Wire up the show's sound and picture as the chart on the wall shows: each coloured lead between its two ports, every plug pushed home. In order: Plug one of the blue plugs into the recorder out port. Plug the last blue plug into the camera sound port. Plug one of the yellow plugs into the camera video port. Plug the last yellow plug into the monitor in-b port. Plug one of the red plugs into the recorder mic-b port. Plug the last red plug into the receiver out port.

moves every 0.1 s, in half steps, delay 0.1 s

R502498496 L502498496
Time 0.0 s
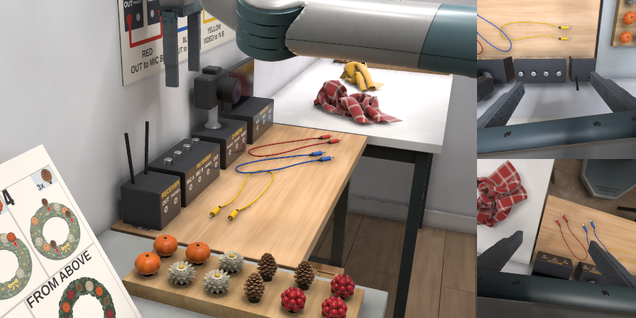C522 R574560634500600500478500403128e657489656 L476573529500600500478500403128e516533459

B499495496
B495484486
B490470473
B485458463
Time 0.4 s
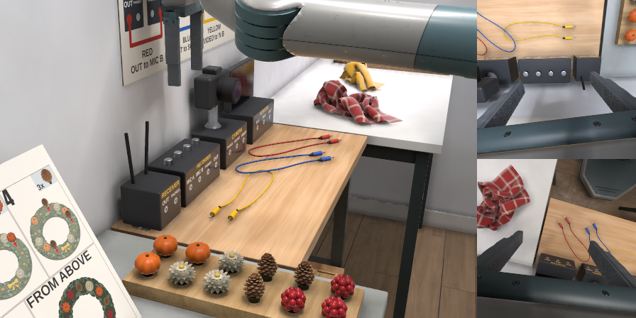C522 R579559638501600501475501403128e661490658 L478574536501600501475501403128e517533464

B483451458
B484452459
B487459464
B490472475
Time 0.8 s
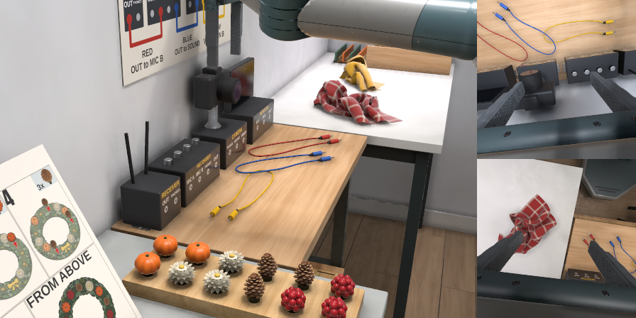C522 R610561667500600499464499407128e690490673 L498573577500600499463499407128e525533497

B495487488
R492492485
hold
hold
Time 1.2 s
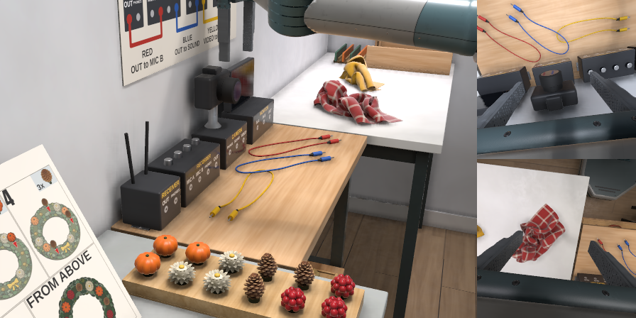C522 R617560671500600500461500408128e702488678 L501573584500600500461500408128e529533509

hold
hold
hold
hold
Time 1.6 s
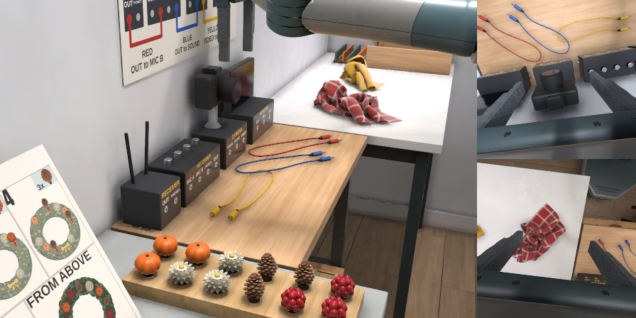C522 R618560672500600499460499408128e703490678 L502573586500600500460500408128e529533510

hold
hold
hold
hold
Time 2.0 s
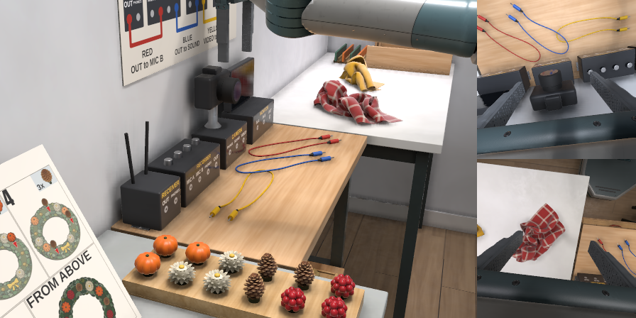C522 R617560671500600500461500408128e702489678 L501573585500600500461500408128e529533509

L518516502501510501460e497498494
L534536504503522503460e494498481
L548556508504546504460e491502473
L559566511505568506460e491520473
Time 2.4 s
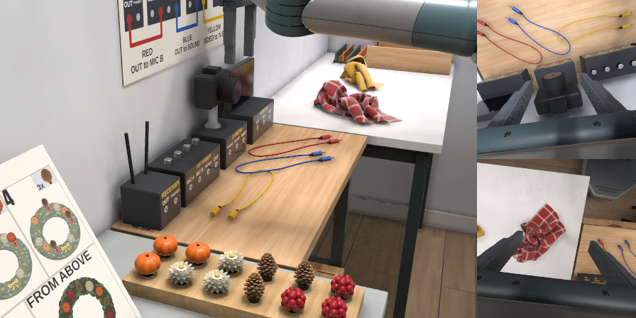C522 R617560672500600500461500408128e702490678 L505577586499600500454500411088e529533508

L564570514507584507460e491536473
L569574516510592508477
L568574519511594506500
L571576519513594505500
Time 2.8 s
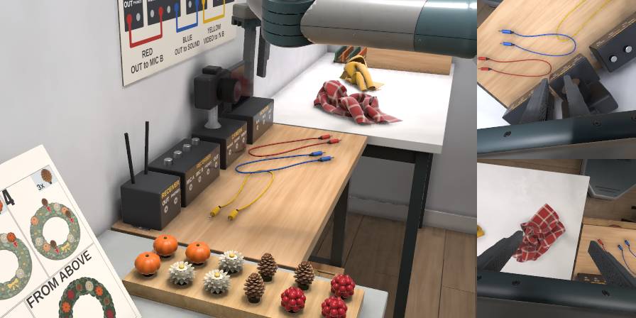C522 R617560672500600500461500408128e702489678 L516590590496600507415500447030e527539502

L571576519511594503500
L573574518513594502500
L574574519514594501500
L574574519513594499500
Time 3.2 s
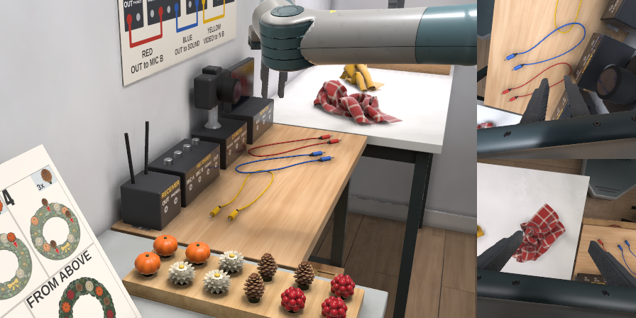C522 R617560672500600500461500408128e702489678 L526601593499599514400500491030e527547500

L576574518513596496500
L577574516512596495500
L576574515513596494500
L577574514512594492500
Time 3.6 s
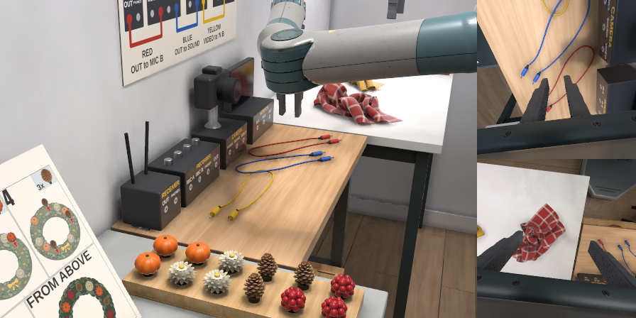C522 R617560672500600500461500408128e702489678 L538614596510598518410500544030e528557499

L576574512512590492500
L573570512509584492500
L563562510506564495500
L553552508504542496500
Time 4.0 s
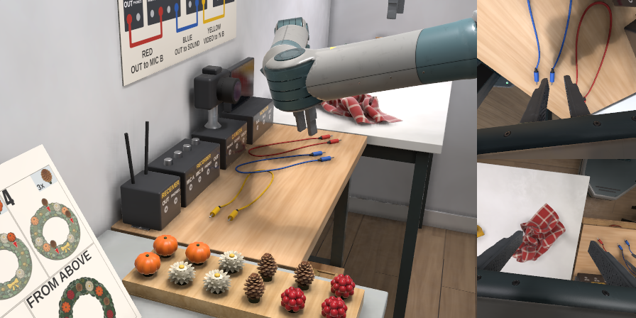C522 R617560672500600500461500408128e702489678 L551626599523596515443500582030e531566502

L534532504503522497500
hold
L506504497
hold
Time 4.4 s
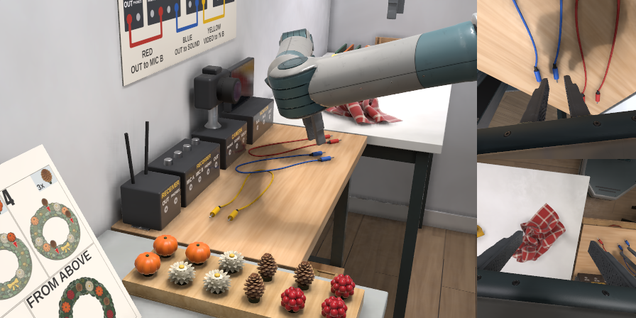C522 R617560672500600500461500408128e702489678 L556632600526596513455500590030e533571506

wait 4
L502496496
hold
L502496496
L502496496
hold
hold
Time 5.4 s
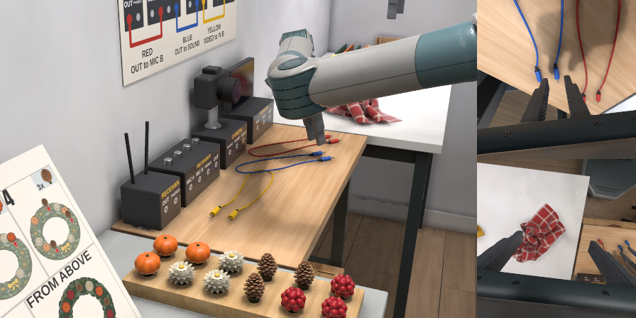C522 R617560672500600500461500408128e702489678 L556632599526596513455500589030e533571505

L500518497
L500538497500502500500
L500552497
L501548499
L501532499
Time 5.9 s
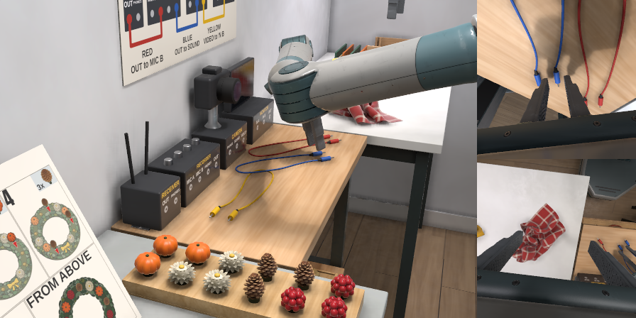C522 R617560672500600500461500408128e702489678 L556637599527595513456500590030e534574505

hold
hold
hold
hold
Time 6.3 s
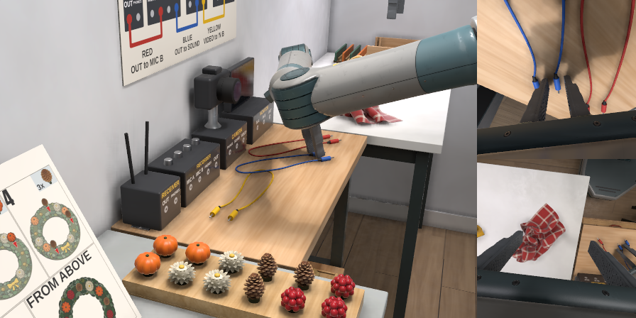C522 R617560672500600500461500408128e702489678 L556641600527596513456500590030e535576506

L500498497500500500470
hold
hold
hold
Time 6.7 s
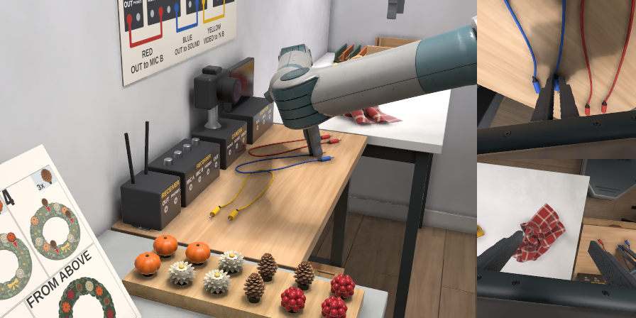C522 R617560672500600500461500408128e702489678 L556641600527596513456500590011e535576505

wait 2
L495472491500494500500
L490446483500484500500
L473430468500458500500
L463432453500432500500
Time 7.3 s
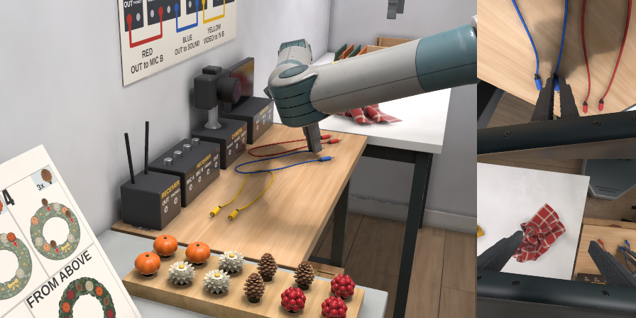C522 R617560672500600500461500408128e702489678 L554635598525596515448500586011e533573502

L448450439500412500500
L441466429500404500500
L436486423500402500500e488502395
L433496420500400500500e494504398
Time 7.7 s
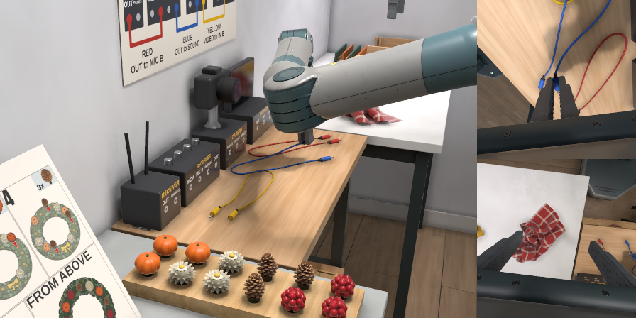C522 R617560671500600500461500408128e702489678 L546628589516596525416500555011e530572490

L432502419500400500500
L432504419500400500500
L433506417500400500500
L432506416500398500500
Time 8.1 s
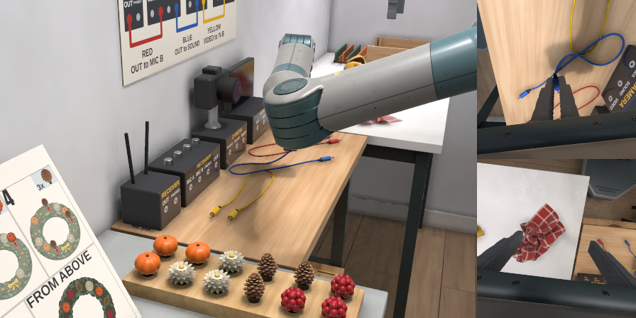C522 R617560672500600500461500408128e702489678 L535629576500596529400500501011e529573473

L431506415500398500500
L429506416500398500500
L423506421500400500500
L419508428500400500500
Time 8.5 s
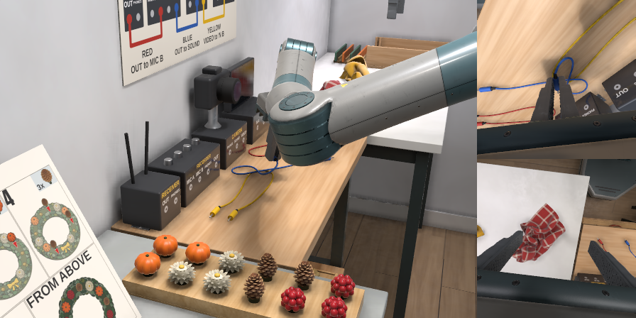C522 R617560671500600500461500408128e702489678 L522630561483596523420500440011e532577461

L406508444500404500500
L401508463500412500500e499504520
L407506487500438503500e494498532
L422504503500464503500
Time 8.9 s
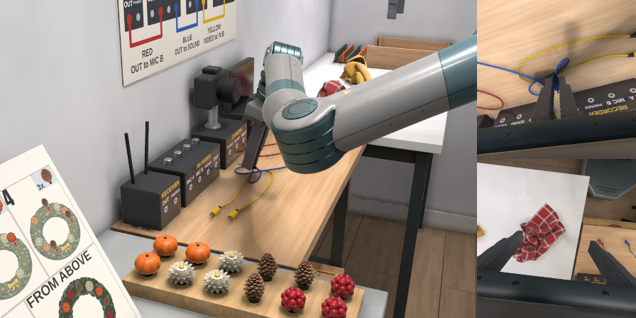C522 R617560672500600500461500408128e702489678 L506632554474596512459500409011e532578462

L450502507
hold
hold
hold
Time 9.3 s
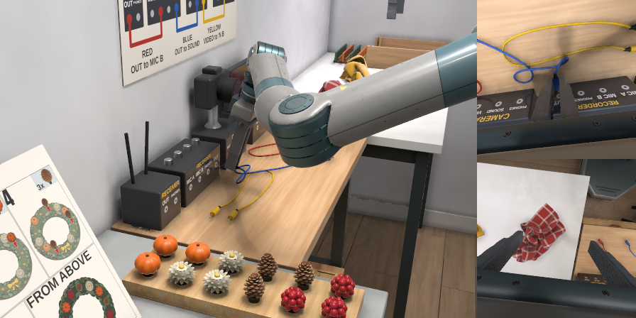C522 R617560672500600500461500408128e702489678 L500632555472596510464500407011e532577464

hold
hold
L499500499
L494500500
L490500501
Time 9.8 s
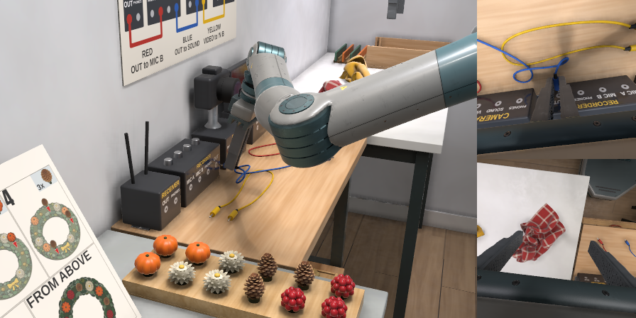C522 R617560672500600500461500408128e702489678 L499632555472596511464500407011e532577464

L489500502
L487498504
L487498504
L487498504
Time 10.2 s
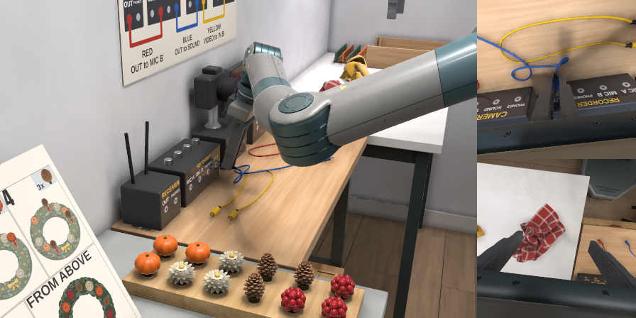C522 R617560671500600500461500408128e702489678 L498633556473596510464500407011e531577465

L484500506
L484500506
L486500505
L483500505
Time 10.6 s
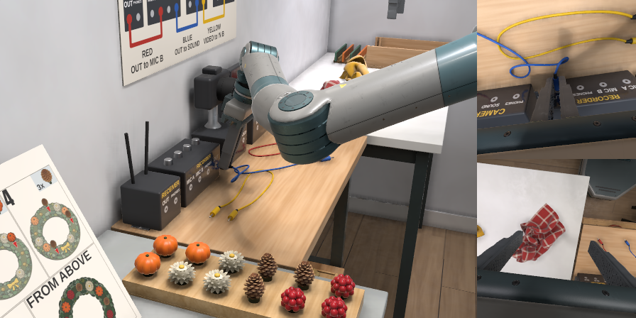C522 R617560671500600500461500408128e702489678 L496632556473596510465500407011e531577467

L480500508
L480500508
L499500499500500500500
L499500499503500503500
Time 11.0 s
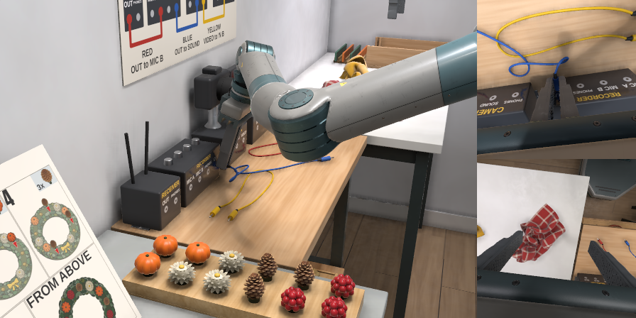C522 R617560671500600500461500408128e702489678 L495632557474596509464499407011e531577468

hold
hold
hold
hold
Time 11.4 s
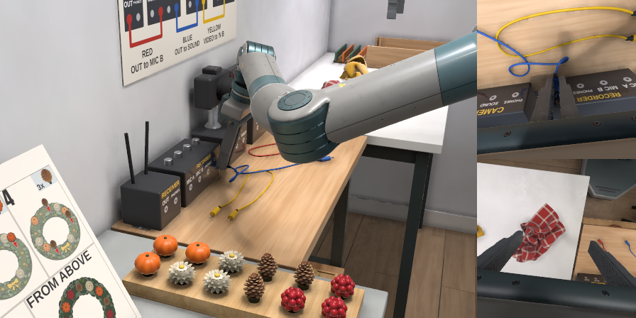C522 R617560672500600500461500408128e702489678 L495633557473596510464500407011e531577467

L500498497500500500500
hold
hold
hold
hold
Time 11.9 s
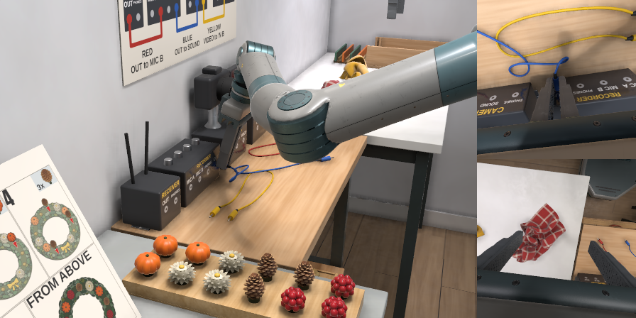C522 R617560672500600500461500408128e702489678 L495632557474596510464500407011e531577467

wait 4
L500498497500500500519
hold
L503498497
hold
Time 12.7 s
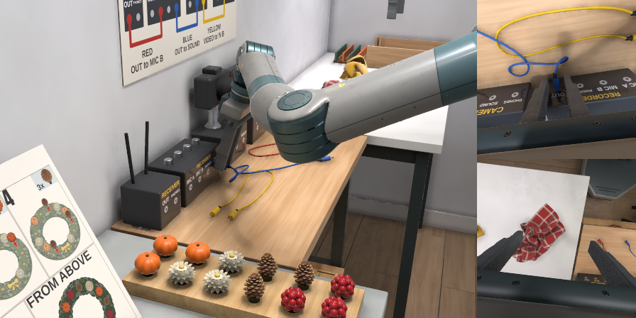C522 R617560672500600500461500408128e702489678 L494632557474596510464500407030e531577467

L506492497501500501500
L519472497503500503500
L538456498503510503500
L568454503501536501500
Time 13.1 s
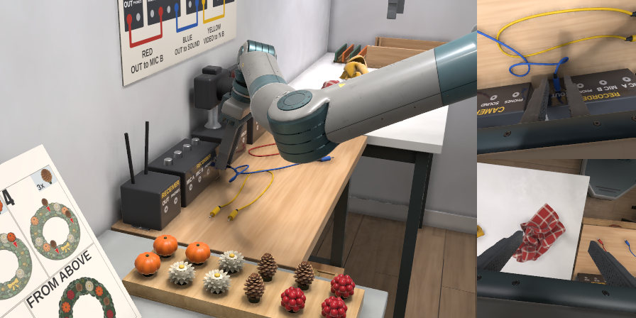C522 R617560672500600500461500408128e702489678 L496630557473596510464500407030e531576466

L589466511499564501500
L598482522499584501500
L598494533500594500500
L593502543500598500500
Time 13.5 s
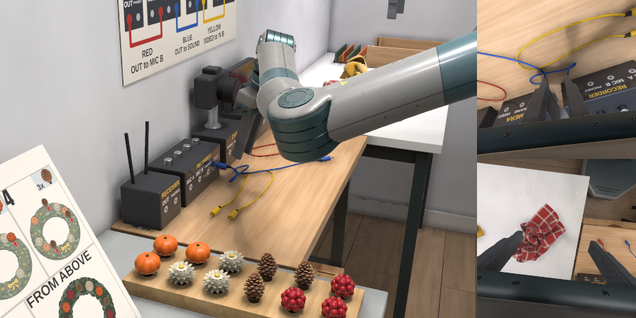C522 R617560671500600500461500408128e702489678 L510625559477595519434499425030e531575462

L590508548499598499500
L588510552499600499500e495494524
L587510554500600500500e494492535
L584512554500600500500e494492544
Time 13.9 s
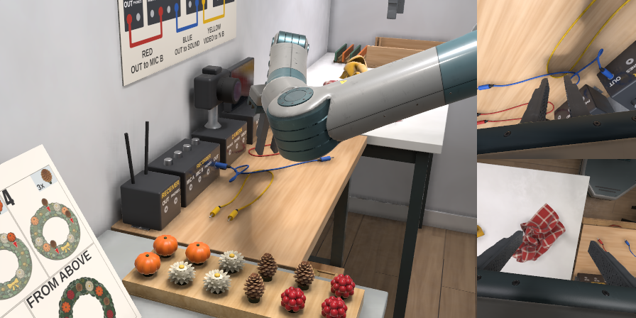C522 R617560672500600500461500408128e702489678 L523626566488596527406499465030e530574464

L584512554500598500500
L585514552500598500500
L584512551500600500500
L583512549500600500500
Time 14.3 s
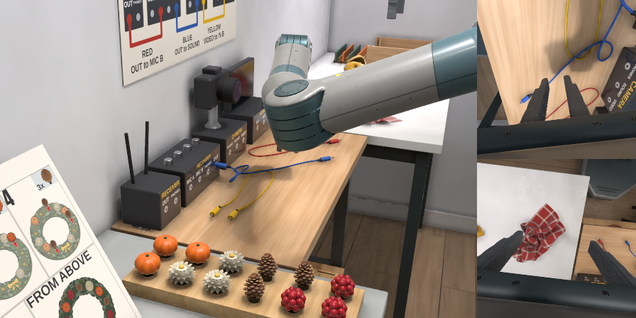C522 R617560672500600500461500408128e702489678 L536629575504596528402498520030e529573472

L581510548501600499500
L581512545500596500500
L577510543500586500500
L569510540500566500500
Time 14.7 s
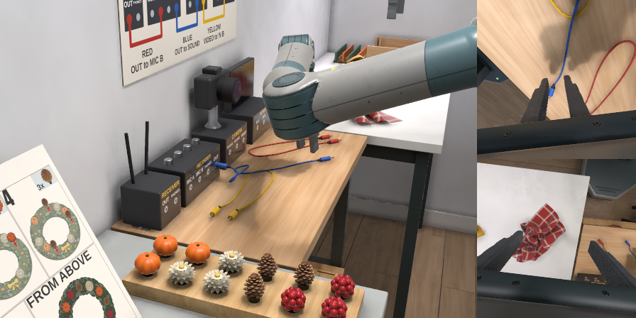C522 R617560672500600500461500408128e702489678 L550631584519596521428499570030e530573485

L555508534500542500500
L534504520500522500500
L518500508
hold
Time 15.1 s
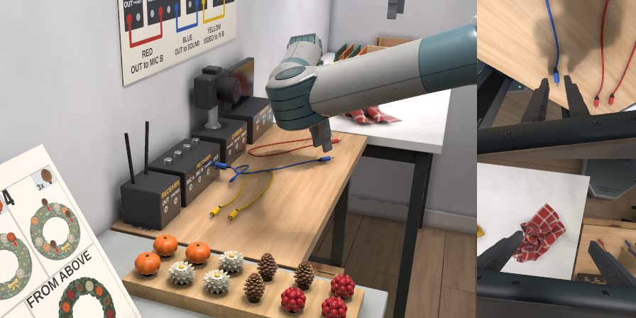C522 R617560672500600500461500408128e702489678 L559633590525596514453499588030e532573496

hold
hold
hold
hold
L501518499501502499500
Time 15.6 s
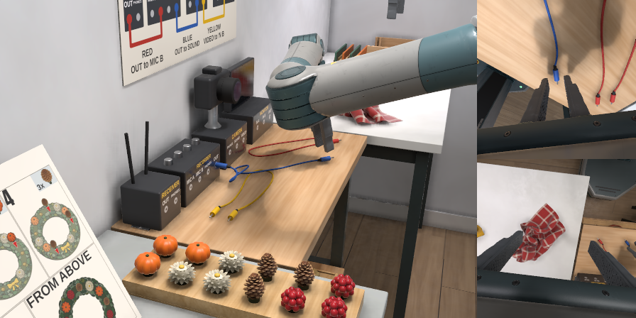C522 R617560672500600500461500408128e702489678 L560633591525596514454499589030e532573497

L501536499500506497500
L503548497
L501546499
L501530499
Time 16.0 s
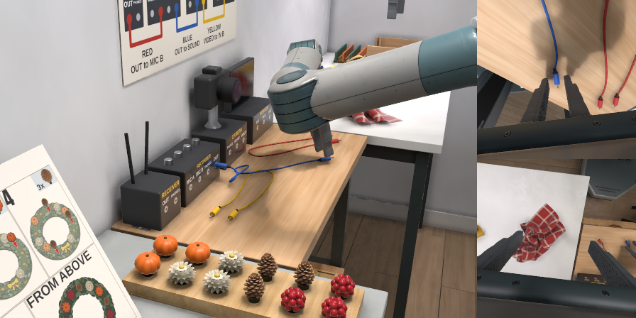C522 R617560672500600500461500408128e702489678 L560637591526596513456500590030e533576497

L501514499
hold
hold
hold
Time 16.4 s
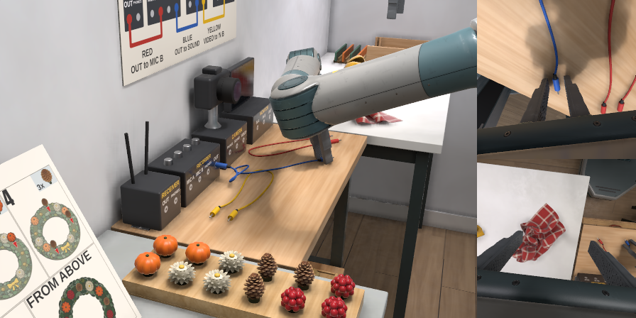C522 R617560672500600500461500408128e702489678 L560641591527596513456500590030e534578497

L500500497500500500470
hold
hold
hold
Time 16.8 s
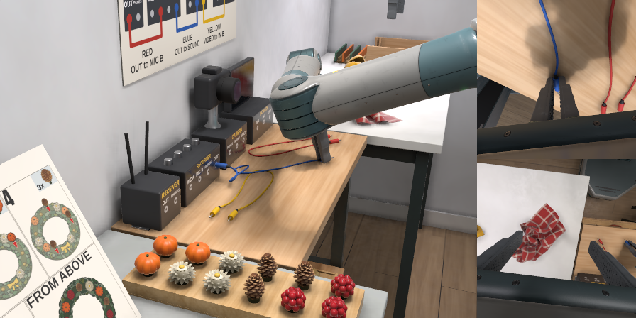C522 R617560672500600500461500408128e702489678 L560641591527596513456500590011e534578497

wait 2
L494478497500492500500
L486458496500478500500
L472448496500454500500
L462452494500432500500e486482464
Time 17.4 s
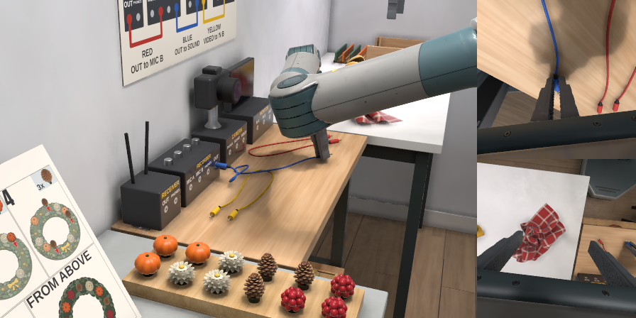C522 R617560672500600500461500408128e702489678 L559638591526596515450500587011e533577496

L452464492500414500500e488488454
L445472493501406499500
L440482490500402500500
L438490489500402500500
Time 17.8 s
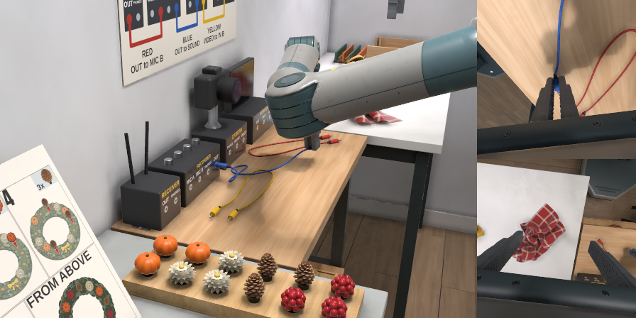C522 R617560671500600500461500408128e702489678 L551632590516596525416500554011e531575490

L437494487501402501500
L436498486501400501500
L434500484501400501500
L434502484500400500500
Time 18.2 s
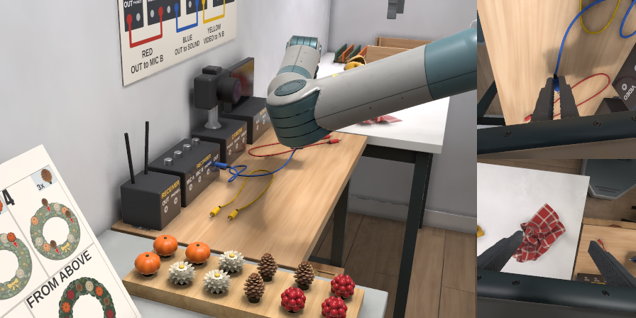C522 R617560672500600500461500408128e702489678 L540632588500596530400500501011e531577484

L434500487500402500500
L434502487500402500500
L435502488500400500500
L435502488501400501500
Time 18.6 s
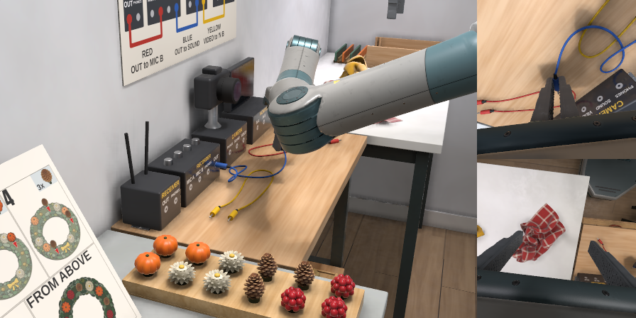C522 R617560672500600500461500408128e702489678 L529632586485596525415500447011e532580485

L437502493501404501500e509510546
L437502496500412503500e509504549
L436502504499436501500
L440500508500462500500
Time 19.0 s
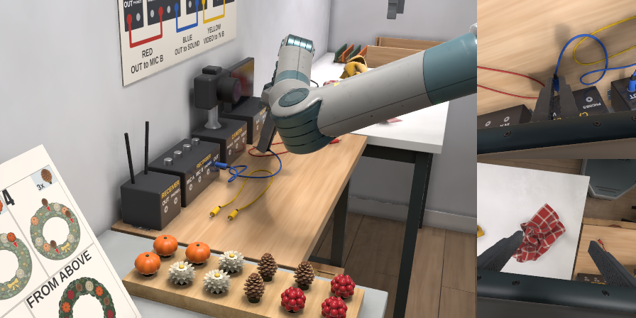C522 R617560672500600500461500408128e702489678 L518633585474596514454500411011e534582491

L459500508
L479498503501494501500
hold
hold
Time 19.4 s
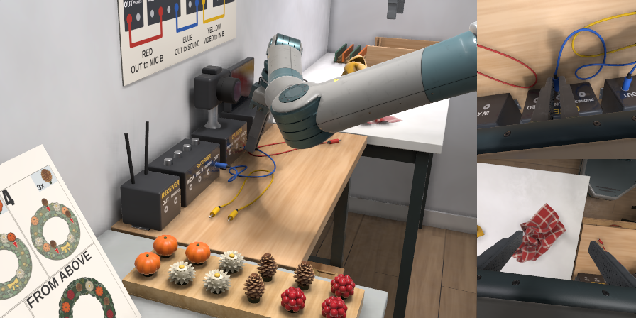C522 R617560672500600500461500408128e702489678 L512633587473596511464500407011e534581495

hold
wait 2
L500498497
L496498498
L493498501
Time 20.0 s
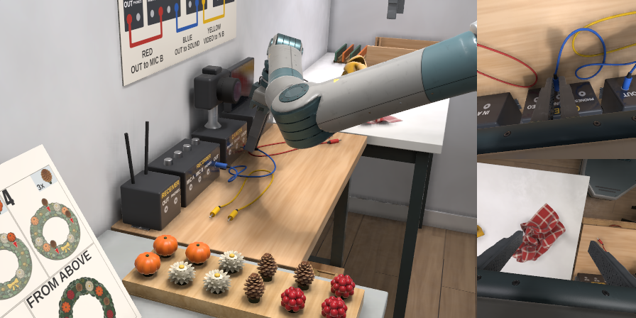C522 R617560672500600500461500408128e702489678 L512633587472596511464500407011e534581495

L489498502
L487498504
L487498504
L487498504
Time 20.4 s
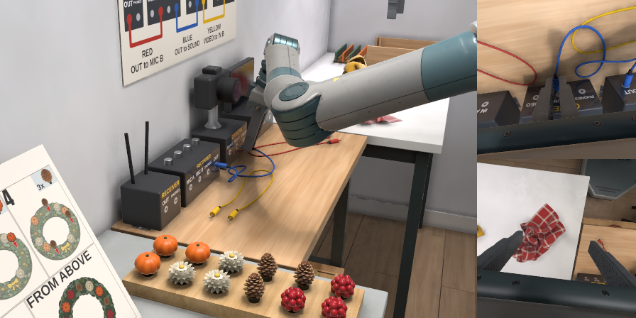C522 R617560672500600500461500408128e702489678 L510633587473596510464500407011e534581496

L483498505
L483500505
L484500506
L484500506
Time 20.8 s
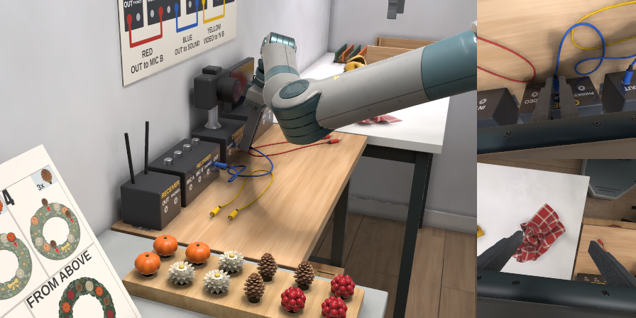C522 R617560671500600500461500408128e702489678 L508633588473596510464500407011e534580497

L481500506
L480500508
L480500508
L500500500501500501500
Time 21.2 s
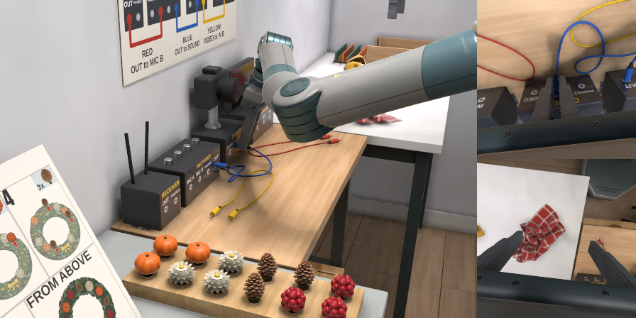C522 R617560671500600500461500408128e702489678 L507633589474596509464499407011e534579498

hold
hold
hold
hold
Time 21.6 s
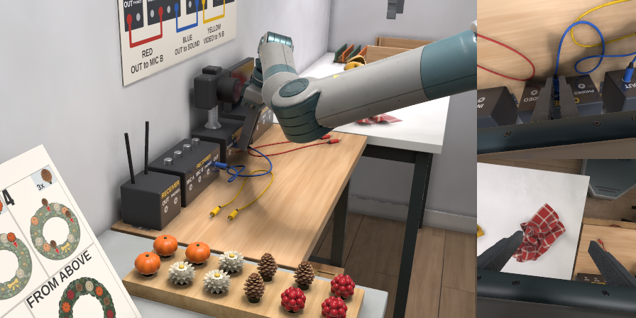C522 R617560672500600500461500408128e702489678 L507633589473596509465499406011e534579498

hold
L501498499500500500500
hold
hold
hold
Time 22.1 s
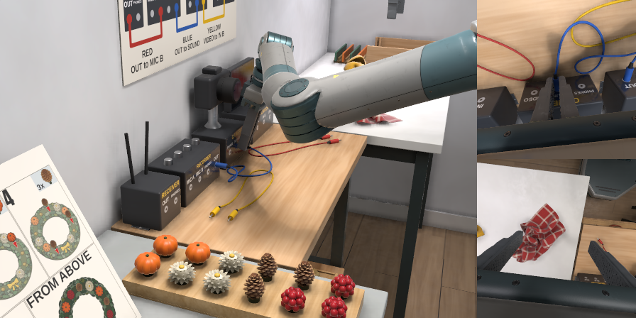C522 R617560672500600500461500408128e702489678 L507633589473596509465499406011e534579498

hold
hold
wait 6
L500498497500500500519
hold
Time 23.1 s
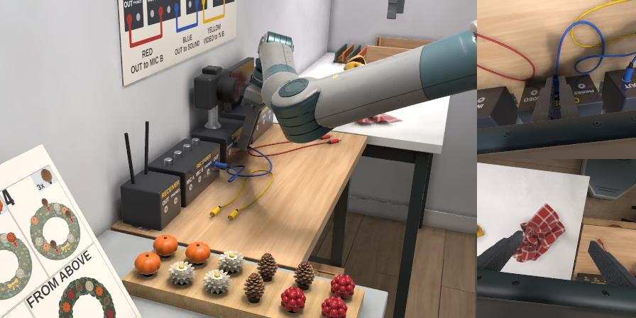C522 R617560672500600500461500408128e702489678 L507633589473596509465499406016e534579498

hold
L502498496
hold
L512482492504500502500
L521464484
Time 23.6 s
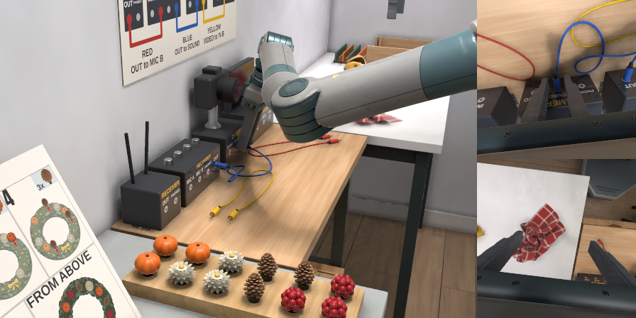C522 R617560672500600500461500408128e702489678 L507633589473596509465499406030e534579498

L539454454504482502500
L553458419503460500500e491500451
L541472384501436499500e482484433
L510484362501420499500e473458417
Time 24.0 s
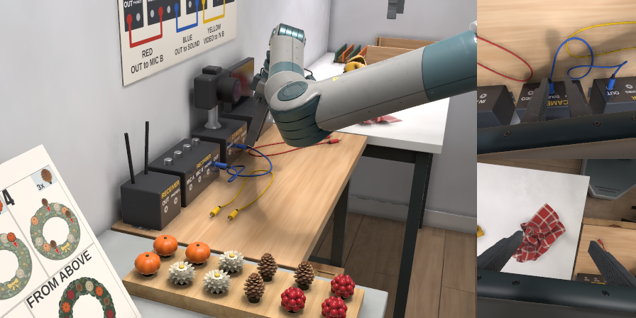C522 R617560672500600500461500408128e702489678 L513626581471595508477501403030e533580493

L476494352500410500500e469438409
L455500349499406499500e470424411
L445502350500404497500e476426414
L442504353500404497500e484440417
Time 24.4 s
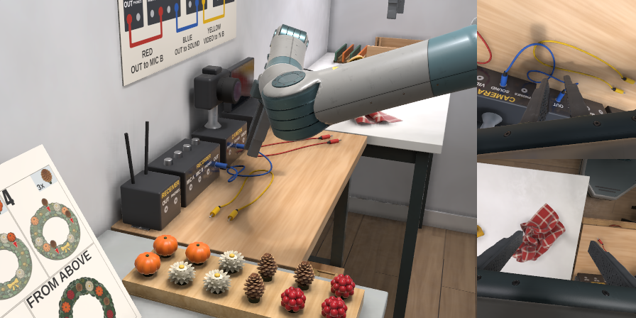C522 R617560671500600500461500408128e702489678 L508626554471595492532502405030e528568475

L443510354500404497500e493458420
L443516357499406499500e501478426
L444524361500410500500e508498431
L448530369500416500500e512510435
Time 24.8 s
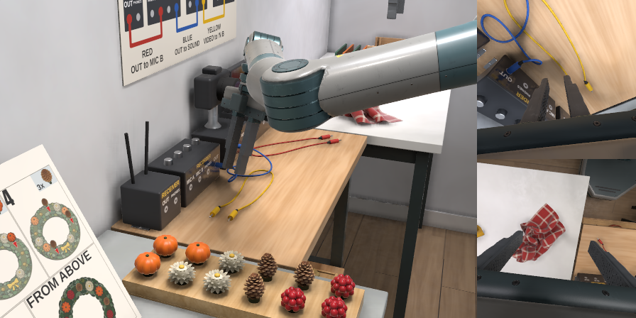C522 R617560671500600500461500408128e702489678 L499628531480596479576501436030e527563462

L457530390500436500500
L467526416500458500500
L480516448
L491508473
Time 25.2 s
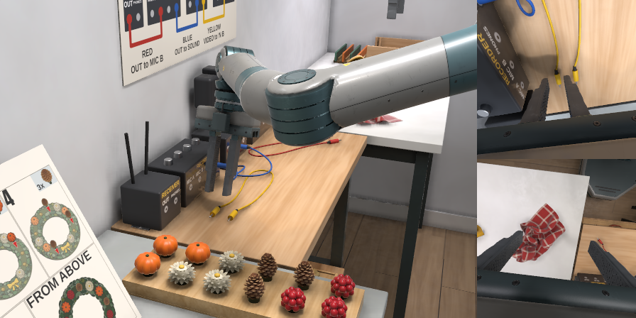C522 R617560671500600500461500408128e702489678 L493633516488596474592501461030e529565453

hold
hold
hold
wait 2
L500500500
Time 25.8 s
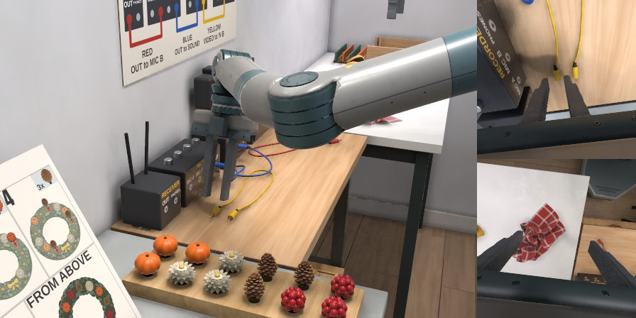C522 R617560671500600500461500408128e702489678 L492633515488596474592501461030e530565452

hold
hold
hold
L503516497499496499500
L502534496499492499500
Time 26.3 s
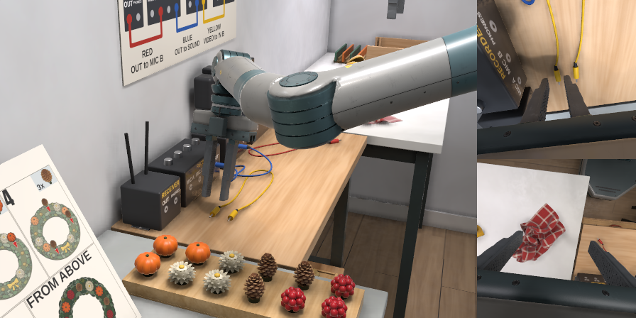C522 R617560671500600500461500408128e702489678 L492634515488596474592501461030e530565453

L502546496499492499500
L502542496
L501528499
hold
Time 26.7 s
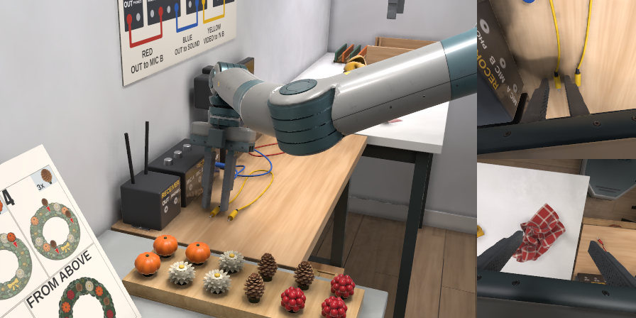C522 R617560672500600500461500408128e702489678 L492640515490596473594500465030e530569454

hold
hold
hold
L501500499500500500471
hold
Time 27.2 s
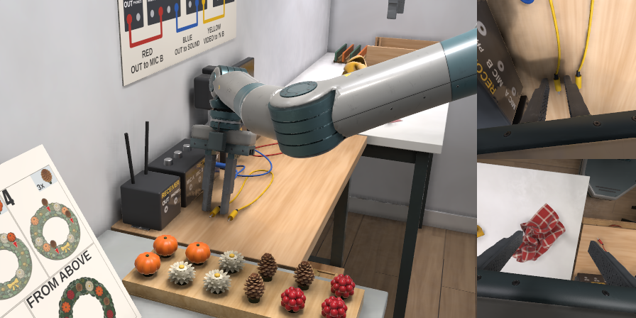C522 R617560671500600500461500408128e702489678 L492641515490596473594500465030e531570454

hold
hold
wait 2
L504474502500502500500
L507446510500508500500
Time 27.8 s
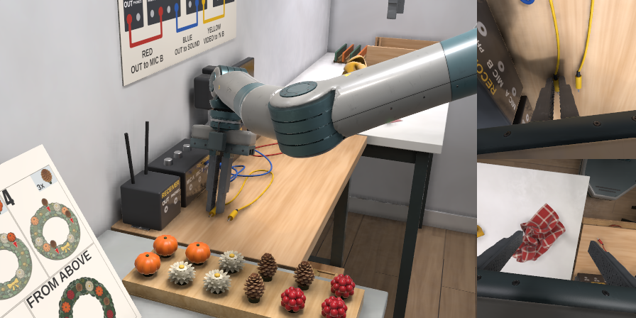C522 R617560671500600500461500408128e702489678 L492641515490596473594500465010e530570454

L515410532500526500500e485454511
L528396558500546500500e480440523
L545410594500566500500e475428547
L561440620500576500500e478448568
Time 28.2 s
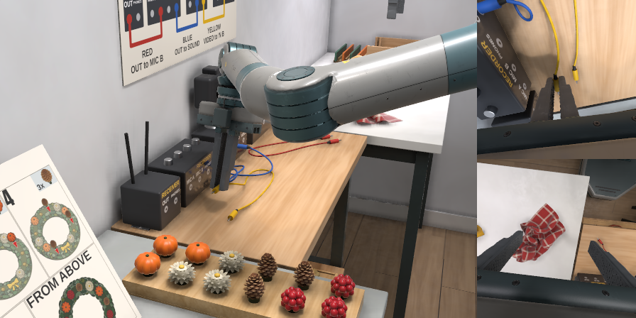C522 R617560671500600500461500408128e702489678 L496626523484596476584501446010e528561457

L570472639499582499500e483470588
L575494648499582499500e490492599
L576504650500584500500e495502602
L578508651500584500500e499504603
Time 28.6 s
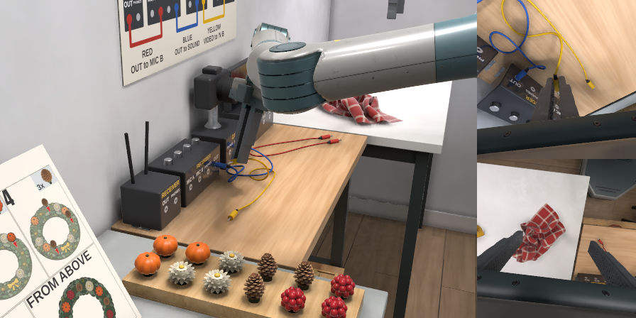C522 R617560672500600500461500408128e702489678 L506623544475595483555499417010e526557468

L579508653503584500500e503502605
L577510654501584499500e508502604
L573512655501584499500e513502607
L562516655501582499500e519510607
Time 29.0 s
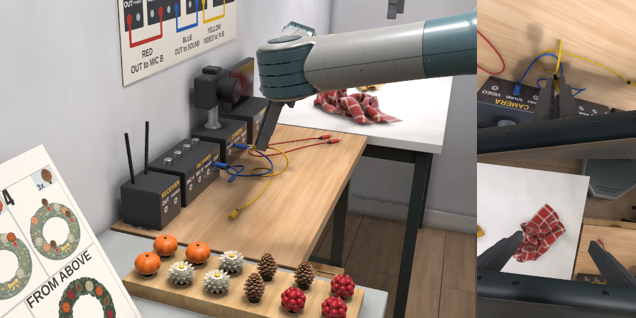C522 R617560672500600500461500408128e702489678 L518625569471596496510499401010e526557486

L527526646503574500500e522520593
L488536627503562500500e524528580
L457536590501540501500e520522555
L449530554e515518538
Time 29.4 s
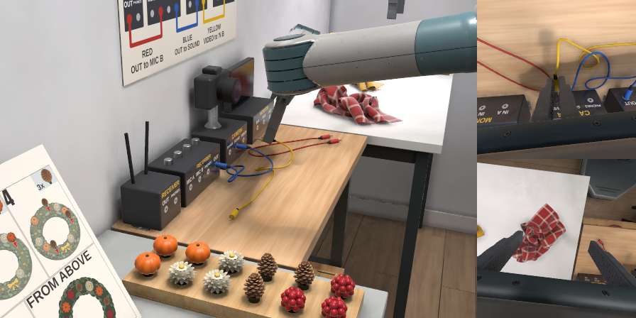C522 R617560672500600500461500408128e702489678 L522630593472596508470499405010e529559502

L461518522503508503500e508512517
Le503506506
hold
hold
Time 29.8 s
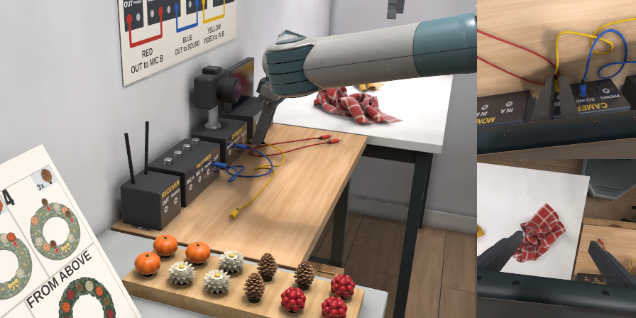C522 R617560672500600500461500408128e702489678 L516633598472595510464500407010e531561506

hold
hold
L499498499
L494498500501500499500
L491498502
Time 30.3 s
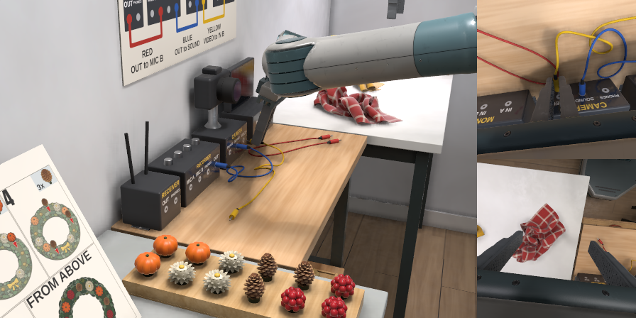C522 R617560672500600500461500408128e702489678 L516633598472595510464500407010e531561506

L489498502
L489498502
L489498502
L484498503
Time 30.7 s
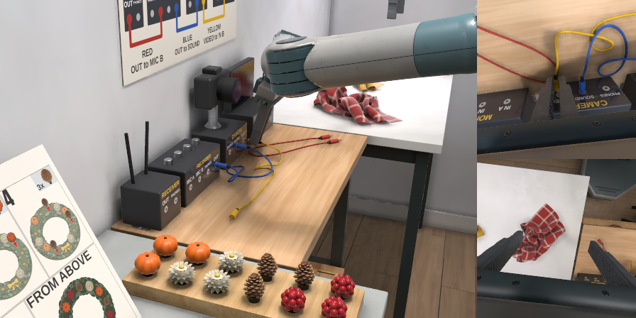C522 R617560671500600500461500408128e702489678 L514633599473596511464500407010e531561507

L481498506
L484500506500500500500
L484498506
L481498506
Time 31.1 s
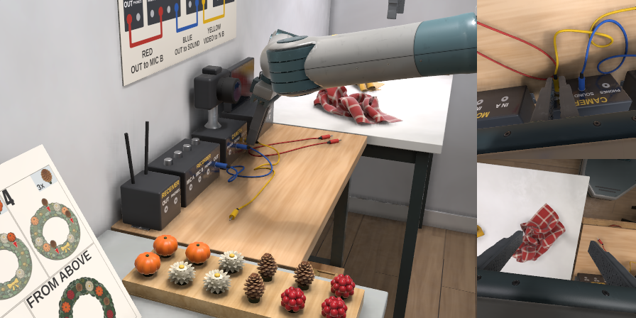C522 R617560671500600500461500408128e702489678 L512633599473596510465500406010e531561508

L480498508
L478500509
L499500499500500500500
L500500500503500503500
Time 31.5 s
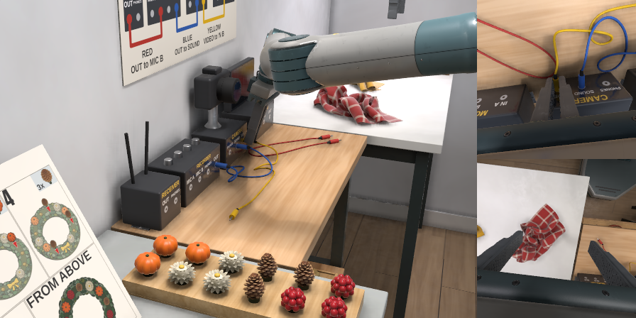C522 R617560671500600500461500408128e702489678 L511633600474596509465499406010e531561509

hold
hold
hold
hold
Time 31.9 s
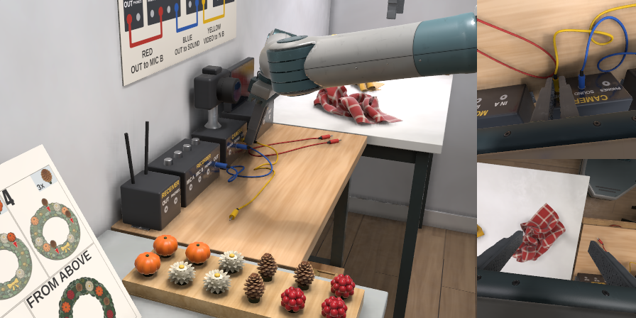C522 R617560672500600500461500408128e702489678 L511633600473596509465499406010e531561508

L501498499500500500500
hold
hold
hold
hold
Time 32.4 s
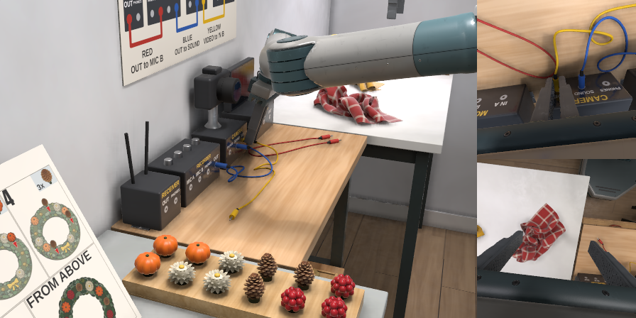C522 R617560672500600500461500408128e702489678 L511633600474596509465499406010e531561509

hold
hold
L502498496
hold
L502498496500500500520
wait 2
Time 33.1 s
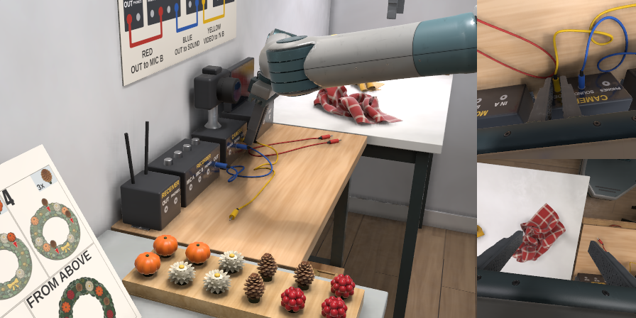C522 R617560672500600500461500408128e702489678 L511633600474596509465499406029e531561508

hold
L506488495503500500500
L517468490504500502500
L533454465504490502500
L552454423503468500500
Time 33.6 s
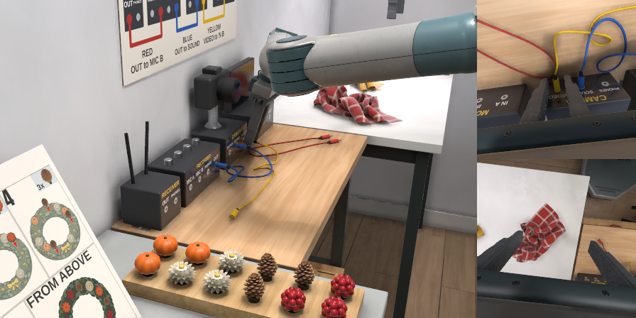C522 R617560672500600500461500408128e702489678 L512632599473596510465500406030e531561507

L551466381500442500500
L527480348500420500500e483508413
L495492331500408500500e485510403
L472498323500402500500e488512395
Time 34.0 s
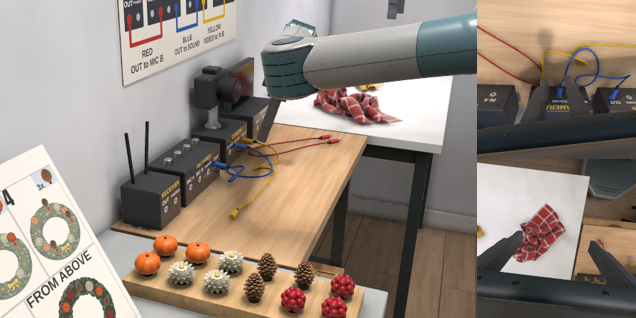C522 R617560671500600500461500408128e702489678 L519625584471596504490501401030e528560496

L459502321499400499500e493514391
L455504322499400499500e494496389
L453508324499400499500e497486389
L455514325499400499500e503488390
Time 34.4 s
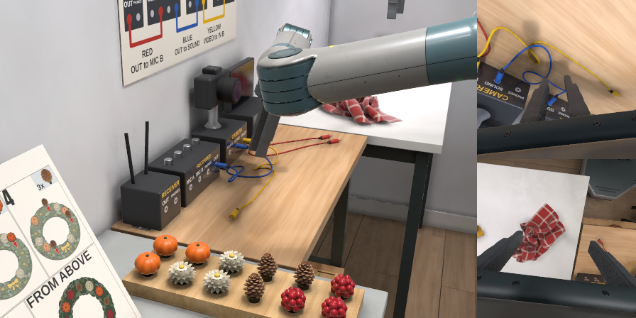C522 R617560671500600500461500408128e702489678 L514626556473596489544502410030e526562478

L459522330499402499500e511504390
L460530337499406499500e518516395
L466534355499422499500e520518406
L472530385500446500500e518510424
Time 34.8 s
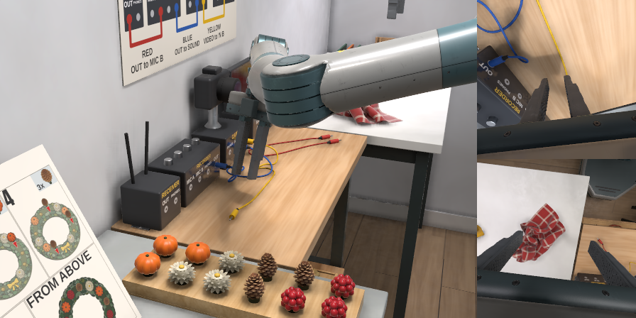C522 R617560672500600500461500408128e702489678 L506629528484596477585501447030e527561459

L480522421500470500500e514508450
hold
hold
L500500494
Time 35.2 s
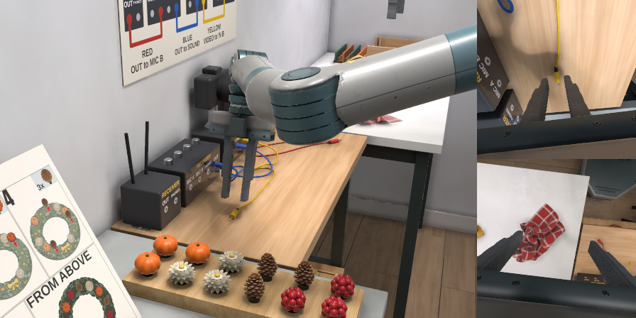C522 R617560671500600500461500408128e702489678 L502633513490596474595501469030e530563448

hold
hold
L502516496497500500500
L502534496497498500500
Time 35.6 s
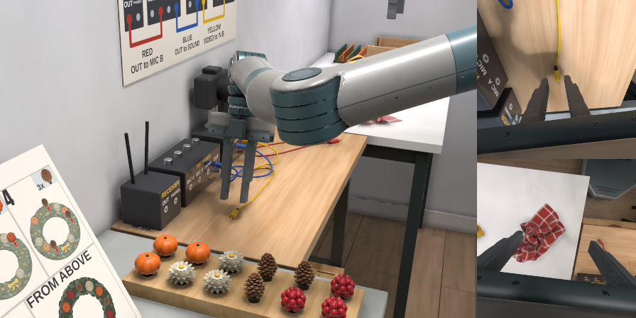C522 R617560672500600500461500408128e702489678 L502633512490596473595501470030e530563448

L502546496
L500542497
L501528499
L501514499
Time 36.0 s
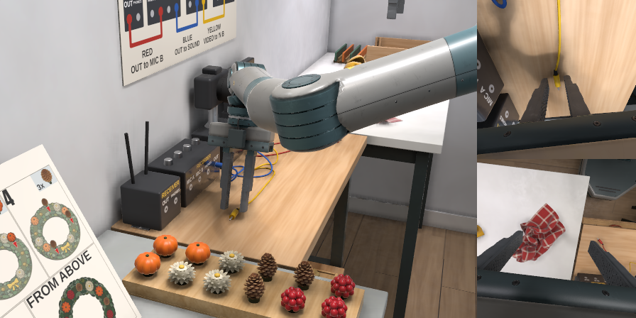C522 R617560672500600500461500408128e702489678 L502640512491595472596500470030e531567449

hold
hold
L501500499500500500470
hold
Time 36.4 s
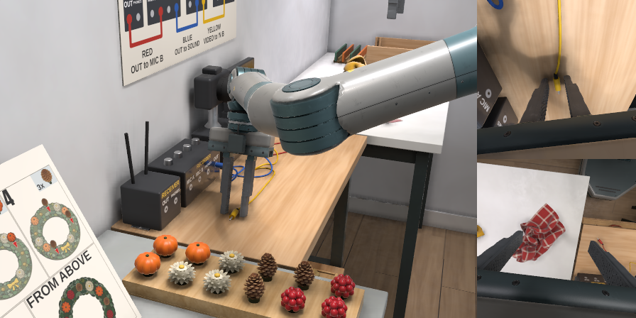C522 R617560671500600500461500408128e702489678 L502641512491596472595500470030e531567449

hold
hold
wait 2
L501474501
L505446509500504500500
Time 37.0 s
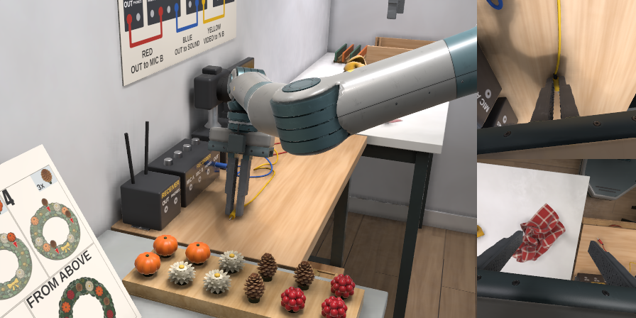C522 R617560671500600500461500408128e702489678 L502641512491595472596500470011e531567450

L513410532500516500500e483458520
L523396558500530500500e478450541
L535408595500544500500e471436572
L545436624499554499500e472446601
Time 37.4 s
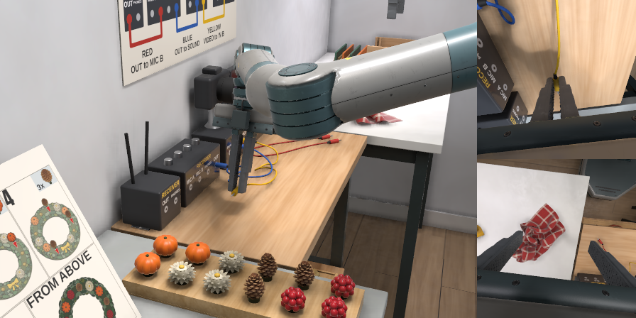C522 R617560671500600500461500408128e702489678 L504628518488596473592501461011e529562452

L552468644499560499500e477462621
L556490654500562500500e487486631
L559502657500562500500e495498631
L559506657500562500500e503506635
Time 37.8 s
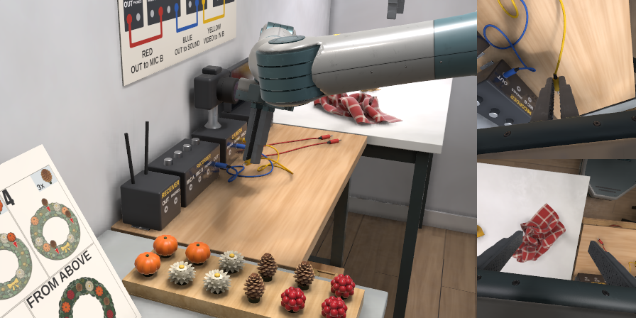C522 R617560672500600500461500408128e702489678 L512623542480595477574500433011e525555469

L559506657501562499500e509500632
L559506657503560500500
L560504659503560500500
L560506659503562500500
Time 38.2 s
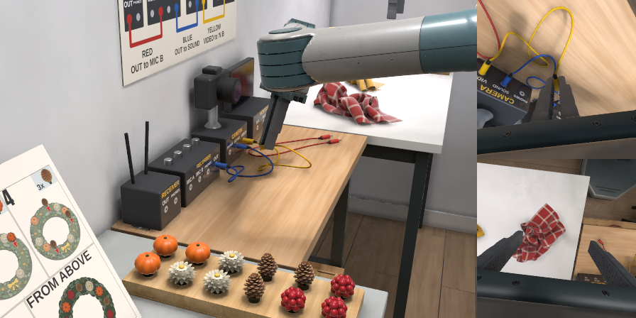C522 R617560672500600500461500408128e702489678 L522624568474595485546499411011e526555491

L560506659503562500500e536498629
L560506659503562500500e541496622
L560504659503562500500e548494624
L560506659501562501500e556502622
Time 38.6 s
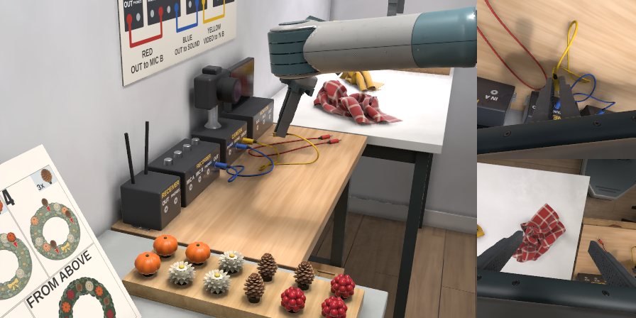C522 R617560672500600500461500408128e702489678 L531625595471596495513499401011e531555512

L554508661501562501500e565512619
L545512659503560500500
L510524648503552500500
L474532626503540500500
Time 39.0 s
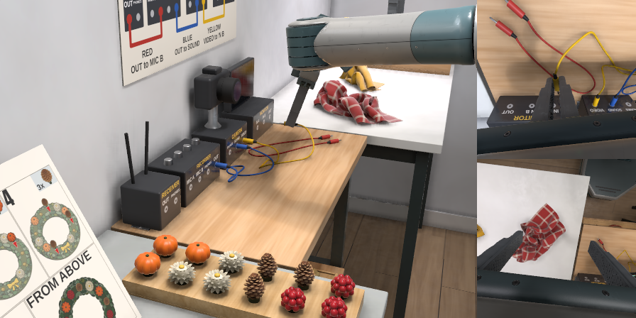C522 R617560672500600500461500408128e702489678 L540627621471596505478499402011e541555532

L448534588503526500500
L444528554
L456518523
hold
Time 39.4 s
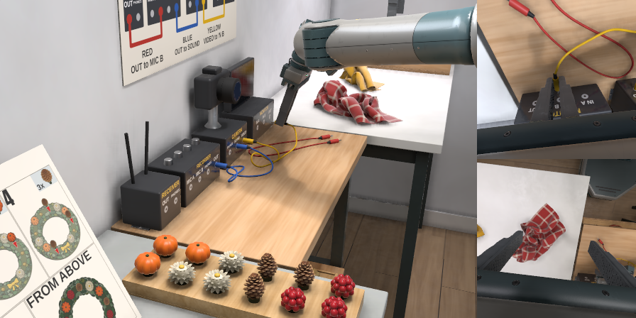C522 R617560672500600500461500408128e702488678 L532633637473596510464499407011e551558545

hold
hold
hold
hold
L499498499
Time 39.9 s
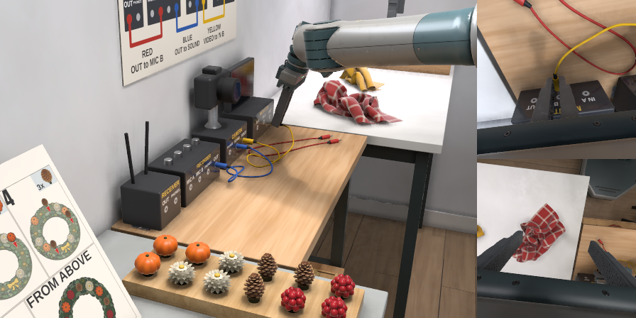C522 R617560672500600500461500408128e702489678 L531633637472596510464500407011e551559545

L496496498
L492494500501498501500
L489494502
L487496504
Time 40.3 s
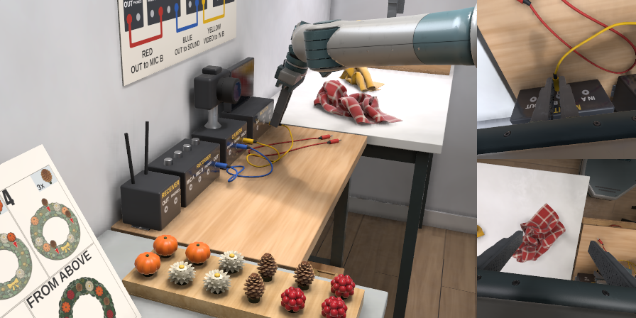C522 R617560672500600500461500408128e702489678 L530633637472596510464500407011e552559545

L487498504
L487498501
L484498503
L484500503
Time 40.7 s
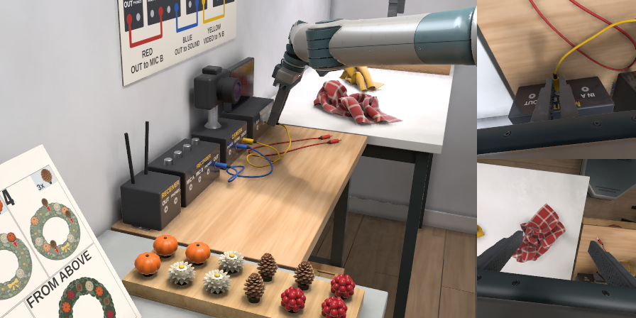C522 R617560671500600500461500408128e702489678 L528633638472595510465500406011e553558546

L484498503
L483500505
L480500505
L477500507
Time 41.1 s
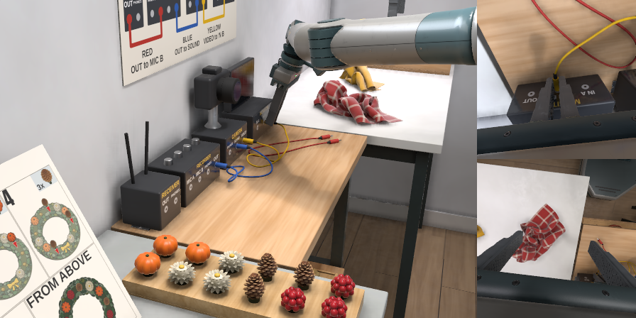C522 R617560671500600500461500408128e702488678 L526633639473596510465500406011e554558548

L478500506
L500500497501500501500
hold
hold
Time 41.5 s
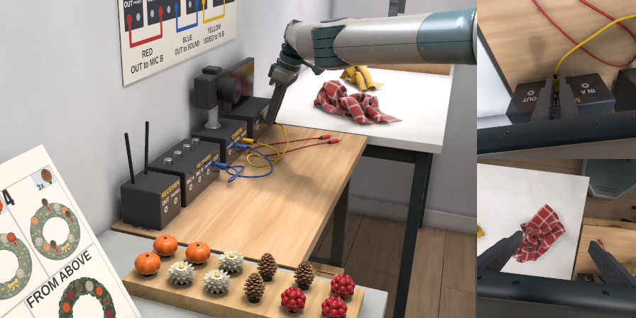C522 R617560672500600500461500408128e702488678 L526633639473596510465499406011e554558548

hold
hold
L499498499
L503496497
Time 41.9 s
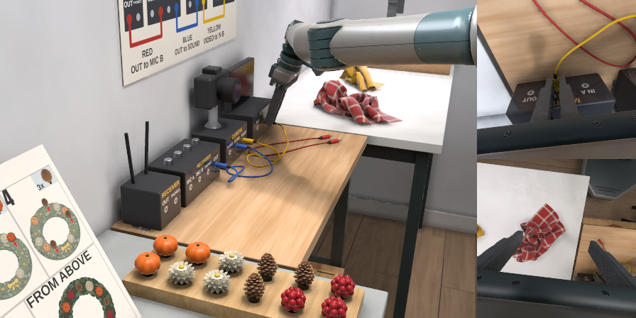C522 R617560672500600500461500408128e702488678 L526633639473596510465500406011e554558548

hold
hold
hold
L503496497500500500519
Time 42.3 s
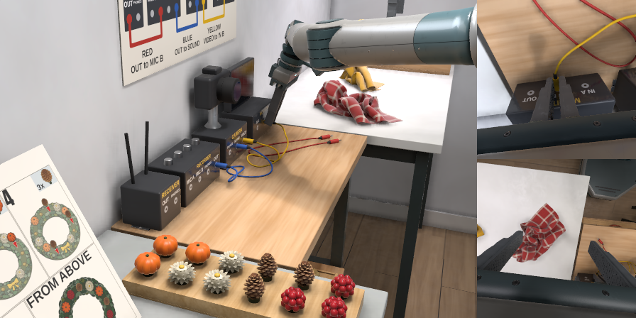C522 R617560672500600500461500408128e702489678 L526633639472596510465500406011e553558548

hold
hold
hold
L503494494
L515476492503502500500
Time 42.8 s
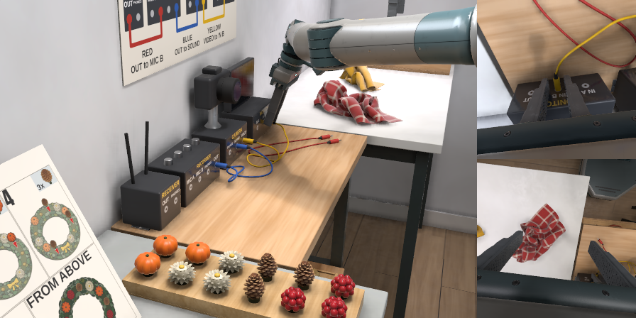C522 R617560672500600500461500408128e702489678 L526633639472596510465499406030e554558548

L527458489503510500500
L542454484503534500500
L553464481501562501500
L559480479499582501500e457496447
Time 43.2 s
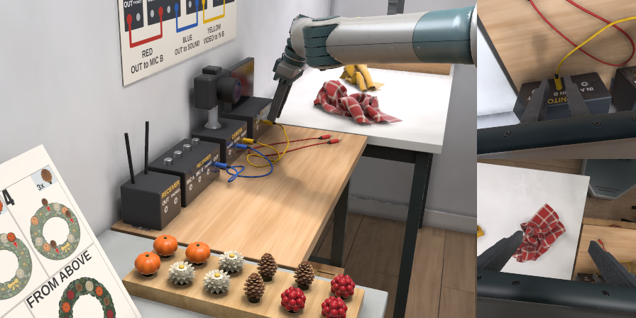C522 R617560672500600500461500408128e702489678 L530628638473595513459501409030e550556544

L560490480499592501500e461498449
L562498482500596500500e466502450
L562504482499598499500e472504458
L562506482499598499500e478508461
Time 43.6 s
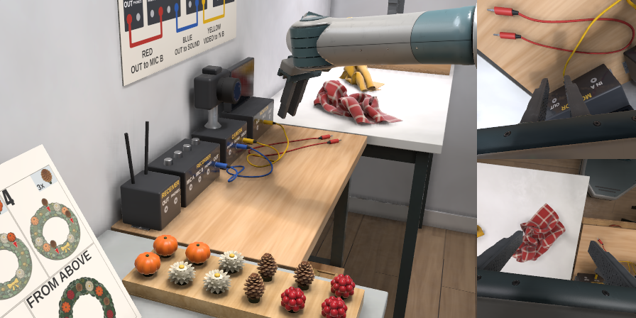C522 R617560671500600500461500408128e702489678 L539626635481595524421499438030e543556534

L560508480500598500500e482506468
L559508479500596500500e487512474
L561510477500596500500e492514483
L561512477500596500500e498514491
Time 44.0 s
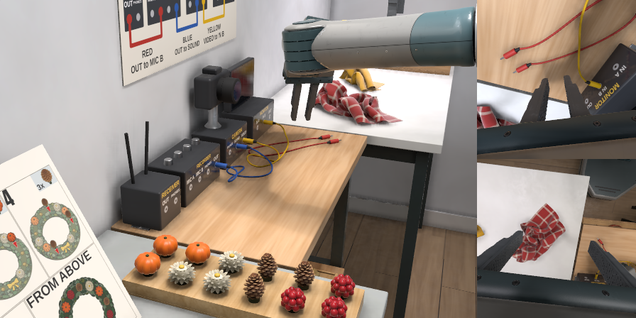C522 R617560672500600500461500408128e702489678 L549627633496595530401499489030e539557528

L561512477500598500500
L559512476500598500500
L559512473500596500500
L558512474500594500500
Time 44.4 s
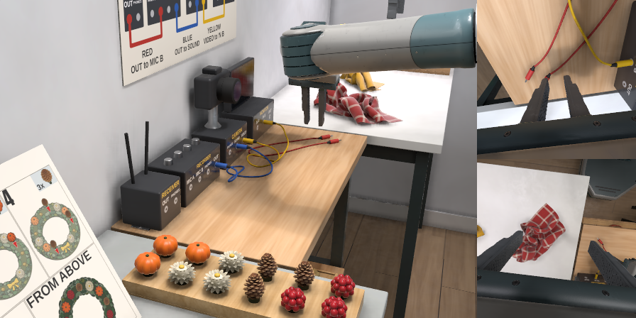C522 R617560672500600500461500408128e702489678 L558629629512595527410499543030e538559526

L554512476500586500500
L549512477500568500500
L542510478500548500500
L529506484500528500500
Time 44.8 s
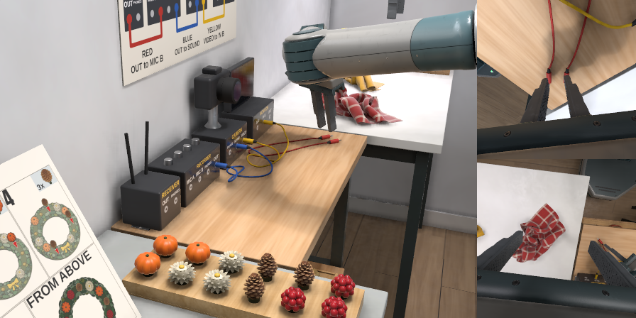C522 R617560672500600500461500408128e702489678 L567632626523596518441499581030e540561529

L515502489
hold
hold
hold
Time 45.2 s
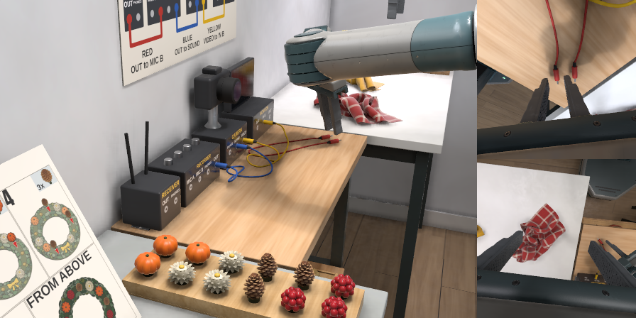C522 R617560672500600500461500408128e702489678 L571633624525596515451499587030e541562529

L501516499500502500500
L503534500497504500500
L503548500e515522511
L503544500
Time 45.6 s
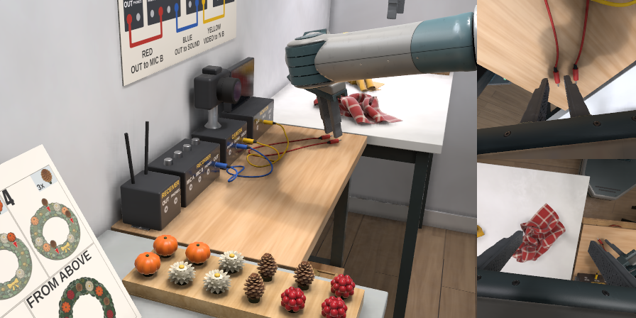C522 R617560671500600500461500408128e702489678 L571636624526596514453500588030e542563530

L501530499
hold
hold
hold
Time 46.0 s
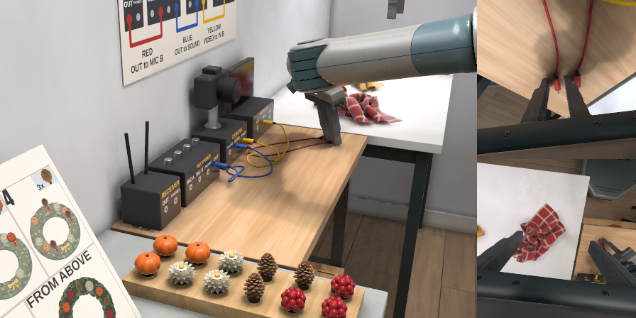C522 R617560672500600500461500408128e702489678 L571641624526596513453500588030e543566531

L500498497
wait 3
L500496497
hold
hold
L500498497501500499470
hold
hold
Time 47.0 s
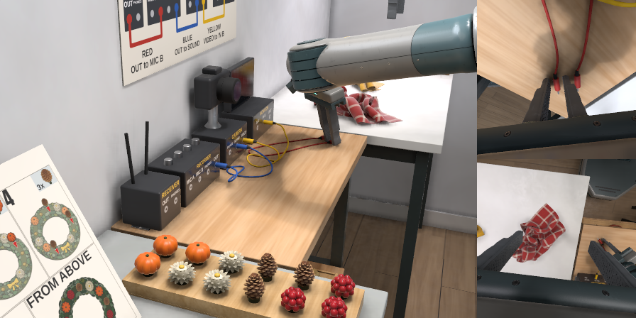C522 R617560672500600500461500408128e702489678 L571641624526596514453500588012e543566531

hold
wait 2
L499470493500498500500
L492442485500492500500
L476408468500474500500
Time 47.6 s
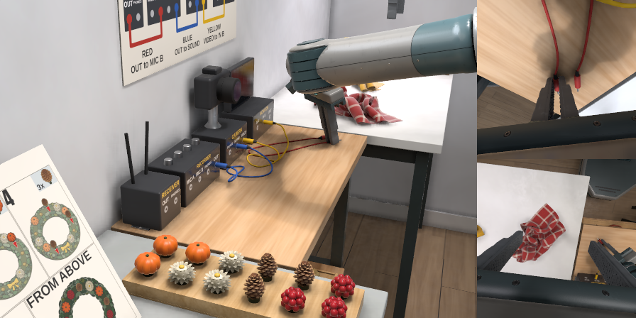C522 R617560672500600500461500408128e702489678 L571641624526595514453500588010e543566530

L462394443500452500500
L438408411500430500500e433446385
L422438384500416500500e435462359
L410472365500408497500e441478337
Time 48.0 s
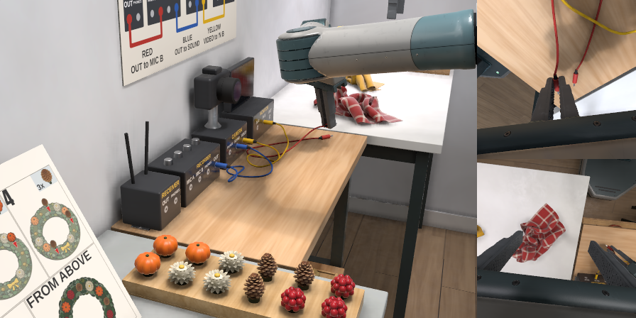C522 R617560672500600500461500408128e702489678 L565626617521596520434499575010e535558519

L406492358500406497500
L404502355500406497500
L404506355499406499500
L402508354499404499500
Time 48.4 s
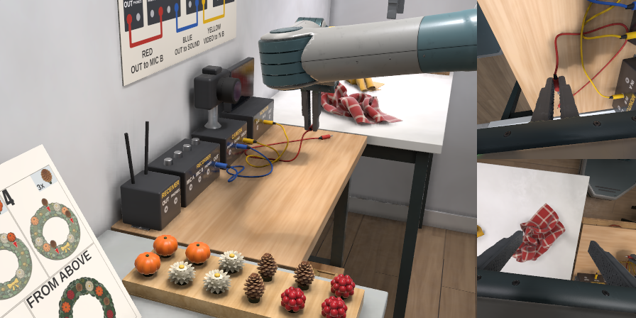C522 R617560671500600500461500408128e702489678 L550622595509595529405499532010e526555492

L401508352499404499500
L402508351499404499500e507498362
L402508351500404500500
L401506349499406501500
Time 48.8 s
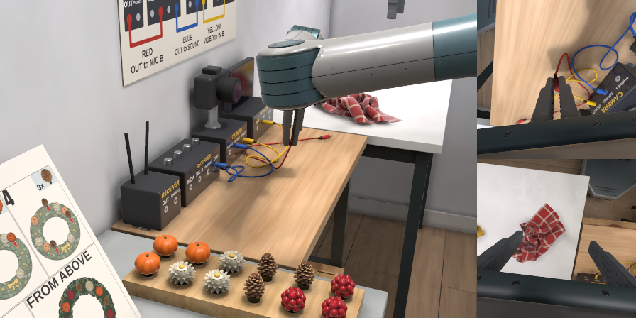C522 R617560671500600500461500408128e702489678 L531624568492595529404501471010e526556461

L401508349499406501500
L398510352499406501500
L393516362500406500500e524500419
L382524391500418500500e517504450
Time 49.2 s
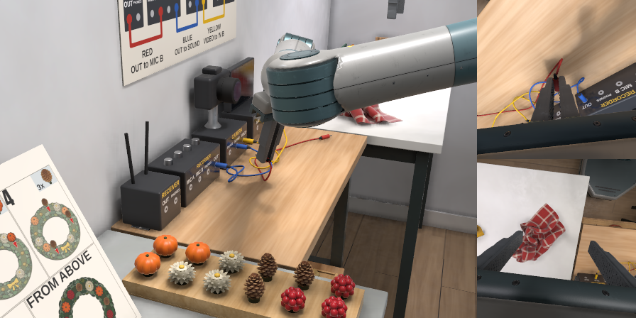C522 R617560671500600500461500408128e702489678 L517625547479595522428500431010e529556447

L375532427500434500500
L390534468499458501500
L415530496499478501500
L452518506
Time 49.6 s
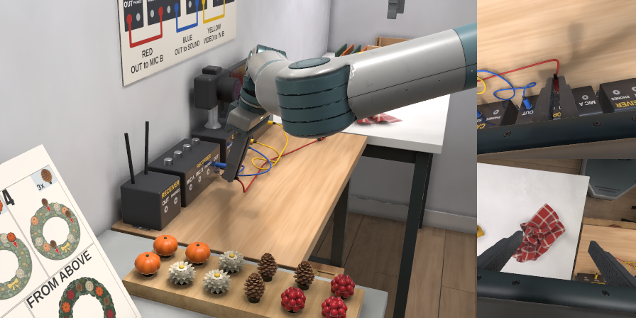C522 R617560671500600500461500408128e702489678 L497630532473596512461501408010e531558441

L478508506
hold
hold
hold
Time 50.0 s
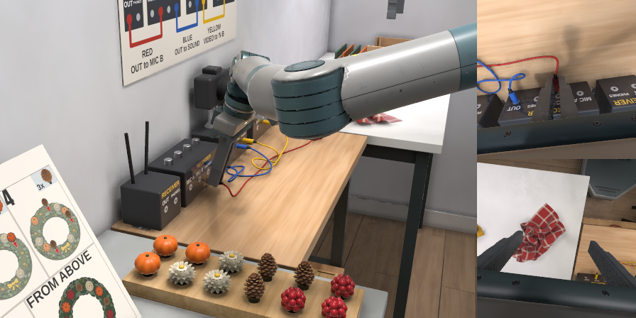C522 R617560671500600500461500408128e702489678 L491633533472595511465500406010e531559444

hold
hold
hold
L500498500
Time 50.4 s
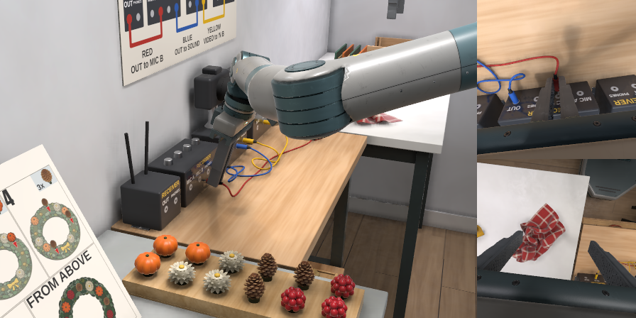C522 R617560671500600500461500408128e702489678 L491633533472595511464500407010e530559444

hold
hold
L501498499
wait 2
L501498499
L499498501
L496498504
L491498505
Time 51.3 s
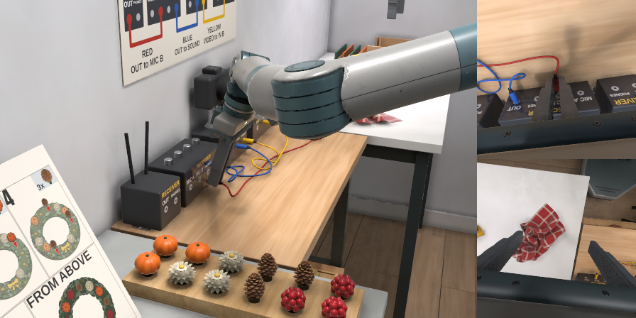C522 R617560671500600500461500408128e702489678 L491633534472595511464500407010e530559444

L490498504
L489498502
L486498505
L484500506
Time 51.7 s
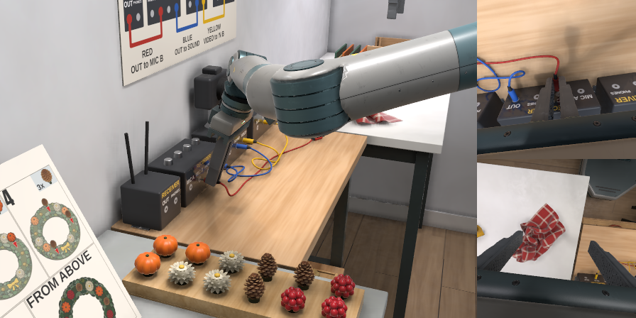C522 R617560671500600500461500408128e702489678 L489633534472596510465500406010e530559446

L484500506
L485500508
L483500508
L480500508
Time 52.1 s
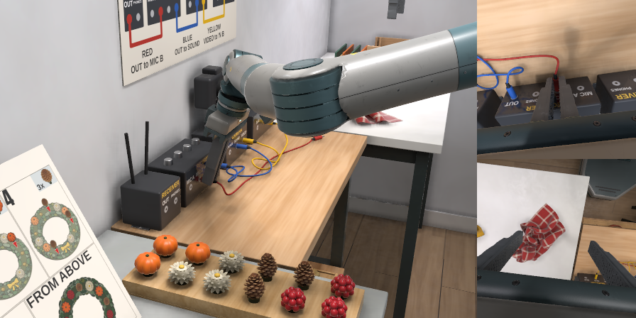C522 R617560671500600500461500408128e702489678 L488633535473596510465500406010e530559447

L480500508
L500500500500500500500
L500500500501500501500
hold
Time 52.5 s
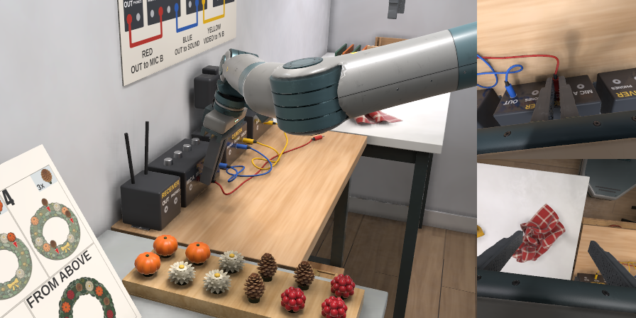C522 R617560671500600500461500408128e702489678 L487633535474596509465500407010e529559448

hold
hold
hold
L501498499500500500500
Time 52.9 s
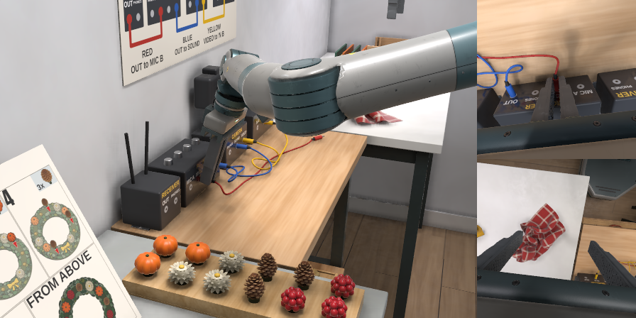C522 R617560671500600500461500408128e702489678 L487633535474596510465500406010e529559448

hold
hold
hold
hold
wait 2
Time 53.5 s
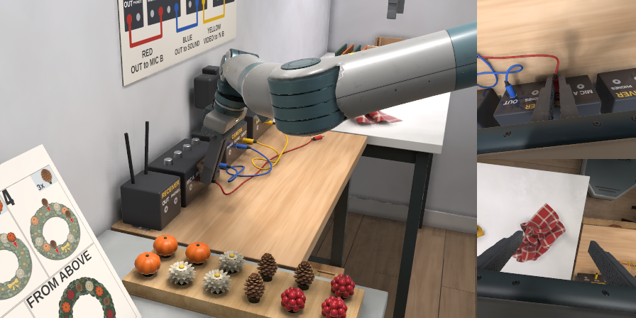C522 R617560671500600500461500408128e702489678 L487633535474596509465500406010e529559448

hold
hold
L503498497500500500520
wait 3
L507488499501500501500
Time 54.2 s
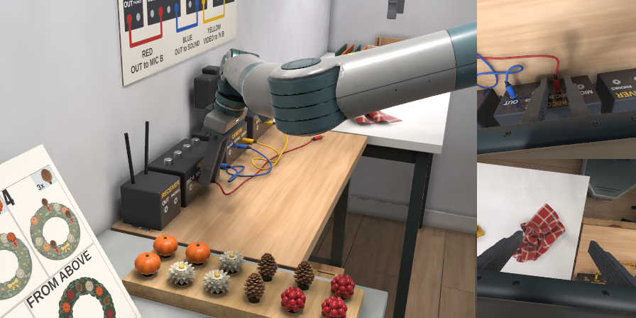C522 R617560671500600500461500408128e702489678 L487633535474596509465499406030e529559448

L521468497503502503500
L551454505503512503500
L591454520503530503500
L621466550501552501500
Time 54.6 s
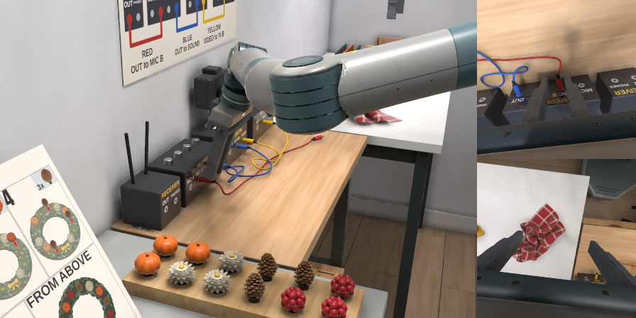C522 R617560671500600500461500408128e702489678 L491628536473596511462500408030e530558446

L627480587500574500500e488492538
L619490622500588500500
L608496645499596499500
L602500654500598500500
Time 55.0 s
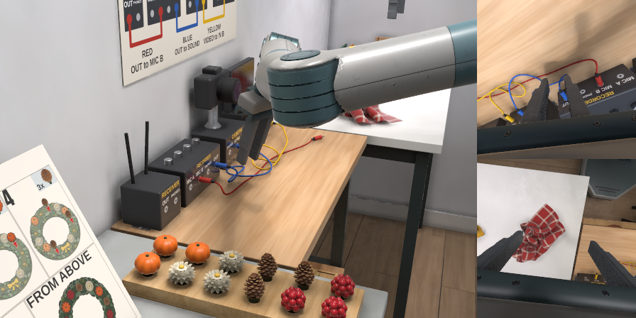C522 R617560671500600500461500408128e702489678 L511625550479595521428499431030e528556449

L600500655500598500500
L599500653501598501500e489500637
L599498651500598500500
L597500652501598501500
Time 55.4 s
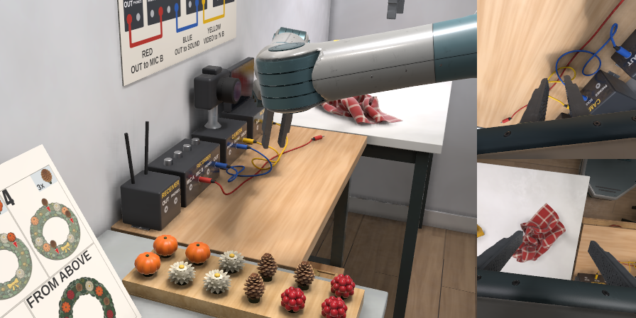C522 R617560672500600500461500408128e702489678 L529625579495596529401499487030e525557475

L598502649501598501500
L598508649501598501500
L596514648501598501500
L595522643501594501500
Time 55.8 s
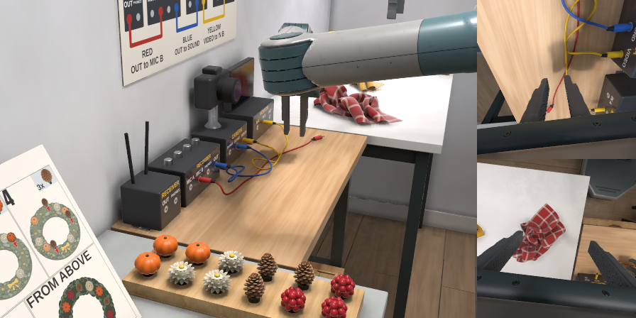C522 R617560672500600500461500408128e702489678 L543626601509596527406499535030e527557495

L591526639503588500500e567514672
L580526621503572500500
L563522597501548501500
L544516566501524501500
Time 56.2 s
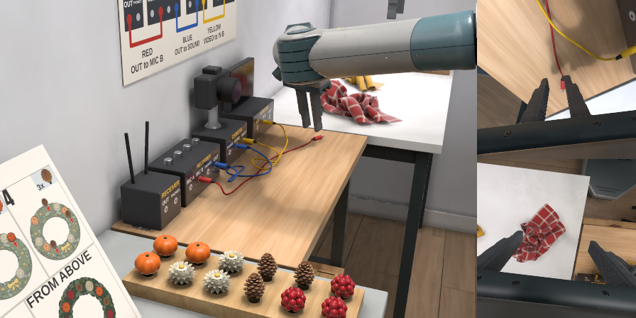C522 R617560672500600500461500408128e702489678 L557631624521596520433499574030e537560522

L522508534501510501500
hold
hold
L501498499
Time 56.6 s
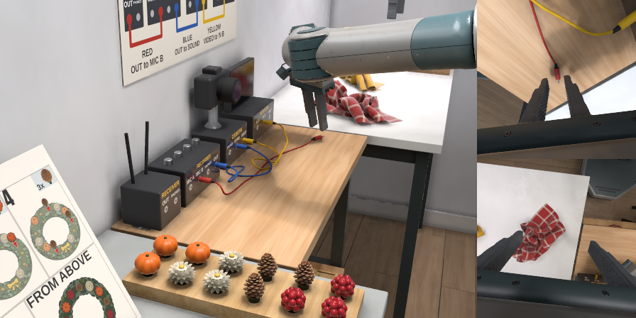C522 R617560671500600500461500408128e702488678 L561632630522596519439499579030e543561533

hold
hold
hold
L499516499
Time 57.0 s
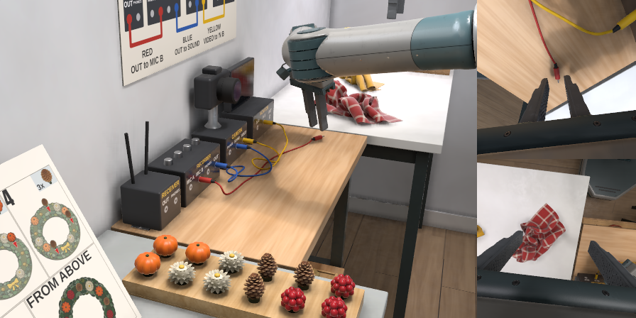C522 R617560672500600500461500408128e702489678 L561633631522596519439499579030e543561533

L496536498499502499500
L497548500
L500546500
L501530499
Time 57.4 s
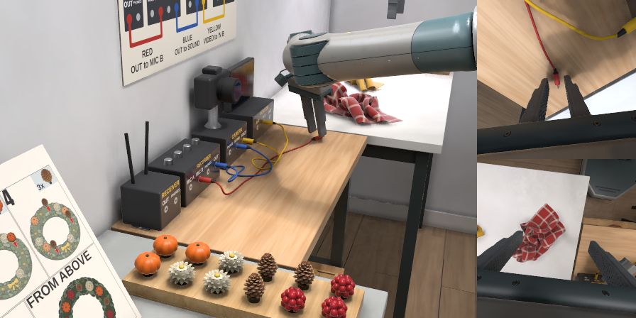C522 R617560672500600500461500408128e702489678 L560638631523596518439500579030e544564534

hold
hold
hold
hold
L500500497
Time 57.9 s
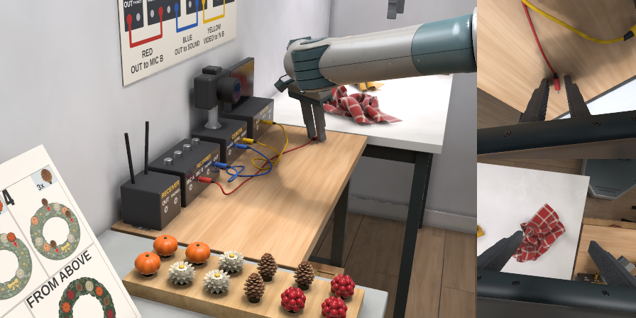C522 R617560672500600500461500408128e702489678 L560641631523596518439500579030e545566534

hold
L500498497500500500470
hold
hold
hold
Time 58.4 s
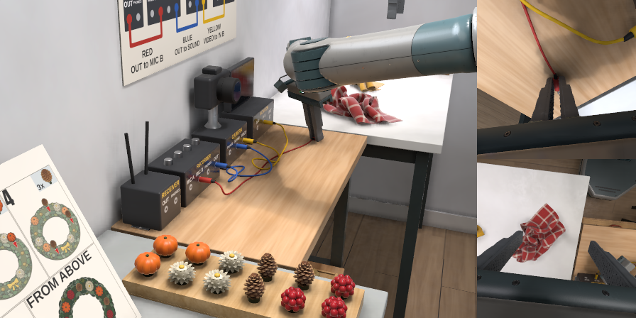C522 R617560672500600500461500408128e702489678 L560641631523596518439500579010e545566534

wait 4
L503498494
hold
hold
hold
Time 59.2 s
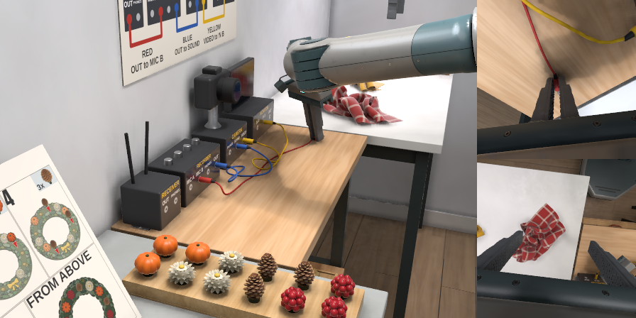C522 R617560672500600500461500408128e702489678 L561641631523596518439500579010e545566534

hold
L500472492500498500500
L497446479500496500500e480468483
L488418448501484501500e453454445
L482412414500472500500e436450409
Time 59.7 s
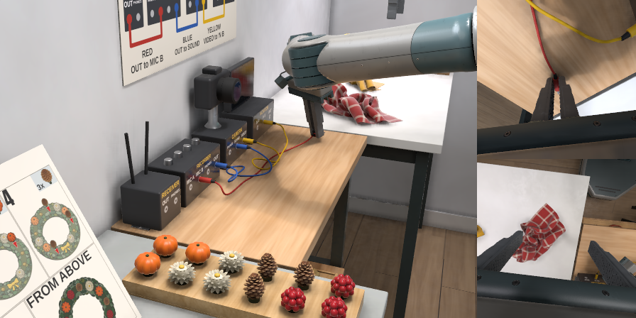C522 R617560672500600500461500408128e702489678 L560637629522596518438500578010e543565532

L472430380501456499500e427464369
L466454355500444497500
L462478342500436497500
L463490337500434497500
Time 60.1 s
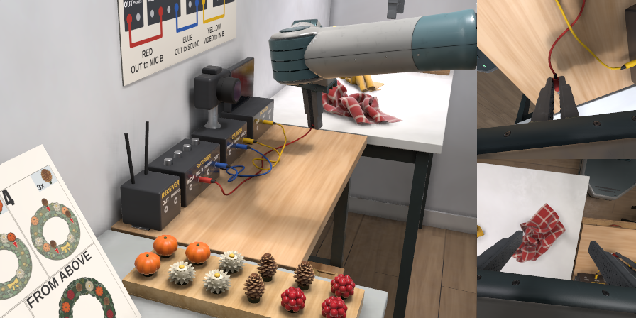C522 R617560671500600500461500408128e702489678 L555626610517596524420498560010e532558513

L461498335499434499500
L458500335497434497500e478498330
L453500335497432497500
L446502336499432499500
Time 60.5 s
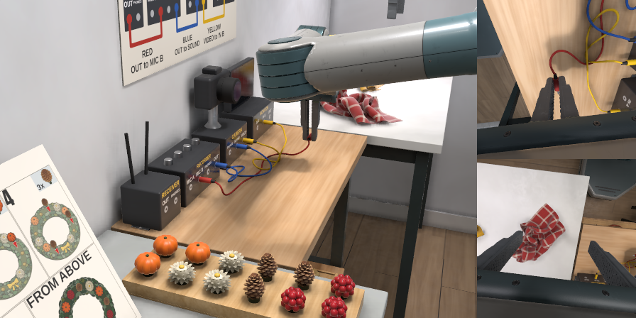C522 R617560672500600500461500408128e702489678 L548625584507595529404499527010e526558485

L437502338499432499500
L427504342500434500500
L417504349500434500500e530494351
L409506353500434500500e537492359
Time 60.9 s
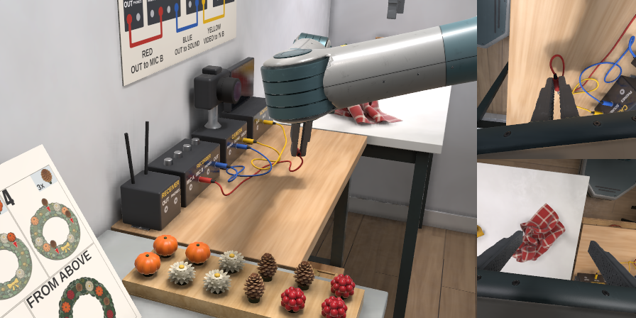C522 R617560671500600500461500408128e702489678 L538626558496595530401500489010e527558457

L404504355499432499500e540488372
L402506357500432500500e544486382
L401506355500432500500
L401506355500434500500
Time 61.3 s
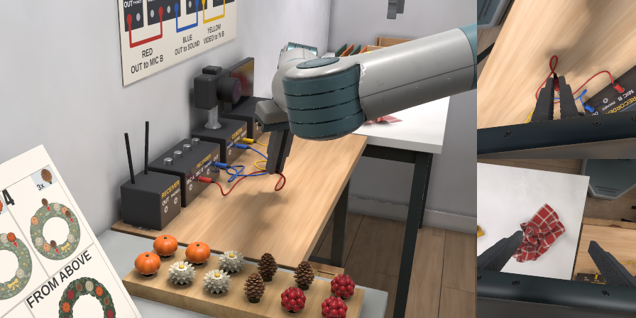C522 R617560671500600500461500408128e702489678 L522627535486595527412500452010e533556434

L401506355500434500500
L402506356499434501500
L398506361499432501500
L392508369499436501500e531488453
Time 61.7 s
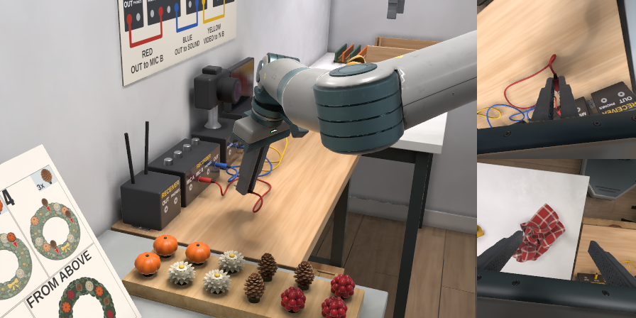C522 R617560671500600500461500408128e702489678 L505628511477595520436501423010e542554418

L380516398499446501500
L374520433499460501500
L391522472499476501500
L415518499
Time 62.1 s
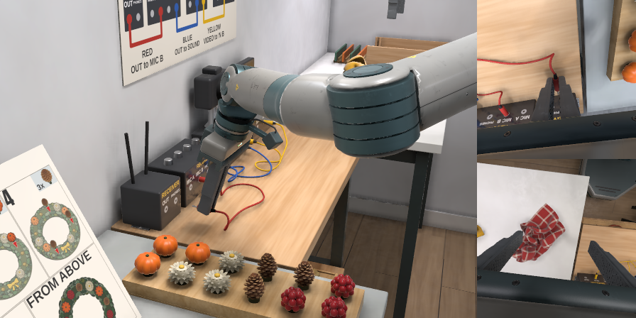C522 R617560671500600500461500408128e702489678 L486631495473596512461501408010e545553413

L450510507
L477502507
hold
L500498503501500501500
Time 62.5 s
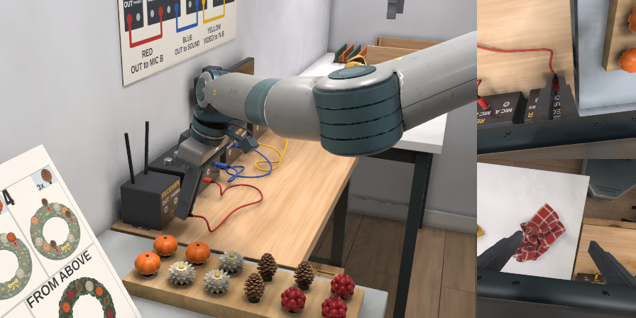C522 R617560671500600500461500408128e702489678 L477633496472596510464500407010e542555418

L501498501
hold
L499498501
L497498506
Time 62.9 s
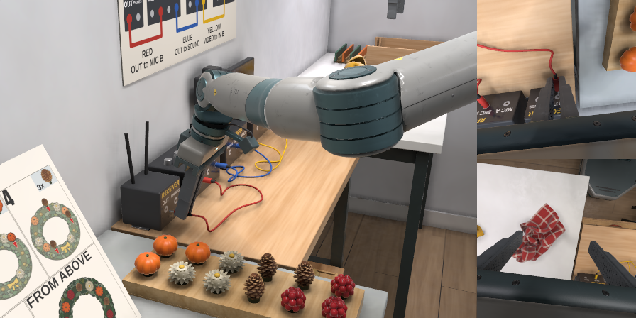C522 R617560671500600500461500408128e702489678 L477633496472595511464500407010e542555418

L494498508
L491498508
L490498507
L488498505
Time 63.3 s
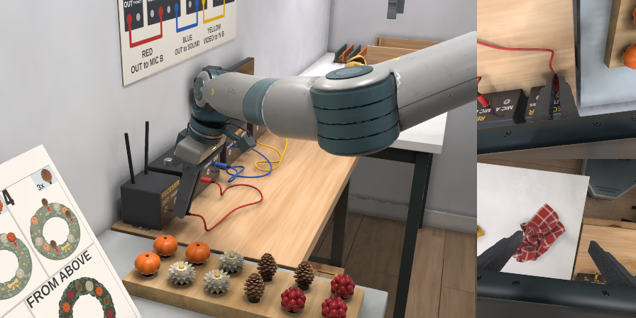C522 R617560671500600500461500408128e702489678 L476633497472595511464500407010e541555419

L487496504500500500500
L484498506
L484498506
L485498508
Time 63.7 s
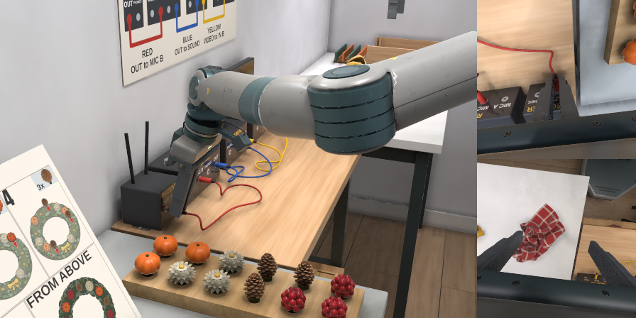C522 R617560671500600500461500408128e702489678 L474633498473596511465500406010e540555421

L484498506
L481500509
L478500509
L480500508
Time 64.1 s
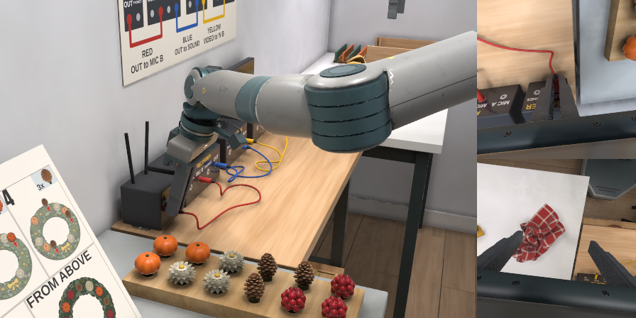C522 R617560671500600500461500408128e702489678 L472633498473596510465500406010e539556423

L500500500501500501500
hold
hold
hold
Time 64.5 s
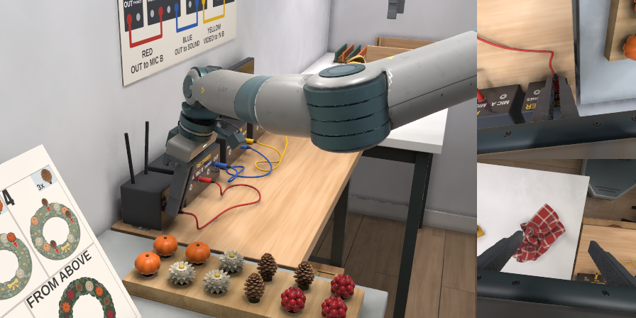C522 R617560671500600500461500408128e702489678 L472633498474596510465500406010e539556423

hold
hold
L501498499500500500500
hold
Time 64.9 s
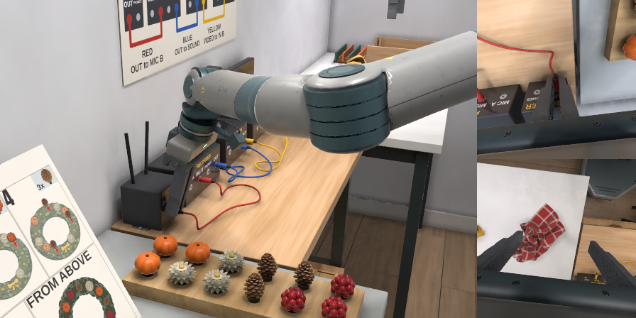C522 R617560671500600500461500408128e702489678 L472633498474596510465500406010e539556423

hold
hold
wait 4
L501498499500500500520
hold
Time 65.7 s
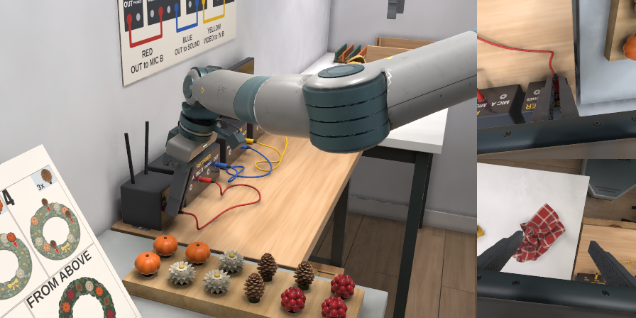C522 R617560671500600500461500408128e702489678 L472633498474596510465500406010e539556423

hold
hold
L504496499
L510482496501500504500
L523464493
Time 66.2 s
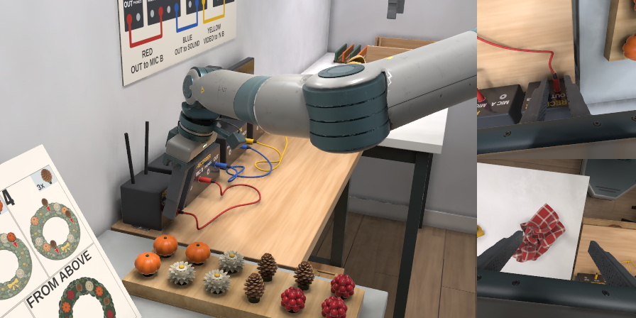C522 R617560671500600500461500408128e702489678 L472633498474596510465500406030e539556423

L550442481499500499500
L581428470498500491500
L602424461494500484500
L610428457494500481500
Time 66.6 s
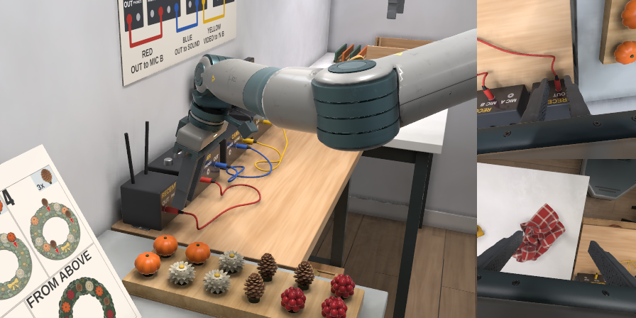C522 R617560671500600500461500408128e702489678 L479626496474596510465500406030e542552417

L598444462494502481500
L577456468495500486500
L549474480
hold
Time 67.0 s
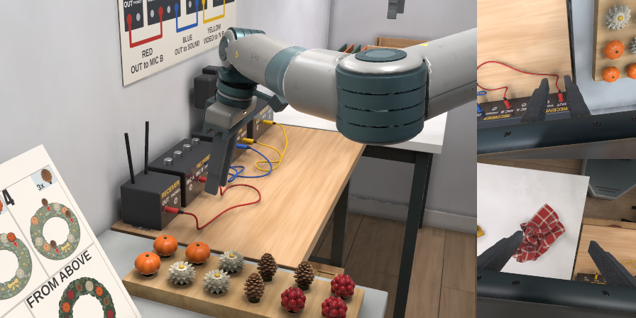C522 R617560671500600500461500408128e702489678 L495615490482598507464500407030e547548410

hold
hold
hold
hold
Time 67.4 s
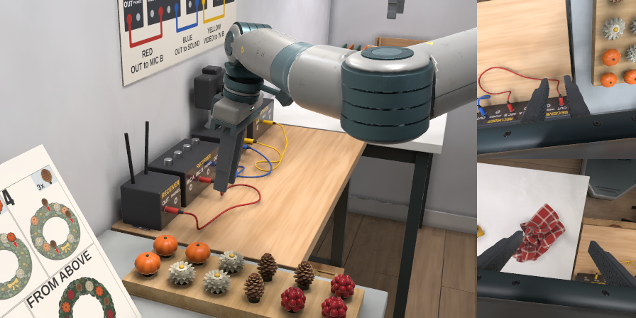C522 R617560671500600500461500408128e702489678 L498614489484599506465500406030e547547409

hold
L503498500
hold
hold
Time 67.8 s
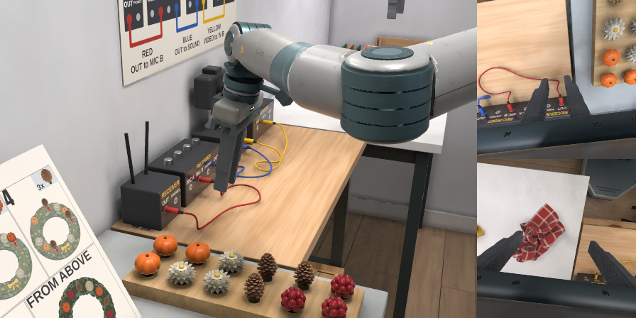C522 R617560671500600500461500408128e702489678 L498614489484599506465500406030e547547409

hold
hold
hold
hold
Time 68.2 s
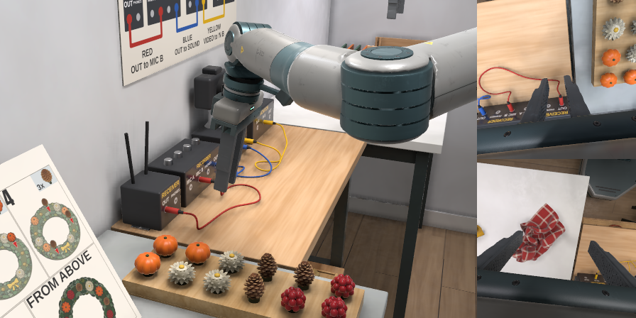C522 R617560671500600500461500408128e702489678 L498614489484599506465500406030e547547409

done
